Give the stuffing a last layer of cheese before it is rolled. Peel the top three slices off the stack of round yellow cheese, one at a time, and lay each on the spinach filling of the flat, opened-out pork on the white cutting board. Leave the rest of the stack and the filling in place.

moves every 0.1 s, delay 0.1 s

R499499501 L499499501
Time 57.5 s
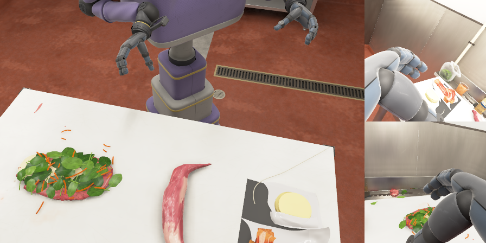C551 R464652425518569430426463444083t517489604i526592607m507592607e413648512 L582634445440531426423504564083t517511604i526408607m507408607e579655559

R500499501
R502498499499500499500
R505497497497499498500
R508496494494498497500
R511495491492497496500
R515493489491496494500
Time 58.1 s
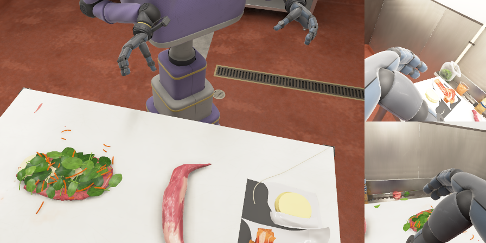C551 R466651423521565427426462444083t517489604i526592607m507592607e414649510 L582634445440531426423504564083t517511604i526408607m507408607e579655559

R519492487490495493500e509506492
R524491486488494492500e512507491
R528489485487492490500e511507487
R532488485486490489500e511507485
R535488485486488489500e513507483
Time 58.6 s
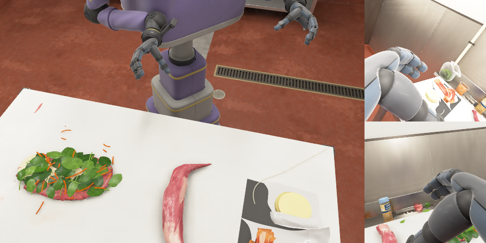C551 R479647415538545419427461444083t517489604i526592607m507592607e419652504 L582634445440531426423504564083t517511604i526408607m507408607e579655559

R539487486486486488500e514507481
R543487488487483488500e515506479
R547488490488481489500e516505478
R550490492490478489500e518505476
R553492495492476489500e519504474
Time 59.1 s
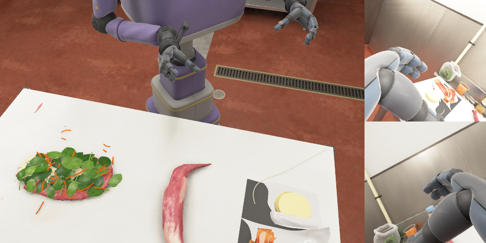C551 R506639407570511429438461432083t517489604i526592607m507592607e430657491 L582634445440531426423504564083t517511604i526408607m507408607e579655559

R555494497494474491500e520502473
R555498499497473493500e521500472
R554503501500472495500e521498471
R554507502504471498500e522496470
R551512501508471501500e522495470
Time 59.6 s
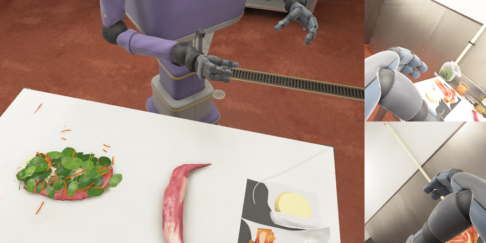C551 R535638406594495467468463413083t517489604i526592607m507592607e439657479 L582634445440531426423504564083t517511604i526408607m507408607e579655560

R547517501511473505500e523493470
R543521500514475508500e523490470
R538524497516478511500e524488471
R532528494518481515500e524486472
R526529491520485519500e524483471
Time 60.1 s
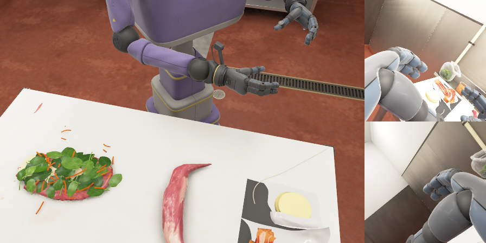C551 R562651407597509520521489403083t517489604i526592607m507592607e454650459 L582634445440531426423504564083t517511604i526408607m507408607e579655560

R522522489516489521500e523479470
R519510488506492522500e522476469
R515502488497494522500e519474469
R509506489493496523500e514473471
R500514491493498523500e508476475
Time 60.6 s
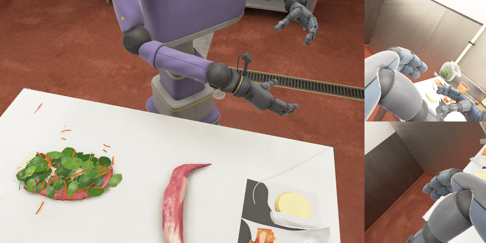C551 R573660402584538538536514408083t517489604i526592607m507592607e463640445 L582634445440531426423504564083t517511604i526408607m507408607e579654560

R492518489492501522500e504479479
R487518484491504521500e503480481
R484514479490506519500e502480483
R481510475489508517500e502482485
R479506472488508515500e501483487
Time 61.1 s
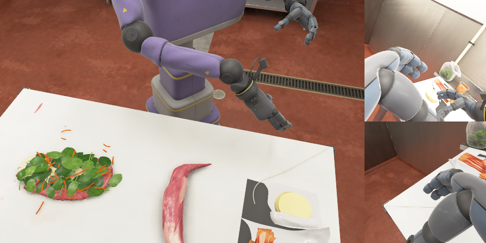C551 R568670393562574527526512404083t517489604i526592607m507592607e466629434 L582634445440531426423504564083t517511604i526408607m507408607e579655560

R478502471488508513500e501483488
R478498471488509511500e500484490
R479496472488509509500e500486491
R480494473488508507500e500487492
R481492475489507506500e500488493
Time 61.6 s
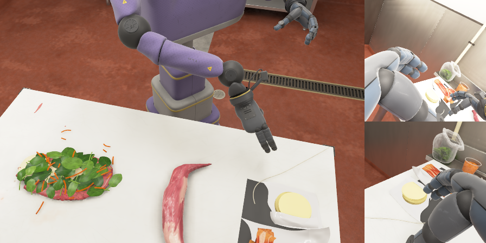C551 R556672375544590499509494401083t517489604i526592607m507592607e465620427 L582634445440531426423504564083t517511604i526408607m507408607e579655560

R484491479491506505500e501490495
R486492483492505504500e501492496
R488492486493504503500e500493497
R491493490495503502500e501495498
R494494494497502501500
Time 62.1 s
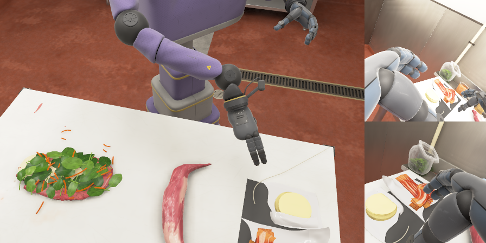C551 R548669363535591479500477403083t517489604i526592607m507592607e464615424 L582634445440531426423504564083t517511604i526408607m507408607e579655560

R497496497
R499498500499500500500
hold
hold
hold
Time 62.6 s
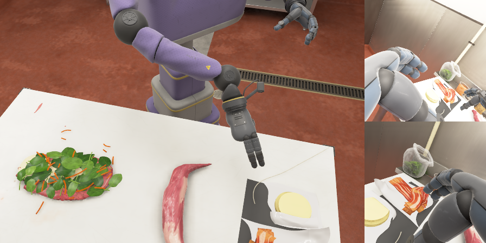C551 R546667361534591475498474403083t517489604i526592607m507592607e464614424 L582634445440531426423504564083t517511604i526408607m507408607e579654560

hold
hold
R499498503
hold
hold
R499498501
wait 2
R499498501
L500500501
R499498501e501500498 L500501501e500503498
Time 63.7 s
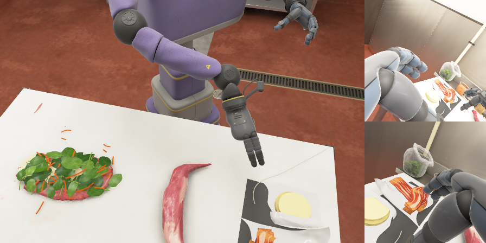C551 R546667361534591475498474403083t517489604i526592607m507592607e464614424 L582635444440531426423504564083t517511604i526408607m507408607e579654560

Re500502498 L499503501e500506498
L499504501e500507498
L499504501e500507498
Re500504498 L499506501e499507498
R499497501e499504497 L499507501e499508499
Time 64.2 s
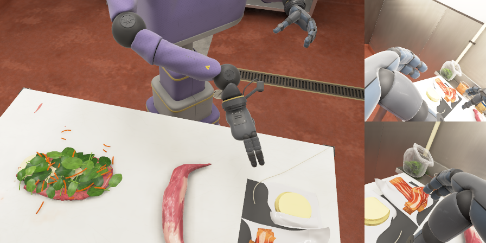C551 R546667361534591475498474403083t517489604i526592607m507592607e463616423 L582637444440531426423504564083t517511604i526408607m507408607e579657560

Re499505497 L500508501e500510499
Re499507497 L500509501e500512498
Re499507497 L499511501e500513498
Re498507496 L499511501e500513499
Re498508496 L499512501e500514499
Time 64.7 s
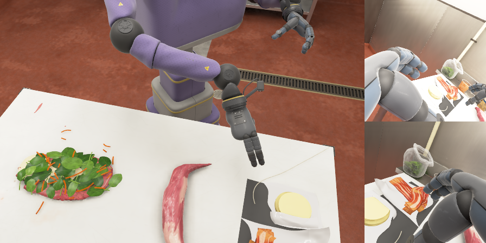C551 R546667361534591475498474403083t517489604i526592607m507592607e461619421 L582643444440531426423504564083t517511604i526408607m507408607e578663559

Re498509496 L499513501e500515498
Re498510496 L500514501e500517498
Re498510495 L500515501e500517498
Re498510495 L499516501e500518499
Re498510495 L499517501e500519499
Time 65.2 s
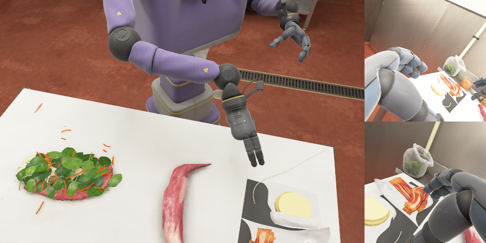C551 R546667361534591475498474403083t517489604i526592607m507592607e459624418 L582652444440531426423504564083t517511604i526408607m507408607e578672559

Re499511495 L499518501e500520498
Re499512495 L500518501e500520498
R499498501e499512495 L500519502e500520499
Re499511494 L499520502e500520499
R499498502e500512494 L499520501e500521499
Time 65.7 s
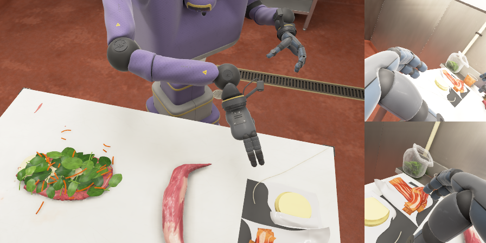C551 R546667361534591475498474403083t517489604i526592607m507592607e457631415 L582664445440531426423504564083t517511604i526408607m507408607e577685559

Re500512495 L500521500e500521498
Re500512495 L500521501e500521499
Re501512495 L499521501e500521499
Re501512495 L499521501e500521499
Re501512494 L499521501e500521499
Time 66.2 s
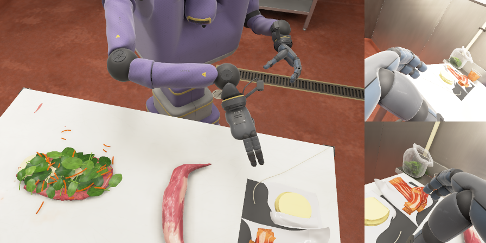C551 R546667361534591475498474403083t517489604i526592607m507592607e457637412 L582676444440531426423504564083t517511604i526408607m507408607e577694559

Re501513494 L500520501e501521499
Re502512494 L500519501e501521498
Re502512494 L500520501e500521498
Re502512494 L499520501e500521498
Re502512494 L499518501e501521498
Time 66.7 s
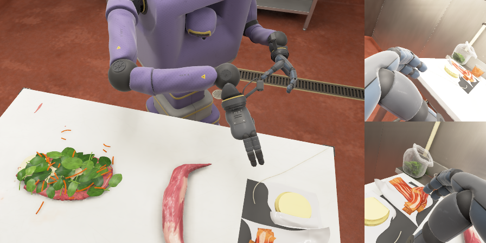C551 R546667361534591475498474403083t517489604i526592607m507592607e457645408 L582689444440531426423504564083t517511604i526408607m507408607e576709559

Re503513494 L499518501e501521498
Re503513494 L500519501e500521498
R499499502e503512494 L500520501e500521498
Re503512494 L499520501e501521498
Re504512494 L499520501e501521498
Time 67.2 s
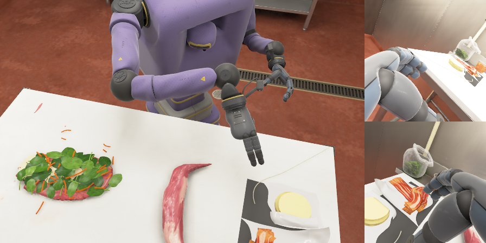C551 R546667361534591475498474403083t517489604i526592607m507592607e457650406 L582699444440531426423504564083t517511604i526408607m507408607e576718559

Re504512494 L500520501e500521498
Re504512494 L500519501e500521498
Re505512494 L499519501e501521498
Re505513494 L499519501e501521498
Re505512494 L500519501e501521498
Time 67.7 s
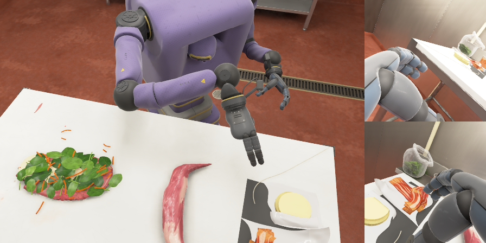C551 R546667361534591475498474403083t517489604i526592607m507592607e459657402 L582711444440531426423504564083t517511604i526408607m507408607e576730559

Re505512494 L500518501e501521497
Re506512494 L499517501e501521496
R499499501e506512494 L499516501e501521496
R499499501e506511494 L500515501e501520496
Re506509495 L499514501e501517497
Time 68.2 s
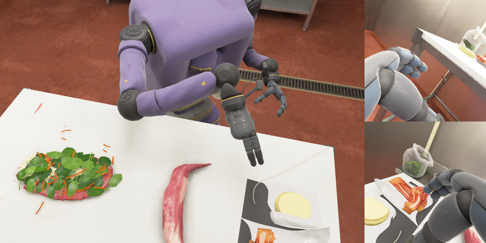C551 R546667361534591475498474403083t517489604i526592607m507592607e461664398 L582721445440531426423504564083t517511604i526408607m507408607e576741559

Re505508496 L499513501e500514498
R500499502e505508496 L499512501e500513498
Re505508496 L500511501e501512498
Re505507496 L500511500e501511498
R499499501e504506497 L499510501e501510498
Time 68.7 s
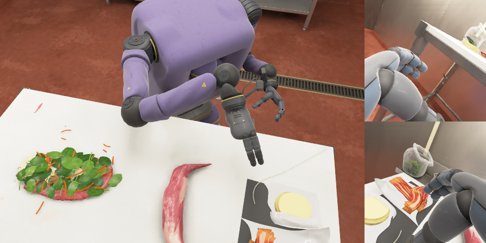C551 R546667361534591475498474403083t517489604i526592607m507592607e463668396 L582728445440531426423504564083t517511604i526408607m507408607e576750558

Re504506497 L499508501e500509498
Re504505497 L500507501e500508498
Re504504498 L500506501e501507498
R500500501 L499505501e501506498
L499504501e501505498
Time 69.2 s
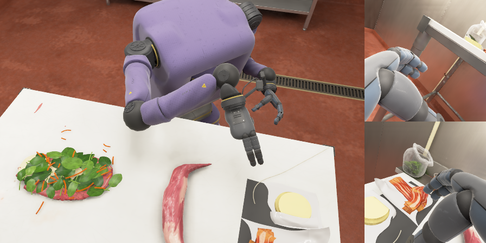C551 R546667361534591475498474403083t517489604i526592607m507592607e465671394 L582733445440531426423504564083t517511604i526408607m507408607e576755558

L500503501e500504498
L500502501
hold
hold
hold
R502502499t500506501i500493500m500493500
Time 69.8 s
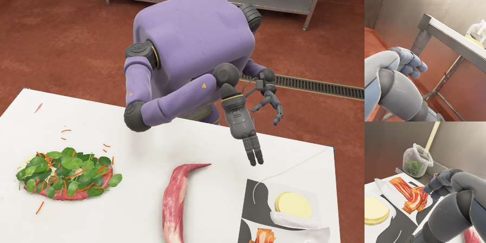C551 R546667361534591475498474403083t517489604i526592607m507592607e465671394 L582734445440531426423504564083t517511604i526408607m507408607e575756559

R504503497501501501500t500511501i500488500m500488500
R508506494501503501500t500512501i500488500m500488500
R511508491501504500500t500513500i500488500m500488500
R514511489501504500500t500512500i500488500m500488500
R516512488501505501500t500512500i500488500m500488500
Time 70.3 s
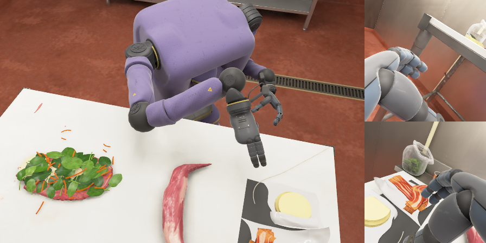C551 R549670358532591475495475403060t517502606i526578607m507578607e469672394 L582734445440531426423504564083t517511604i526408607m507408607e575756559

R518513488501505501500t500506500i500497500m500498500
R517513487501506500500t501517498i500490498m500495499
R516513487502506500500t500504499i500496499m500497499
R517512487502505501500t501515497i500485497m500491499
R517512487501505501500t499494501i500501501m500501501
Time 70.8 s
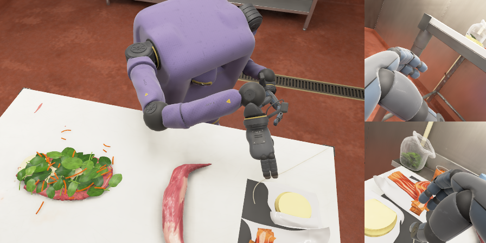C551 R559678351529592475485478404030t517520605i526566606m507566606e481673396 L582734445440531426423504564083t517511604i526408607m507408607e575756559

R517512488501505500500i500503501m500503501
R515511489501505500500
R512509491501504500500t500496500
R508506494500503500500
R504503496500502500500
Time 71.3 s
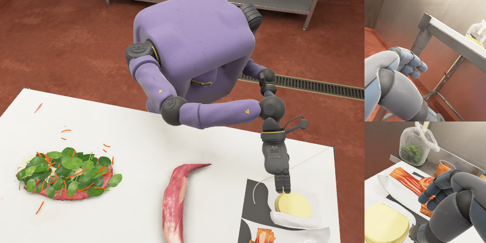C551 R568685343525594475476481405036t516514606i526566607m507566607e495673402 L582734445440531426423504564083t517511604i526408607m507408607e575756559

R501501499
R500499501
hold
hold
R500502499501500500500
R502507497503500499500
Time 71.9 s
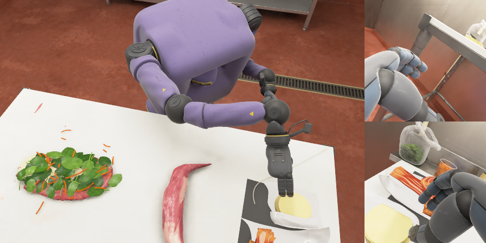C551 R569686343525594475475481405036t516514605i526566607m507566607e496673403 L582734445440531426423504564083t517511604i526408607m507408607e575756559

R505513496505500498500
R506517494506500498500
R506520494506500498500
R505520495505500498500
R503517497
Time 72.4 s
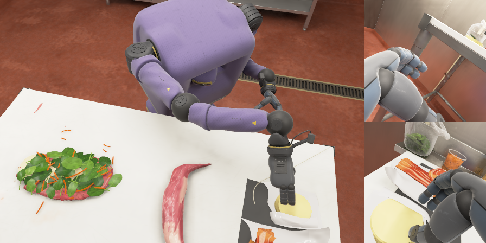C551 R572694340527595483474491404036t516514605i526566607m507566607e501674406 L582734445440531426423504564083t517511604i526408607m507408607e575756559

R501512500
R499507501
R498504501
hold
R498499501
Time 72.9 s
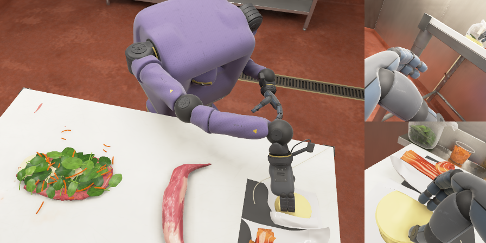C551 R574701339528595485474493404036t516514605i526566607m507566607e503677407 L582734445440531426423504564083t517511604i526408607m507408607e575756559

hold
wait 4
R498499502
hold
hold
hold
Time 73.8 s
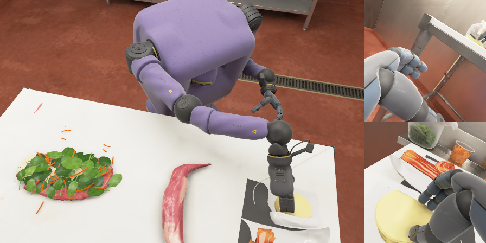C551 R574701339528595485474493404036t516514605i526566607m507566607e502677406 L582734445440531426423504564083t517511604i526408607m507408607e575756559

hold
R498500501
R498501501
R498501501
R499501502
R499501502
R498502502
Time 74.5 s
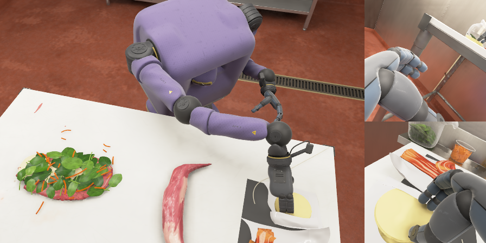C551 R574702339528595485474493404036t516514605i526566607m507566607e502678406 L582734445440531426423504564083t517511604i526408607m507408607e575756559

R498502501
hold
hold
R499501501
R499502501
R498502502501500500500
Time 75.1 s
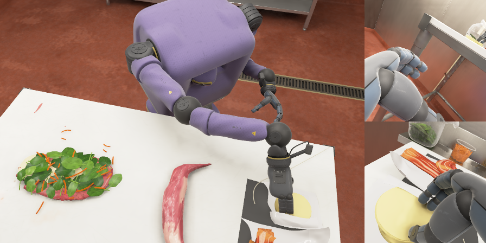C551 R574703339528595485474493404037t517514605i526566607m507566607e502679406 L582734445440531426423504564083t517511604i526408607m507408607e575756559

R498501501
Rt500500501
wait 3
R499502502
hold
hold
Rt500500499
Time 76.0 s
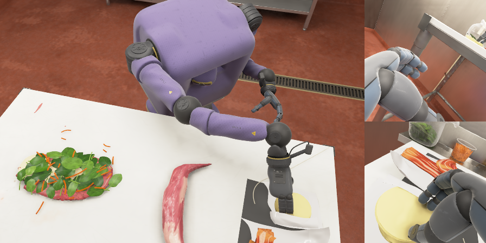C551 R573703339528595486474493404036t517514606i526566607m507566607e502679406 L582734445440531426423504564083t517511604i526408607m507408607e575756559

hold
R498502501t500506499i500495500m500495500
Rt500505500
R499502501499500500500i500495500m500495500
R499502502t500504500i500494500m500500499
Rt500505500m500501500
R499503502499501500500i500494500
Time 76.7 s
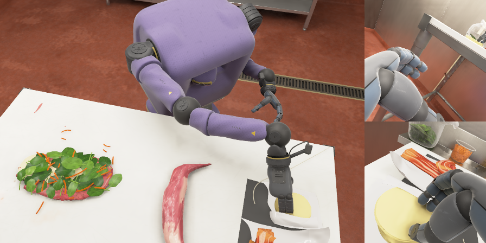C551 R573703339528595485475492404033t517516606i526564607m507564607e502679406 L582734445440531426423504564083t517511604i526408607m507408607e575756559

Rt500506500
hold
R499503501499500501500t500501499i500493499
hold
R499503501499500501500t500509498i500494498m500496498
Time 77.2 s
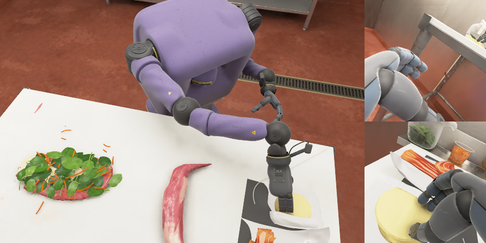C551 R573703339527595482474490404032t517516606i526564607m507565607e501680406 L582734445440531426423504564083t517511604i526408607m507408607e575756559

R499502501499500500500t501517497i500489497m500493498
R499502501498500500500t502522495i500486496m500492498
hold
R498502500498501501500t501514496i500490497m500496499
R498501501t500510497m500497499
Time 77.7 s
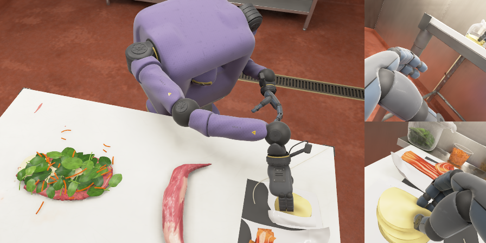C551 R574703339527594480474487404008t519532603i526556605m507556605e501680405 L582734445440531426423504564083t517511604i526408607m507408607e575756559

R498501502499500500500i500491497m500497499
Rt500508497i500490497m500496499
Rt500508497
Rt500509497m500496499
Ri500490497m500496499
hold
R499500501t499504499i500493498m500497500
R499499501t499496501i500498500m500500501
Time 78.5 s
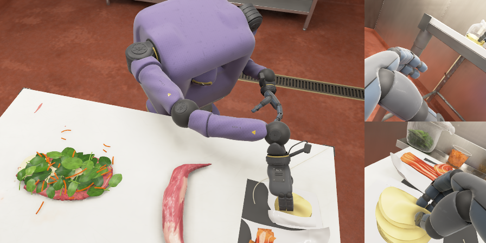C551 R573703339527594478474485404005t519534603i526555605m507555605e500681405 L582734445440531426423504564083t517511604i526408607m507408607e575756559

R499499502t498490502i500502501m500502501
R499499502t498490502i500503501m500503501
R499498502t498490502
R499497501t499492502
R499497501t499493501i500501500m500502500
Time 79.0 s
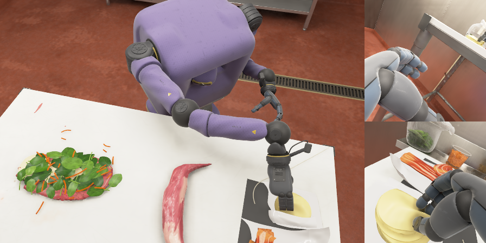C551 R573703339526594479474485404015t517526605i526556606m507556606e501680405 L582734445440531426423504564083t517511604i526408607m507408607e575756559

R499496502t499494501m500501500
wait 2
Rt500501500
hold
Rt500502499m500499500
Rt500503499
R498498501501500500500t500507500i500495500m500495500
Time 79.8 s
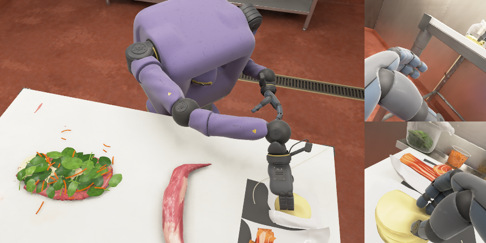C551 R573702339526594479474486404019t516522606i526557606m507557606e501680405 L582734445440531426423504564083t517511604i526408607m507408607e575756559

R496496499503500499500t500505500
R496494499503500499500t500505500i500495500m500495500
R497496500502500500500t500505500i500495500m500495500
Rt500505500i500495500m500495500
Rt500505500i500495500m500495500
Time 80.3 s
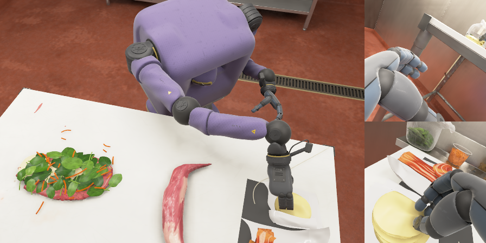C551 R573701338527595483474490404005t517529606i526550606m507550606e501679406 L582734445440531426423504564083t517511604i526408607m507408607e575756559

Rt500505500i500495500m500495500
Rt500506500i500495500m500495500
Rt500507500i500494500m500494500
Rt500504499i500495499m500498499
Rt501510497i500494497m500495498
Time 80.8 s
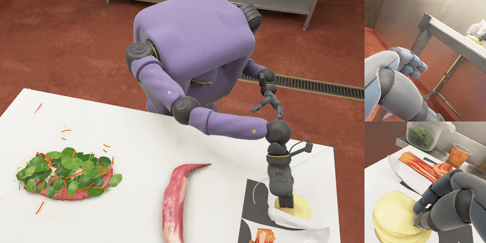C551 R573701338527595483474490404000t516531607i526546608m507546608e501678406 L582734445440531426423504564083t517511604i526408607m507408607e575756559

Rt501515495i500490495m500493497
Rt502519494i500488494m500492496
hold
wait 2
R498497501t502517494
R497495501i500489494
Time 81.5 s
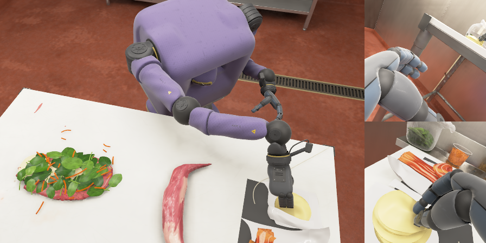C551 R573701338527595483474490404000t516533607i526546608m507546608e501678406 L582734445440531426423504564083t517511604i526408607m507408607e575756559

R496492502t501516495i500489495
R495488503500500499500m500493497
R494483504499500498500i500490495
R494478505498500498500
R492475507498500497500t501515495
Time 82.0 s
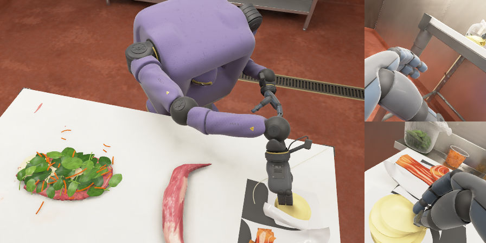C551 R571695339529594482474489404000t517533607i526545608m507545608e498677404 L582734445440531426423504564083t517511604i526408607m507408607e575756559

R491474508497499496500
R491476507497499496500
R493479506498500496500
R495484505499500497500
R496489504499500498500
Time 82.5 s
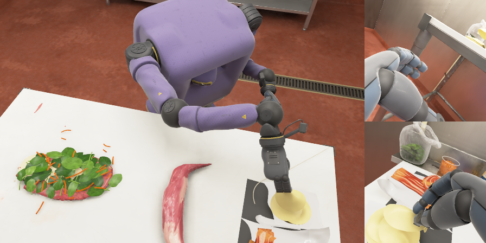C551 R567683342535591478474487404000t517533607i526545608m507545608e492675400 L582734445440531426423504564083t517511604i526408607m507408607e575756559

R498494502
hold
hold
hold
hold
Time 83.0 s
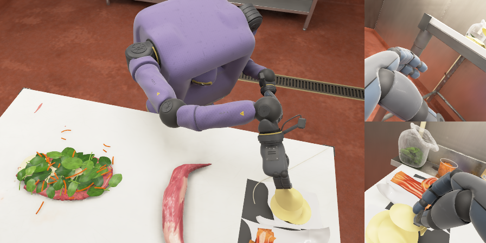C551 R567681342536590477474486404000t517533607i526545608m507545608e491675400 L582734445440531426423504564083t517511604i526408607m507408607e575756559

hold
hold
R500499501
hold
hold
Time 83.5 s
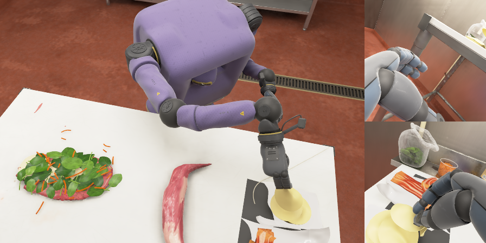C551 R567681342536590477474486404000t517533607i526545608m507545608e491675400 L582734445440531426423504564083t517511604i526408607m507408607e575756559

hold
hold
hold
hold
hold
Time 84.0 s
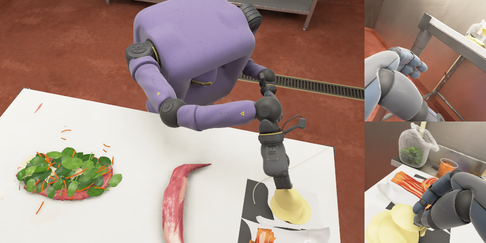C551 R567681342536590477474486404000t517533607i526545608m507545608e492675400 L582734445440531426423504564083t517511604i526408607m507408607e575756559

hold
hold
hold
hold
hold
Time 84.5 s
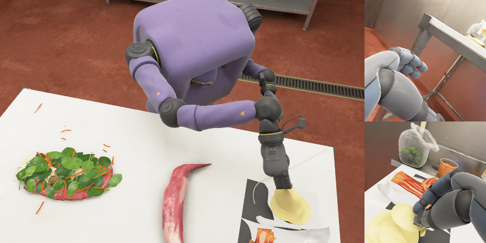C551 R567681342536590477474486404000t517533607i526545608m507545608e492675400 L582734445440531426423504564083t517511604i526408607m507408607e575756559

hold
hold
hold
R493498499e495499498
R485497497499501501500e489499495
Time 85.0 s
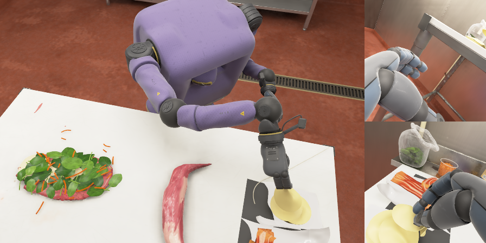C551 R567681342536590477474486404000t517533607i526545608m507545608e490675400 L582734445440531426423504564083t517511604i526408607m507408607e575756559

R475496493498502501500e482501492
R466495490498503502500
R456495487499503502500
R451494486498504502500
R449495485498504503500
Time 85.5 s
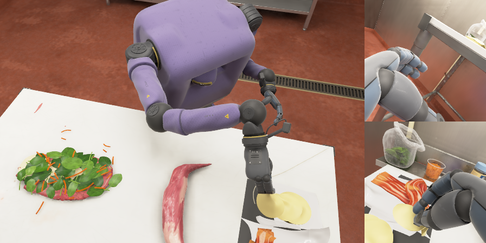C551 R552679337533591473470483406000t517533607i526545608m507545608e479676396 L582734445440531426423504564083t517511604i526408607m507408607e575756558

R450495484498504503500e465502495
R450494484498504503500e465500497
R449493485498504503500e467500498
R449494485498505503500e469501500
R450494485497505503500e471500501
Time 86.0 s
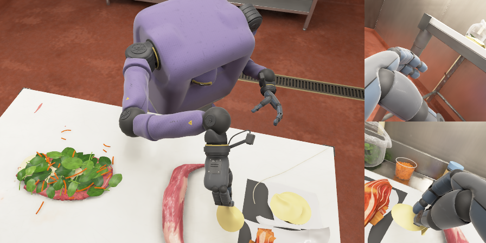C551 R524677328526591467464478409000t517533607i526545608m507545608e459677393 L582734445440531426423504564083t517511604i526408607m507408607e575756558

R450494485497504503500
R450494486498504503500
R449495491498504502500
R449496496498504501500
R449497502499504501500
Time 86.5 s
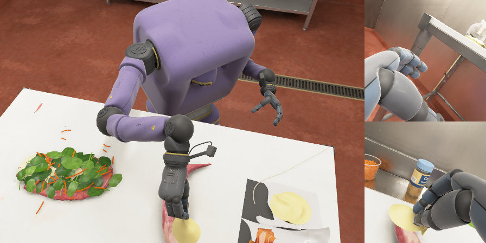C551 R495675319518591462458472414000t517533607i526545608m507545608e441678395 L582734445440531426423504564083t517511604i526408607m507408607e575756558

R449499508500505501500e465501512
R448499512500505500500e462501516
R448499513500504500500e463501518
R449499513500504500500
R449500513500504500500
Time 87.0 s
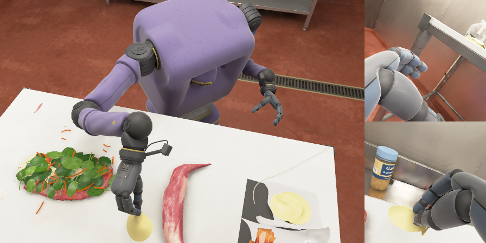C551 R466675323514590459451470418000t517533607i526545608m507545608e420679403 L582734445440531426423504564083t517511604i526408607m507408607e575756558

R448499514500504500500
R448499514500504500500
R449499513500505500500
R450500514500505500500
R452501518501504500500
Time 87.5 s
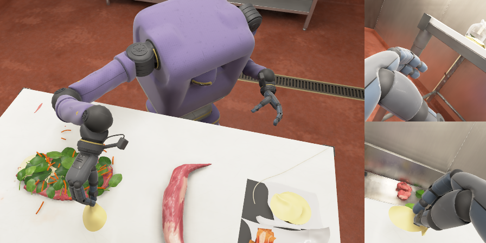C551 R437675329511590458445470422000t517533607i526545608m507545608e402679417 L582734445440531426423504564083t517511604i526408607m507408607e575756558

R455502522501504499500
R461503527502504497500
R465505531502504496500e480495537
R467505534502504496500e482497539
R468506537503504496500e484498541
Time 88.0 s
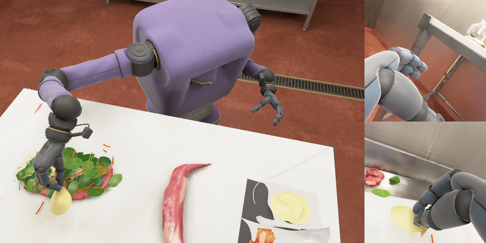C551 R414678342511591460438474426000t517533607i526545608m507545608e388676437 L582734445440531426423504564083t517511604i526408607m507408607e575756558

R469507538503504496500e487498541
R469507537503504496500e490500540
R471507535503504496500
R474508533503504496500
R479510528502503497500
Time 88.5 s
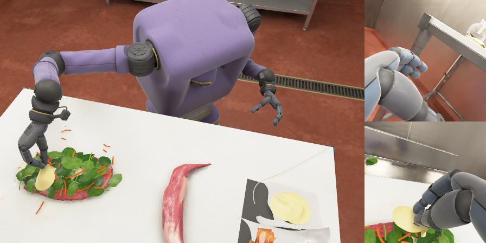C551 R395683363515592464430484431000t517533607i526545608m507545608e381676465 L582734445440531426423504564083t517511604i526408607m507408607e575756558

R484512522501502498500
R491514515
R495515511
R497516509
R498516509
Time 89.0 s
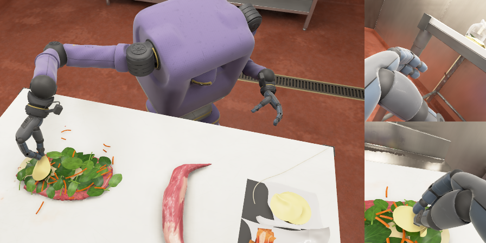C551 R388691372517592465428487432000t517533607i526545608m507545608e380678476 L582734445440531426423504564083t517511604i526408607m507408607e575756558

R499514508500500499500e500507508
R499511506e500507506
R499508505
R500505504
hold
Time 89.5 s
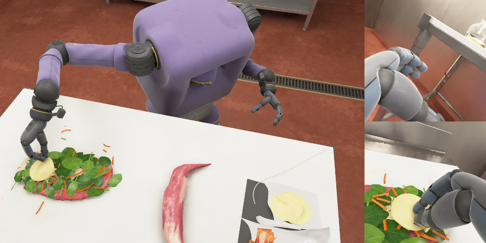C551 R388698375518592465428488432000t517533607i526545608m507545608e381680479 L582734445440531426423504564083t517511604i526408607m507408607e575756558

R500499502
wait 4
R501498501
hold
hold
hold
R501499502t500512496i500493496m500496498
Rt500501498i500503498m500504499
R501500502t500489499i500513499m500512499
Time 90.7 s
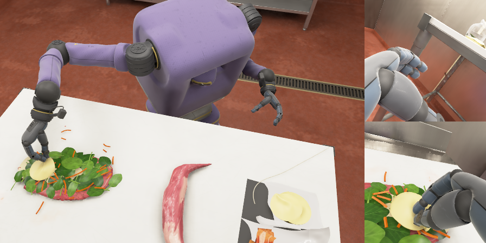C551 R388699376518592465428488432000t517533607i526545608m507545608e381680480 L582734445440531426423504564083t517511604i526408607m507408607e575756558

R502501502t499485499i500516499m500516499
R502501502t499485500i500513500m500513500
Rt499492500
R501496502
R501492502
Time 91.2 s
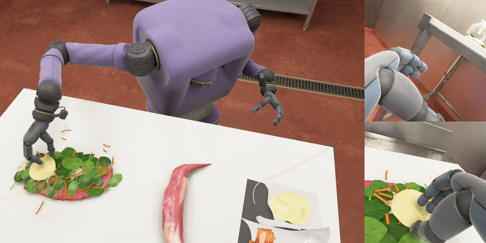C551 R388700376518592465428488432028t517519606i526562607m507562607e381680480 L582734445440531426423504564083t517511604i526408607m507408607e575756558

R501487502
R501483500
R505480495499500501500
R510480489499500502500
R518482479499499503500
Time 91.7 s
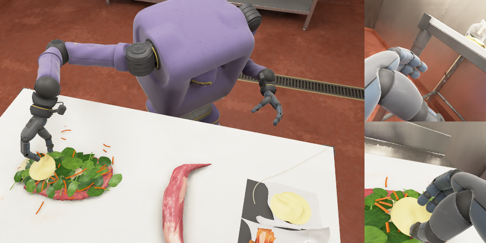C551 R389693375517592464428487432029t516518606i526562607m507562607e380678478 L582734445440531426423504564083t517511604i526408607m507408607e575756558

R524484471498499503500e500496461
R529486465498499504500e503497453
R531487461497499505500e507498448
R533488460497498505500
R533487460497498504500
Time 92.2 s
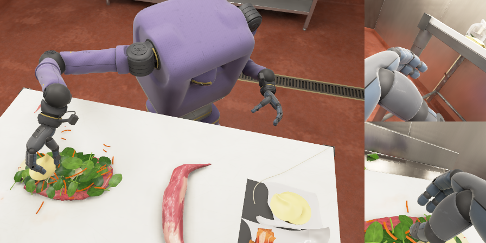C551 R403686358511592462430480431029t516518606i526562607m507562607e382676456 L582734445440531426423504564083t517511604i526408607m507408607e575756558

R533487461497499504500
R535488463498499504500
R538491469498498504500
R542492474498498503500
R546494481
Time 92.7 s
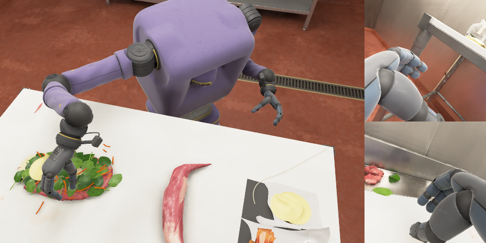C551 R422681336506591459434472430029t516518606i526562607m507562607e393678428 L582734444440531426423504564083t517511604i526408607m507408607e575756558

R550496485499498501500
R552497488e531503469
R552497489499498500500
R552496490500498500500
R552497490500498500500
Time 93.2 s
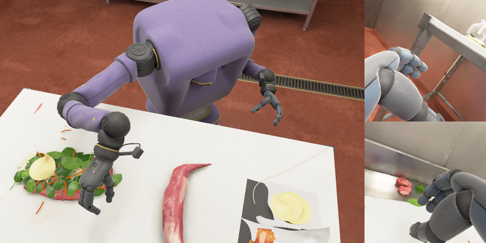C551 R449679327506590458437470428029t516518606i526562607m507562607e410680409 L582734445440531426423504564083t517511604i526408607m507408607e575756558

R553497489500498500500
R553497489500498500500
R552498491499498500500
R551498493499498500500
R550499497500498499500e542494489
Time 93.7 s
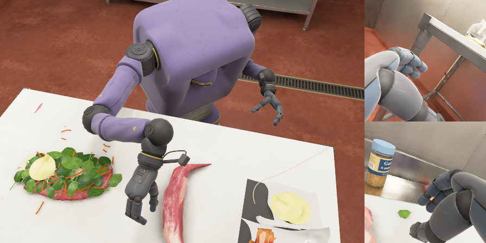C551 R479679320507591458440471426029t516518606i526562607m507562607e434680397 L582734445440531426423504564083t517511604i526408607m507408607e575756558

R549500502
R547501509500498499500
R546502515501498499500
R545502518501498499500
R544503519501498499500e534498499
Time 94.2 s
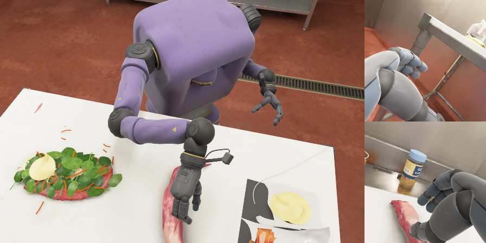C551 R506680323510591459442472424029t516518606i526562607m507562607e454678393 L582734445440531426423504564083t517511604i526408607m507408607e575756558

R544503519501499498500e534496501
R544503519501499498500
R545503520502498499500
R544503520502498499500
R544502519501498498500
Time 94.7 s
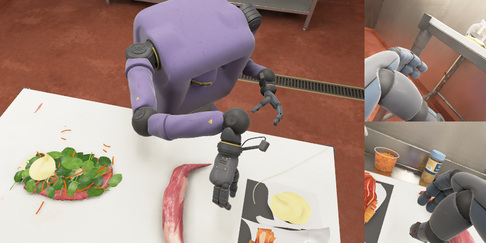C551 R533683334513592463444476421029t516518606i526562607m507562607e477677395 L582734445440531426423504564083t517511604i526408607m507408607e575756558

R544503519501498499500
R544503519501498499500e538494514
R543503519501498498500e538493516
R538502517e536494518
R532502514501499499500
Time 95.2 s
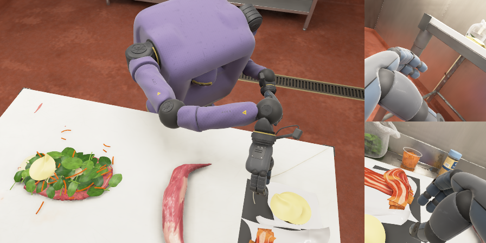C551 R556685343517592465446479419029t516518606i526562607m507562607e493675401 L582734445440531426423504564083t517511604i526408607m507408607e575756558

R523501510
R514500507
R505499504
R500499502
hold
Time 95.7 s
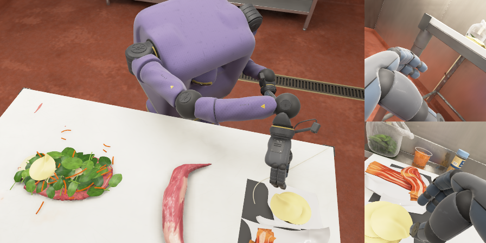C551 R568686348518592466446480418029t516518606i526562607m507562607e504673408 L582734445440531426423504564083t517511604i526408607m507408607e575756558

hold
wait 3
R497499500
hold
hold
hold
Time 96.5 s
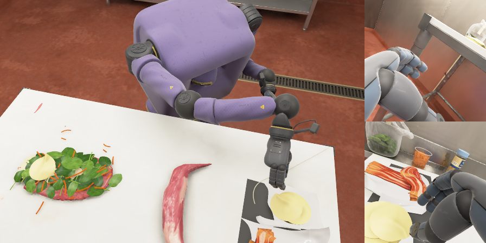C551 R567686347518592466446480418029t516518606i526562607m507562607e503673407 L582734445440531426423504564083t517511604i526408607m507408607e575756558

R500501500500500499500t501505499i500498499m500499499
R501505498501501498500t501511498i500494498m500497499
R502511495502502498500t500505499i500498500m500499500
R504516492503502497500t501508498i500495499m500498500
R505519491503503496500t501513496i500491497m500496499e511500510
R504520492502503496500t500495501i500500501m500500501e512497509
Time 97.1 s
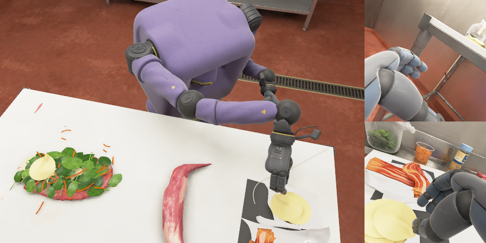C551 R569693344521593469443486419015t517528604i526558606m507558606e507674410 L582734445440531426423504564083t517511604i526408607m507408607e575756558

R503517494502502497500t499491502e510499509
R501515496e508501507
R500512499e504503503
R498508501e501503500
R497506501
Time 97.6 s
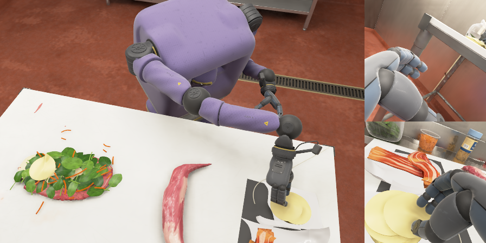C551 R571701341523593471441489420021t517522605i526559607m507559607e509674412 L582734445440531426423504564083t517511604i526408607m507408607e575756559

R498503501
hold
hold
R498499502
hold
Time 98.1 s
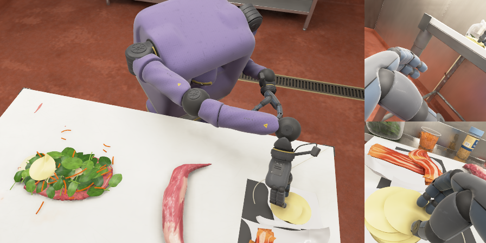C551 R571703341523593471441489420022t517522605i526559607m507559607e509675411 L582734445440531426423504564083t517511604i526408607m507408607e575756559

hold
Rt500499501
hold
R498499502
Rt500499500
hold
R498499502
Rt500498500
hold
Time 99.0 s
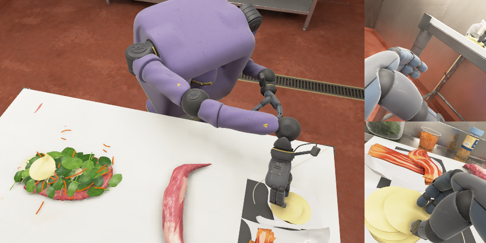C551 R571703341523593471441489420022t517521606i526559607m507559607e508675411 L582734445440531426423504564083t517511604i526408607m507408607e575756558

Rt500505500i500494500m500494500
hold
R498500502i500494500m500494500
R498500502499501500500t499506500i500494500m500494500
R498500501499501501500i500494499m500494499
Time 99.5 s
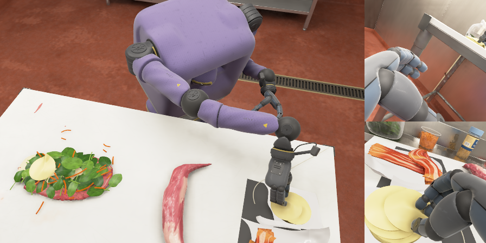C551 R571703342523593470440489420012t517525606i526553607m507553607e508676411 L582734445440531426423504564083t517511604i526408607m507408607e575756558

R498500501499500501500t499507499i500493499m500493499
R498500501499500501500t500509499i500494499m500494499
R498501500499500501500i500495500m500495500
R498500501t500503499i500495500m500495500
R498500501499500500500i500494500m500494500
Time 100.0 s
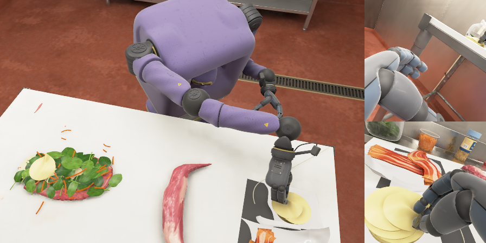C551 R571703342521593469441487421003t517528607i526547607m507547607e509676412 L582734445440531426423504564083t517511604i526408607m507408607e575756558

R498501501t500507499i500497499m500498499
Rt500513497i500495497m500497498
Rt501518495i500492495m500495497
Rt501519494i500490495m500494497
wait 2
R499499501
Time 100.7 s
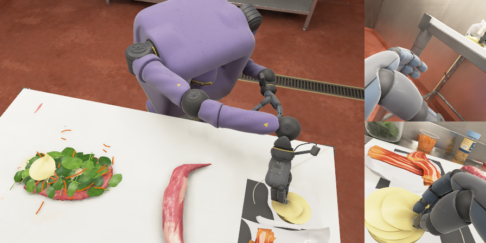C551 R571703342521592468441486421000t517530607i526546607m507546607e508676411 L582734445440531426423504564083t517511604i526408607m507408607e575756558

R498496501t501517494
R498492502t501516495
R497488503499500500500e500491501
R496482504499499500500i500491495e495489498
R495477504499498499500t501515495
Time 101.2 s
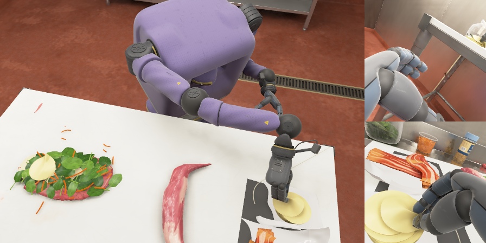C551 R571700342521592467441485421000t517530607i526546607m507546607e508674411 L582734445440531426423504564083t517511604i526408607m507408607e575756559

R494475504498496498500
R493472505497495497500
R492473505497495497500
R494476505498495498500
R496483504498496498500
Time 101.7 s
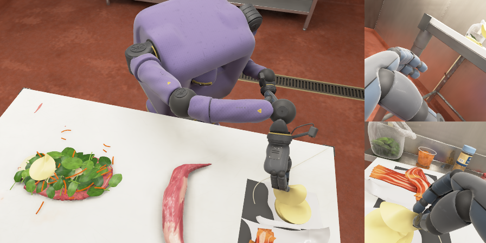C551 R568685344528590466447484416000t517530607i526546607m507546607e498668405 L582734445440531426423504564083t517511604i526408607m507408607e575756558

R497489503
R497494501
R499497501500499500500
hold
hold
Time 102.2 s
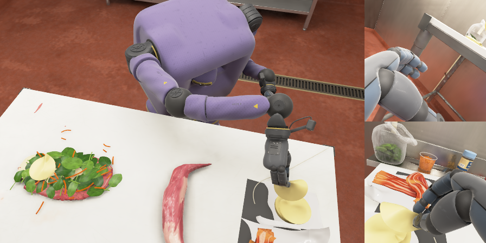C551 R567682344530589465449484415000t517530607i526546607m507546607e496667404 L582734445440531426423504564083t517511604i526408607m507408607e575756558

hold
hold
hold
hold
hold
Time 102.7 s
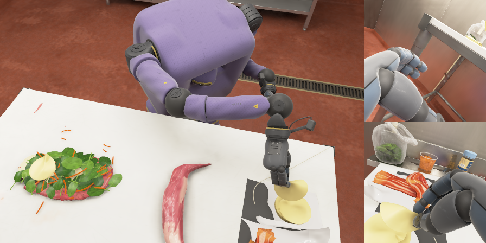C551 R567683344530589465449484415000t517530607i526546607m507546607e496667404 L582734445440531426423504564083t517511604i526408607m507408607e575756558

R494498499
R486497496500500499500
R475496492500501498500
R466495489e469501487
R458494485499500498500e459501486
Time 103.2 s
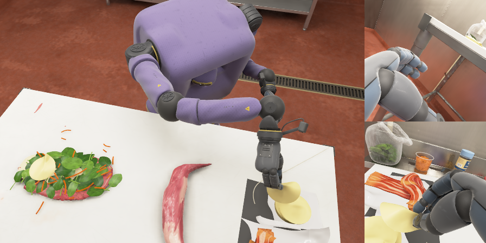C551 R560682342531588465448485416000t517530607i526546607m507546607e490668401 L582734445440531426423504564083t517511604i526408607m507408607e575756558

R452493483499500497500e457503486
R449493483e457504489
R450493483500501498500e458504493
R451492483499501497500e459504496
R451493483e460504499
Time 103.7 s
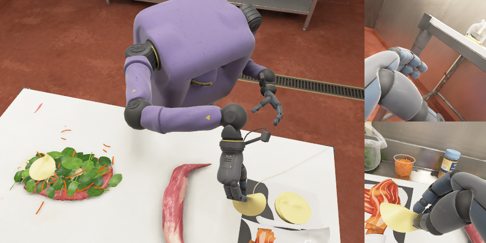C551 R531678331535586463447486416000t517530607i526546607m507546607e461669394 L582734445440531426423504564083t517511604i526408607m507408607e575756558

R450494483500500498500e464504500
R451493484500500497500e465505502
R451494486e466504504
R450495488499501498500e466504506
R450495494e465504508
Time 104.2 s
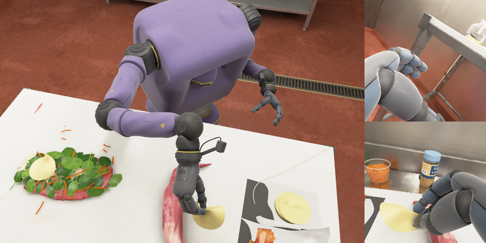C551 R504676321538584463446488417000t517530607i526546607m507546607e440671396 L582734445440531426423504564083t517511604i526408607m507408607e575756558

R450497500500501499500
R449498504
R449499508500501500500
R449499510
R449500511500501500500
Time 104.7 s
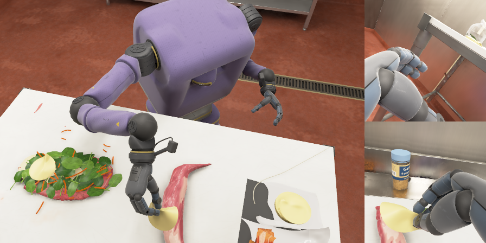C551 R475675323538584462444488418000t517530607i526546607m507546607e418675404 L582734445440531426423504564083t517511604i526408607m507408607e575756558

R448500511
R449499510500501500500
R449499510
R450500512
R453501515500501501500
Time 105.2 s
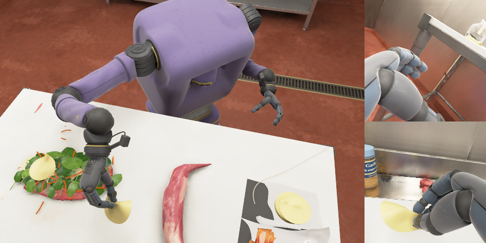C551 R446676329538584461443488418000t517530607i526546607m507546607e400677418 L582734445440531426423504564083t517511604i526408607m507408607e575756558

R456501519501502502500
R461503525501502503500
R465505530501501504500
R467506533502501505500e481504533
R469506534502502505500e484507532
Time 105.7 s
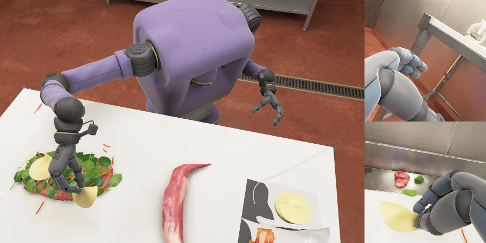C551 R426679340532586462442486420000t517530607i526546607m507546607e390678433 L582734445440531426423504564083t517511604i526408607m507408607e575756558

R470507535502502506500
R470507535502502506500
R471507534501501505500
R473508532501501505500
R478512526502501504500
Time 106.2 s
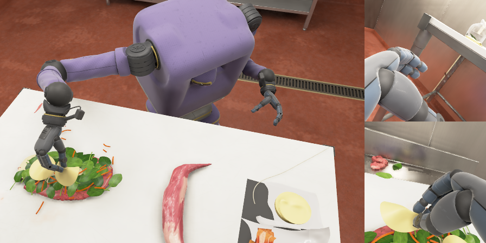C551 R409684359522590463441482421000t517530607i526546607m507546607e382681453 L582734445440531426423504564083t517511604i526408607m507408607e575756558

R484515520501501503500e497507524
R491517513
R497518508
R501518507501500500500
R502517507
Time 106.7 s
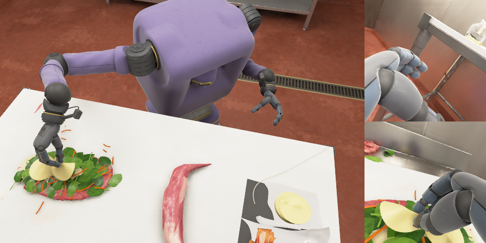C551 R403695367518592464441481422000t517530607i526546607m507546607e380684468 L582734445440531426423504564083t517511604i526408607m507408607e575756558

R503515507
R503512507
R502507505
R501504503
hold
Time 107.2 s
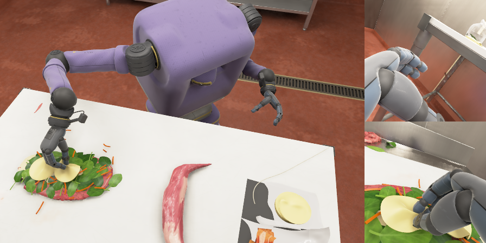C551 R404701370518592465441482422000t517530607i526546607m507546607e380685472 L582734445440531426423504564083t517511604i526408607m507408607e575756558

R500499502
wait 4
R501498501
R501497501
hold
hold
hold
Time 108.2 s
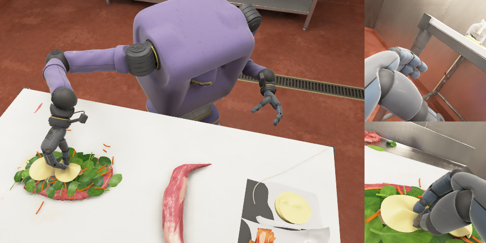C551 R404701370518592465441482421000t517530607i526546607m507546607e380685472 L582734445440531426423504564083t517511604i526408607m507408607e575756558

R501499502t501513496i500493496m500496498
Rt500504498i500501498m500503499
R500500501t500495499i500510499m500510499
Rt500491499i500512499m500512499
R500497501t500490500i500510500m500510500
R500494502t500494500
R500490502
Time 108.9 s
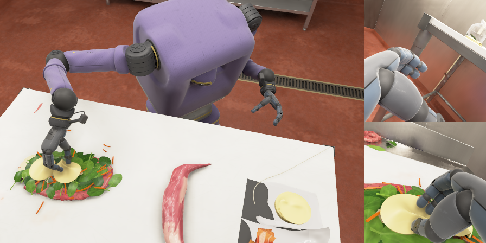C551 R404701370518592465441482421020t517522606i526558606m507558606e380685472 L582734445440531426423504564083t517511604i526408607m507408607e575756558

R501486501e500502493
R503483499499500500500e500500491
R506480495e500496486
R512480488499500499500e501493477
R519481479499499498500e503495466
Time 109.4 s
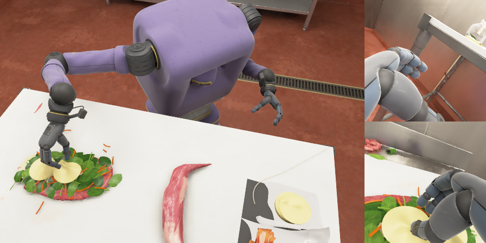C551 R406693368518591464441481422022t517521606i526559607m507559607e380685468 L582734445440531426423504564083t517511604i526408607m507408607e575756558

R526483471499498498500
R530484466498498498500
R533485464497499498500
R534485464497499498500
R534485464498498498500
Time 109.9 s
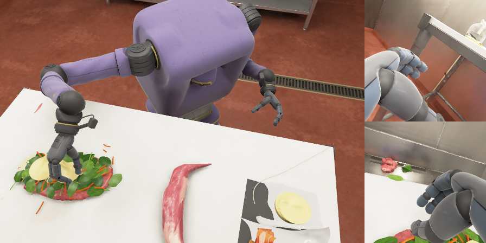C551 R424684347524589461442481421022t517521606i526559607m507559607e386680441 L582734445440531426423504564083t517511604i526408607m507408607e575756558

R534486466498498498500
R538488470498498498500
R542490476
R546493483499499499500
R549495488
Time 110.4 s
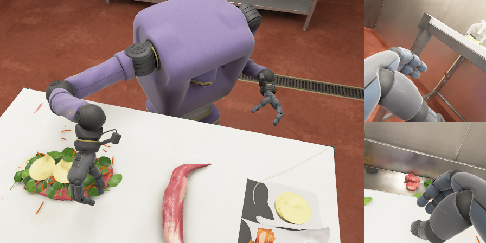C551 R443680332527588461444481419022t517521606i526559607m507559607e397678423 L582734445440531426423504564083t517511604i526408607m507408607e575756558

R550496490499499500500e529494471
R552497491
R552496492499499500500
R552498493500498500500
R552497492
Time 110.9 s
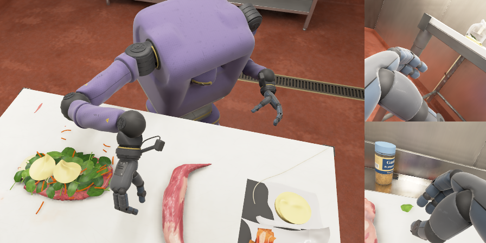C551 R472679326529587461446481418022t517521606i526559607m507559607e414675407 L582734445440531426423504564083t517511604i526408607m507408607e575756558

R552497492499499500500
R551498495e542493482
R550498499500499500500e540493486
R549499504500498501500e540495488
R547502508e538497491
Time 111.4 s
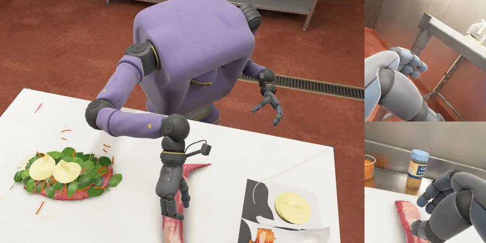C551 R500679323529588461448481417022t517521606i526559607m507559607e436672397 L582734445440531426423504564083t517511604i526408607m507408607e575756558

R546503512500500501500e537497494
R545504515501499501500
R545505516501499501500
R545505515501500501500
R545504516501499502500
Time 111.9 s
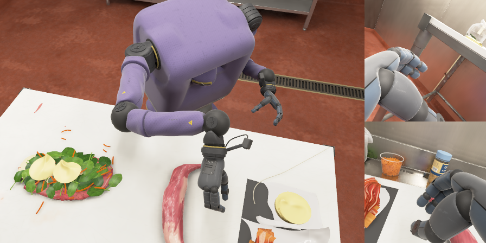C551 R528682331527589463449481416022t517521606i526559607m507559607e460671393 L582734445440531426423504564083t517511604i526408607m507408607e575756559

R545504516e541496504
R545504516500499501500
R544503516500499501500
R544504516501500501500
R544505515501500501500
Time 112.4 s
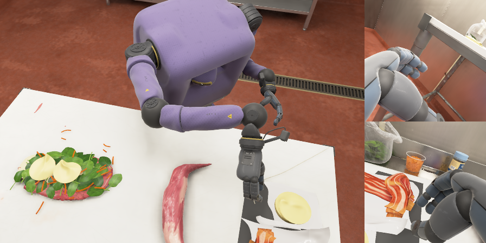C551 R551685338526590464451480415022t517521606i526559607m507559607e478670396 L582734445440531426423504564083t517511604i526408607m507408607e575756559

R539504514500499501500
R532503512500499501500
R523501509
R514500506
R506499503500500500500
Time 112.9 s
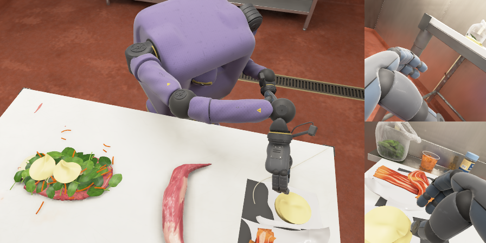C551 R570687344524591466452480415022t517521606i526559607m507559607e500669406 L582734445440531426423504564083t517511604i526408607m507408607e575756559

hold
hold
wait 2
R498499501
R497499500
hold
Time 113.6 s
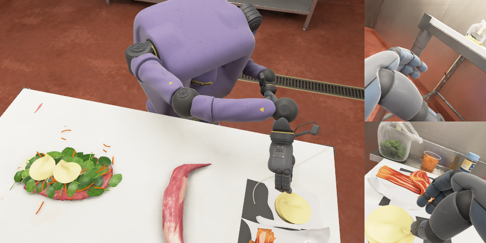C551 R570687344524591466452480415022t517521606i526559607m507559607e501669406 L582734445440531426423504564083t517511604i526408607m507408607e575756559

R498499501
hold
hold
R500501500t500501500i500499500
R502505498501501499500t500506499i500496499m500498499
R503511496502503498500t500501500i500499500m500499500
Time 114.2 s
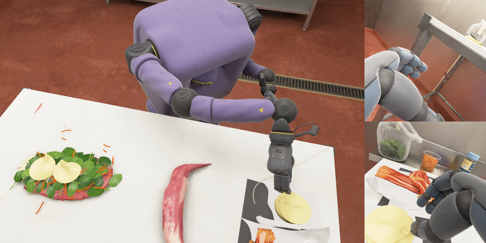C551 R570688344524591466452480415022t517521606i526559607m507559607e501670406 L582734445440531426423504564083t517511604i526408607m507408607e575756559

R505515495502504497500t500506499i500496499m500498500
R506518494503505496500t501511497i500492497m500496499e518503514
R506519494503505496500t500498500i500500501m500500501e520501517
R503516495501503497500i500502501m500502501e517504513
R501514498500502498500t499493502e512507509
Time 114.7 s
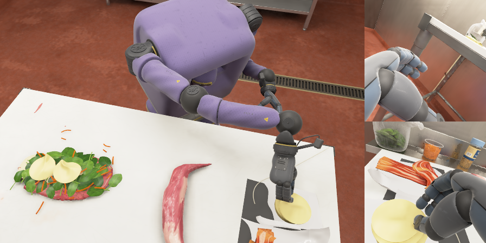C551 R574697340526591468445487418009t518530604i526554606m507554606e509671412 L582734445440531426423504564083t517511604i526408607m507408607e575756558

R499511500
R499509502
R498505502
R497503501
hold
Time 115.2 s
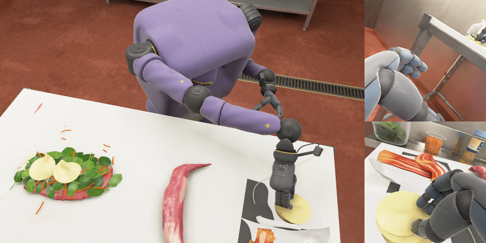C551 R575703340527591468443488419019t517523606i526557607m507557607e511674413 L582734445440531426423504564083t517511604i526408607m507408607e575756559

hold
Rt500506500i500495500m500495500
hold
R498500502500500501500t500507500i500495500m500495500
Rt500507499i500494499m500499499
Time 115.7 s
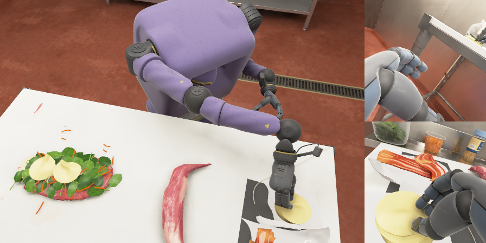C551 R574703339527591468443488419013t517526606i526554607m507554607e511674413 L582734445440531426423504564083t517511604i526408607m507408607e575756559

R499500503499500501500t500507499i500494499
Rt500506499i500494499
R498500502499500501500t500505500
R498500502t499504500m500501500
R499500503499500500500t499504500i500495500
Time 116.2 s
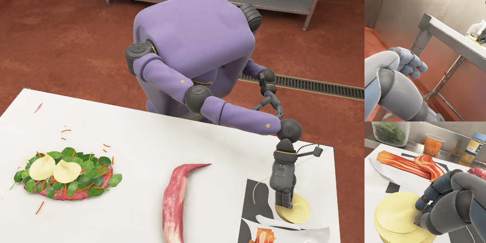C551 R574703339525591466443485419004t517533606i526553607m507553607e511674414 L582734445440531426423504564083t517511604i526408607m507408607e575756558

Rt500505500i500499500
R498500502t500505500
Ri500498499m500498499
Rt500505497i500494498m500496499
Rt501510496i500490497m500493498
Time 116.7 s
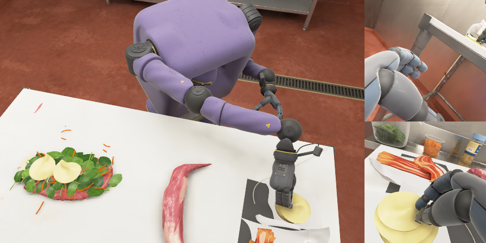C551 R575703340525590465443485419000t517538606i526553607m507553607e511675413 L582734445440531426423504564083t517511604i526408607m507408607e575756559

Rt501513495i500488496m500492498
hold
hold
R499498502t501513495
R498496502t501512495i500491496
R498492503
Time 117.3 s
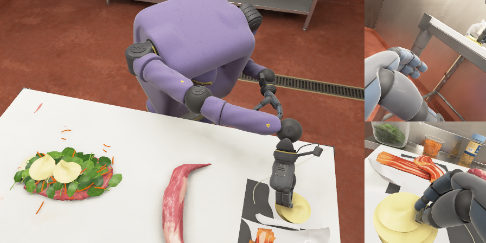C551 R574703339525590465443485419000t517538606i526551607m507551607e511674414 L582734445440531426423504564083t517511604i526408607m507408607e575756559

R497487503t501512496m500495498
R495482504499498499500t501512496
R494478504498497498500
R492474503498496497500t501511496
R493473505498495497500
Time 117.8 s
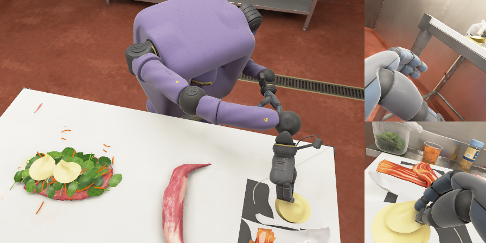C551 R573695340528589465446485418000t517537606i526551607m507551607e506671410 L582734445440531426423504564083t517511604i526408607m507408607e575756559

R493474505497495496500i500492497
R493477505497495496500
R494482503499496497500
R497488502499497498500
R499494502
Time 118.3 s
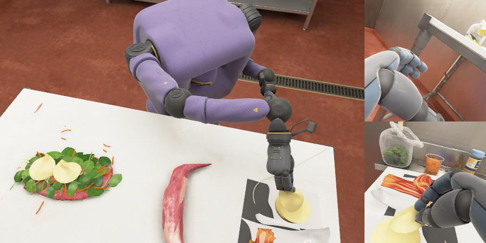C551 R571683342537586464452485414000t517537606i526550607m507551607e496667404 L582734445440531426423504564083t517511604i526408607m507408607e575756559

hold
hold
hold
hold
hold
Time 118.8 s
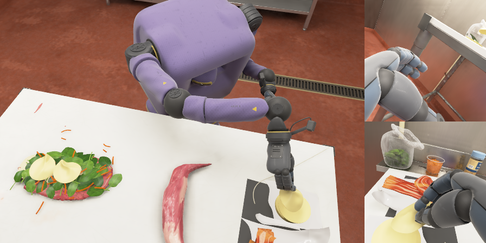C551 R571683342537586464453484413000t517537606i526550607m507551607e495667403 L582734445440531426423504564083t517511604i526408607m507408607e575756559

hold
hold
hold
hold
hold
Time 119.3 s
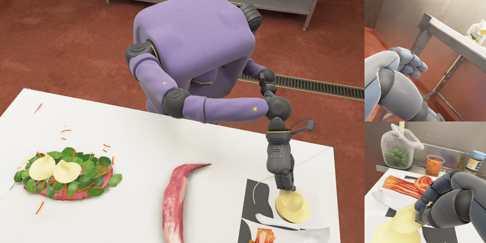C551 R571683342537586464452484413000t517537606i526550607m507551607e495667403 L582734445440531426423504564083t517511604i526408607m507408607e575756559

hold
hold
hold
hold
hold
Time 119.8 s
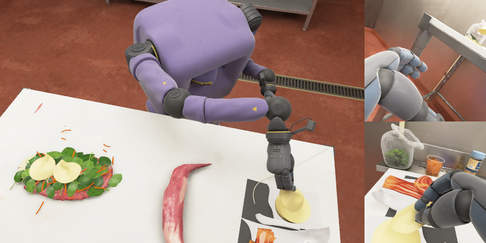C551 R571683342537586464453484413000t517537606i526550607m507551607e495667403 L582734445440531426423504564083t517511604i526408607m507408607e575756559

hold
hold
hold
hold
hold
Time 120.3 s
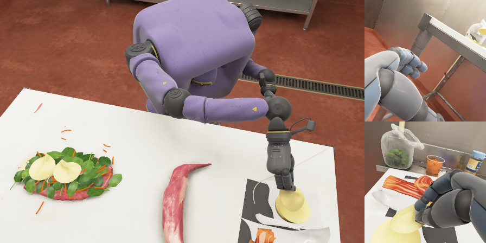C551 R571683342537586464453484413000t517537606i526550607m507551607e495667403 L582734445440531426423504564083t517511604i526408607m507408607e575756559

hold
hold
hold
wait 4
R493497499
R485496497
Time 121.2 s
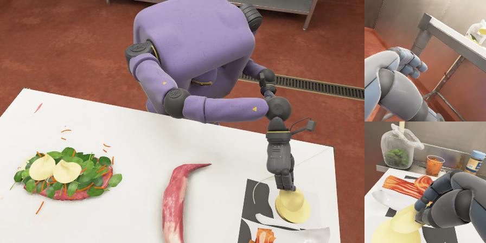C551 R571683342537586464453484413000t517537606i526550607m507551607e495667403 L582734445440531426423504564083t517511604i526408607m507408607e575756559

R474496493500500499500e476499489
R465495490e466498487
R456493487500501499500
R450493485501501498500
R448493484
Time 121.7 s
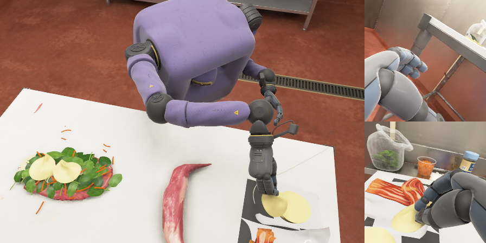C551 R553680336538585464452485414000t517537606i526550607m507551607e474667396 L582734445440531426423504564083t517511604i526408607m507408607e575756559

R448492485500500499500
R449491485500500499500e458501497
R449491485500500498500e458500500
R449492486
R449493487500500499500
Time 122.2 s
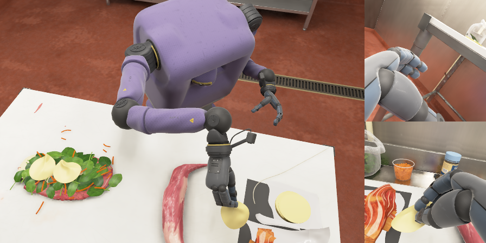C551 R527677328541584464451487414000t517537606i526550607m507550607e454668394 L582734445440531426423504564083t517511604i526408607m507408607e575756558

R448495491501501499500
R448496495
R448497501e460503512
R447498505
R447498507
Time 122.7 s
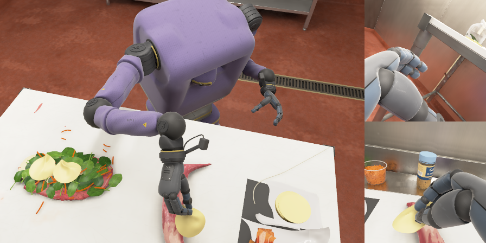C551 R498675323542584464450488414000t517537606i526550607m507550607e432671398 L582734445440531426423504564083t517511604i526408607m507408607e575756558

R447500507
R447500508500501500500
R448500509
R449500511
R451500513
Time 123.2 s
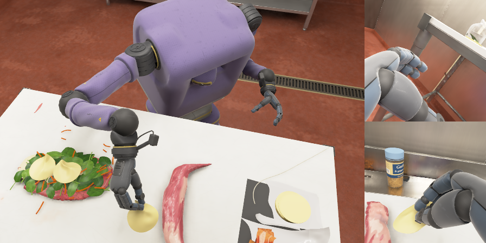C551 R468676327541584464450488415000t517537606i526550607m507550607e410675409 L582734445440531426423504564083t517511604i526408607m507408607e575756559

R456502519500501501500
R461504526500501503500
R466505532501501504500
R469506536502501504500
R471506538501501504500e478508534
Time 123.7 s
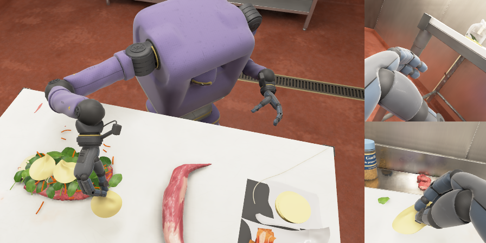C551 R445678338538585464449487415000t517537606i526550607m507550607e394678426 L582734445440531426423504564083t517511604i526408607m507408607e575756558

R472506538501500504500
R474508535502500504500
R477511530502501503500
R483514523501501502500
R489517516
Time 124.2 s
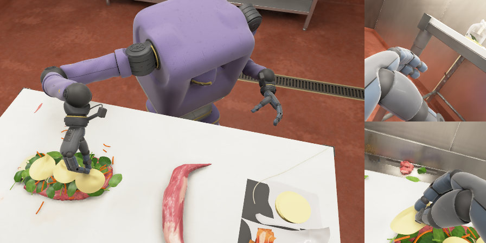C551 R429683357531588465449485415000t517537606i526550607m507551607e384682446 L582734445440531426423504564083t517511604i526408607m507408607e575756558

R493518510500500501500
R495519507e497506513
R495518507
R494516508
R495513508
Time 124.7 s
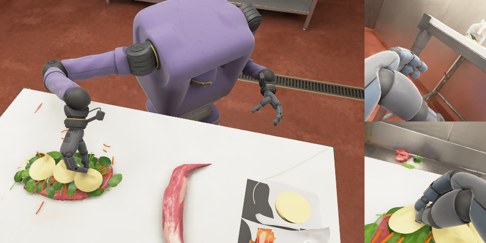C551 R425694363530589465449485416000t517537606i526550607m507551607e381684457 L582734444440531426423504564083t517511604i526408607m507408607e575756558

R496510507
R497507505
R498504504
R498501503
hold
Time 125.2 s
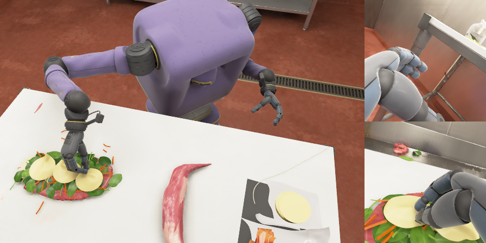C551 R422700366530589466449485416000t517537606i526550607m507551607e381685463 L582734445440531426423504564083t517511604i526408607m507408607e575756558

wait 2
R501498501
hold
Rt500503498i500498498m500500499
R500499501t500489500i500508500m500509500
Rt499479500i500514500m500514500
Rt499479500i500513500m500514500
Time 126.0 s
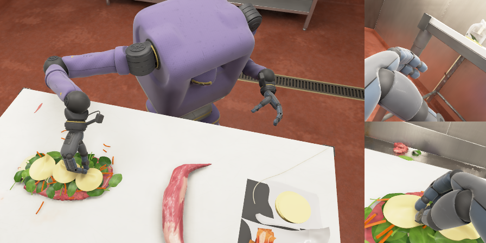C551 R422701366530589466449485416001t517536606i526552606m507552606e381685463 L582734445440531426423504564083t517511604i526408607m507408607e575756558

Rm500508500
hold
Ri500501500
hold
hold
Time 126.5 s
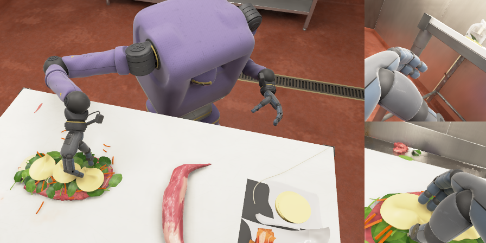C551 R422701366530589466449485416035t516515606i526565607m507565607e381685463 L582734445440531426423504564083t517511604i526408607m507408607e575756558

hold
R500499502
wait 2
R501497501
R501494501
R500490501
R500486502
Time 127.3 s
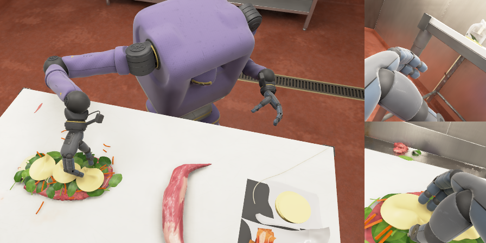C551 R422700366530589466449485416035t516515606i526565607m507565607e381685463 L582734445440531426423504564083t517511604i526408607m507408607e575756558

R501482502
R502477502499500501500
R505473502498499502500e502500487
R509469502498498502500
R511464502497498503500
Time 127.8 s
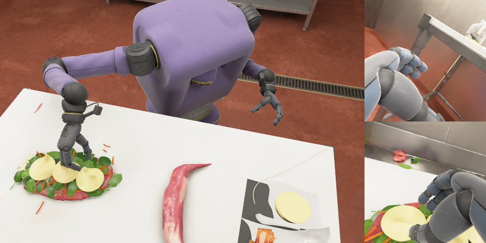C551 R423690366529589465450483415035t516515606i526565607m507565607e381684459 L582734445440531426423504564083t517511604i526408607m507408607e575756558

R514461503496498505500
R516459503495498506500
R516462503496498505500
R513468503496498504500
R509477503497499503500
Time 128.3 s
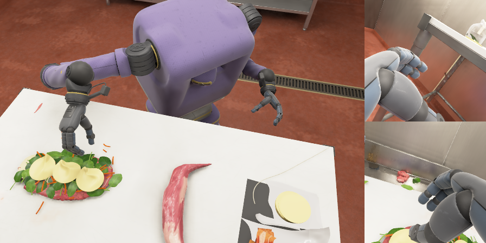C551 R431670366523589460455473415035t516515606i526566607m507566607e384680447 L582734445440531426423504564083t517511604i526408607m507408607e575756558

R506485503498500502500
R504492502
R501496501
hold
hold
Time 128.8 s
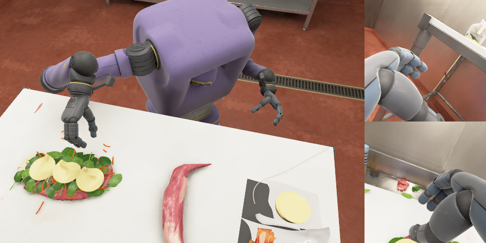C551 R433663367521588457456469416035t516515606i526566607m507566607e386679441 L582734445440531426423504564083t517511604i526408607m507408607e575756558

hold
hold
R502498502
hold
hold
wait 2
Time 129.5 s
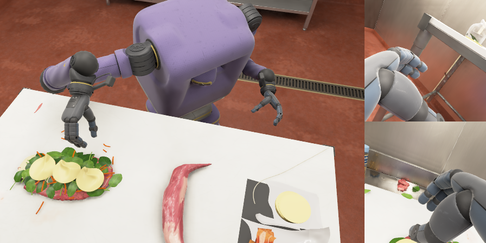C551 R434663367521588457456469416035t516515606i526566607m507566607e386679441 L582734445440531426423504564083t517511604i526408607m507408607e575756558

hold
hold
hold
hold
hold
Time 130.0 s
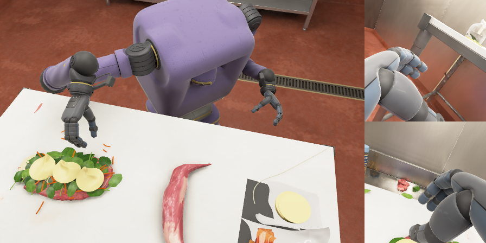C551 R434663367521588457456469416035t516515606i526566607m507566607e386679441 L582734445440531426423504564083t517511604i526408607m507408607e575756558

done
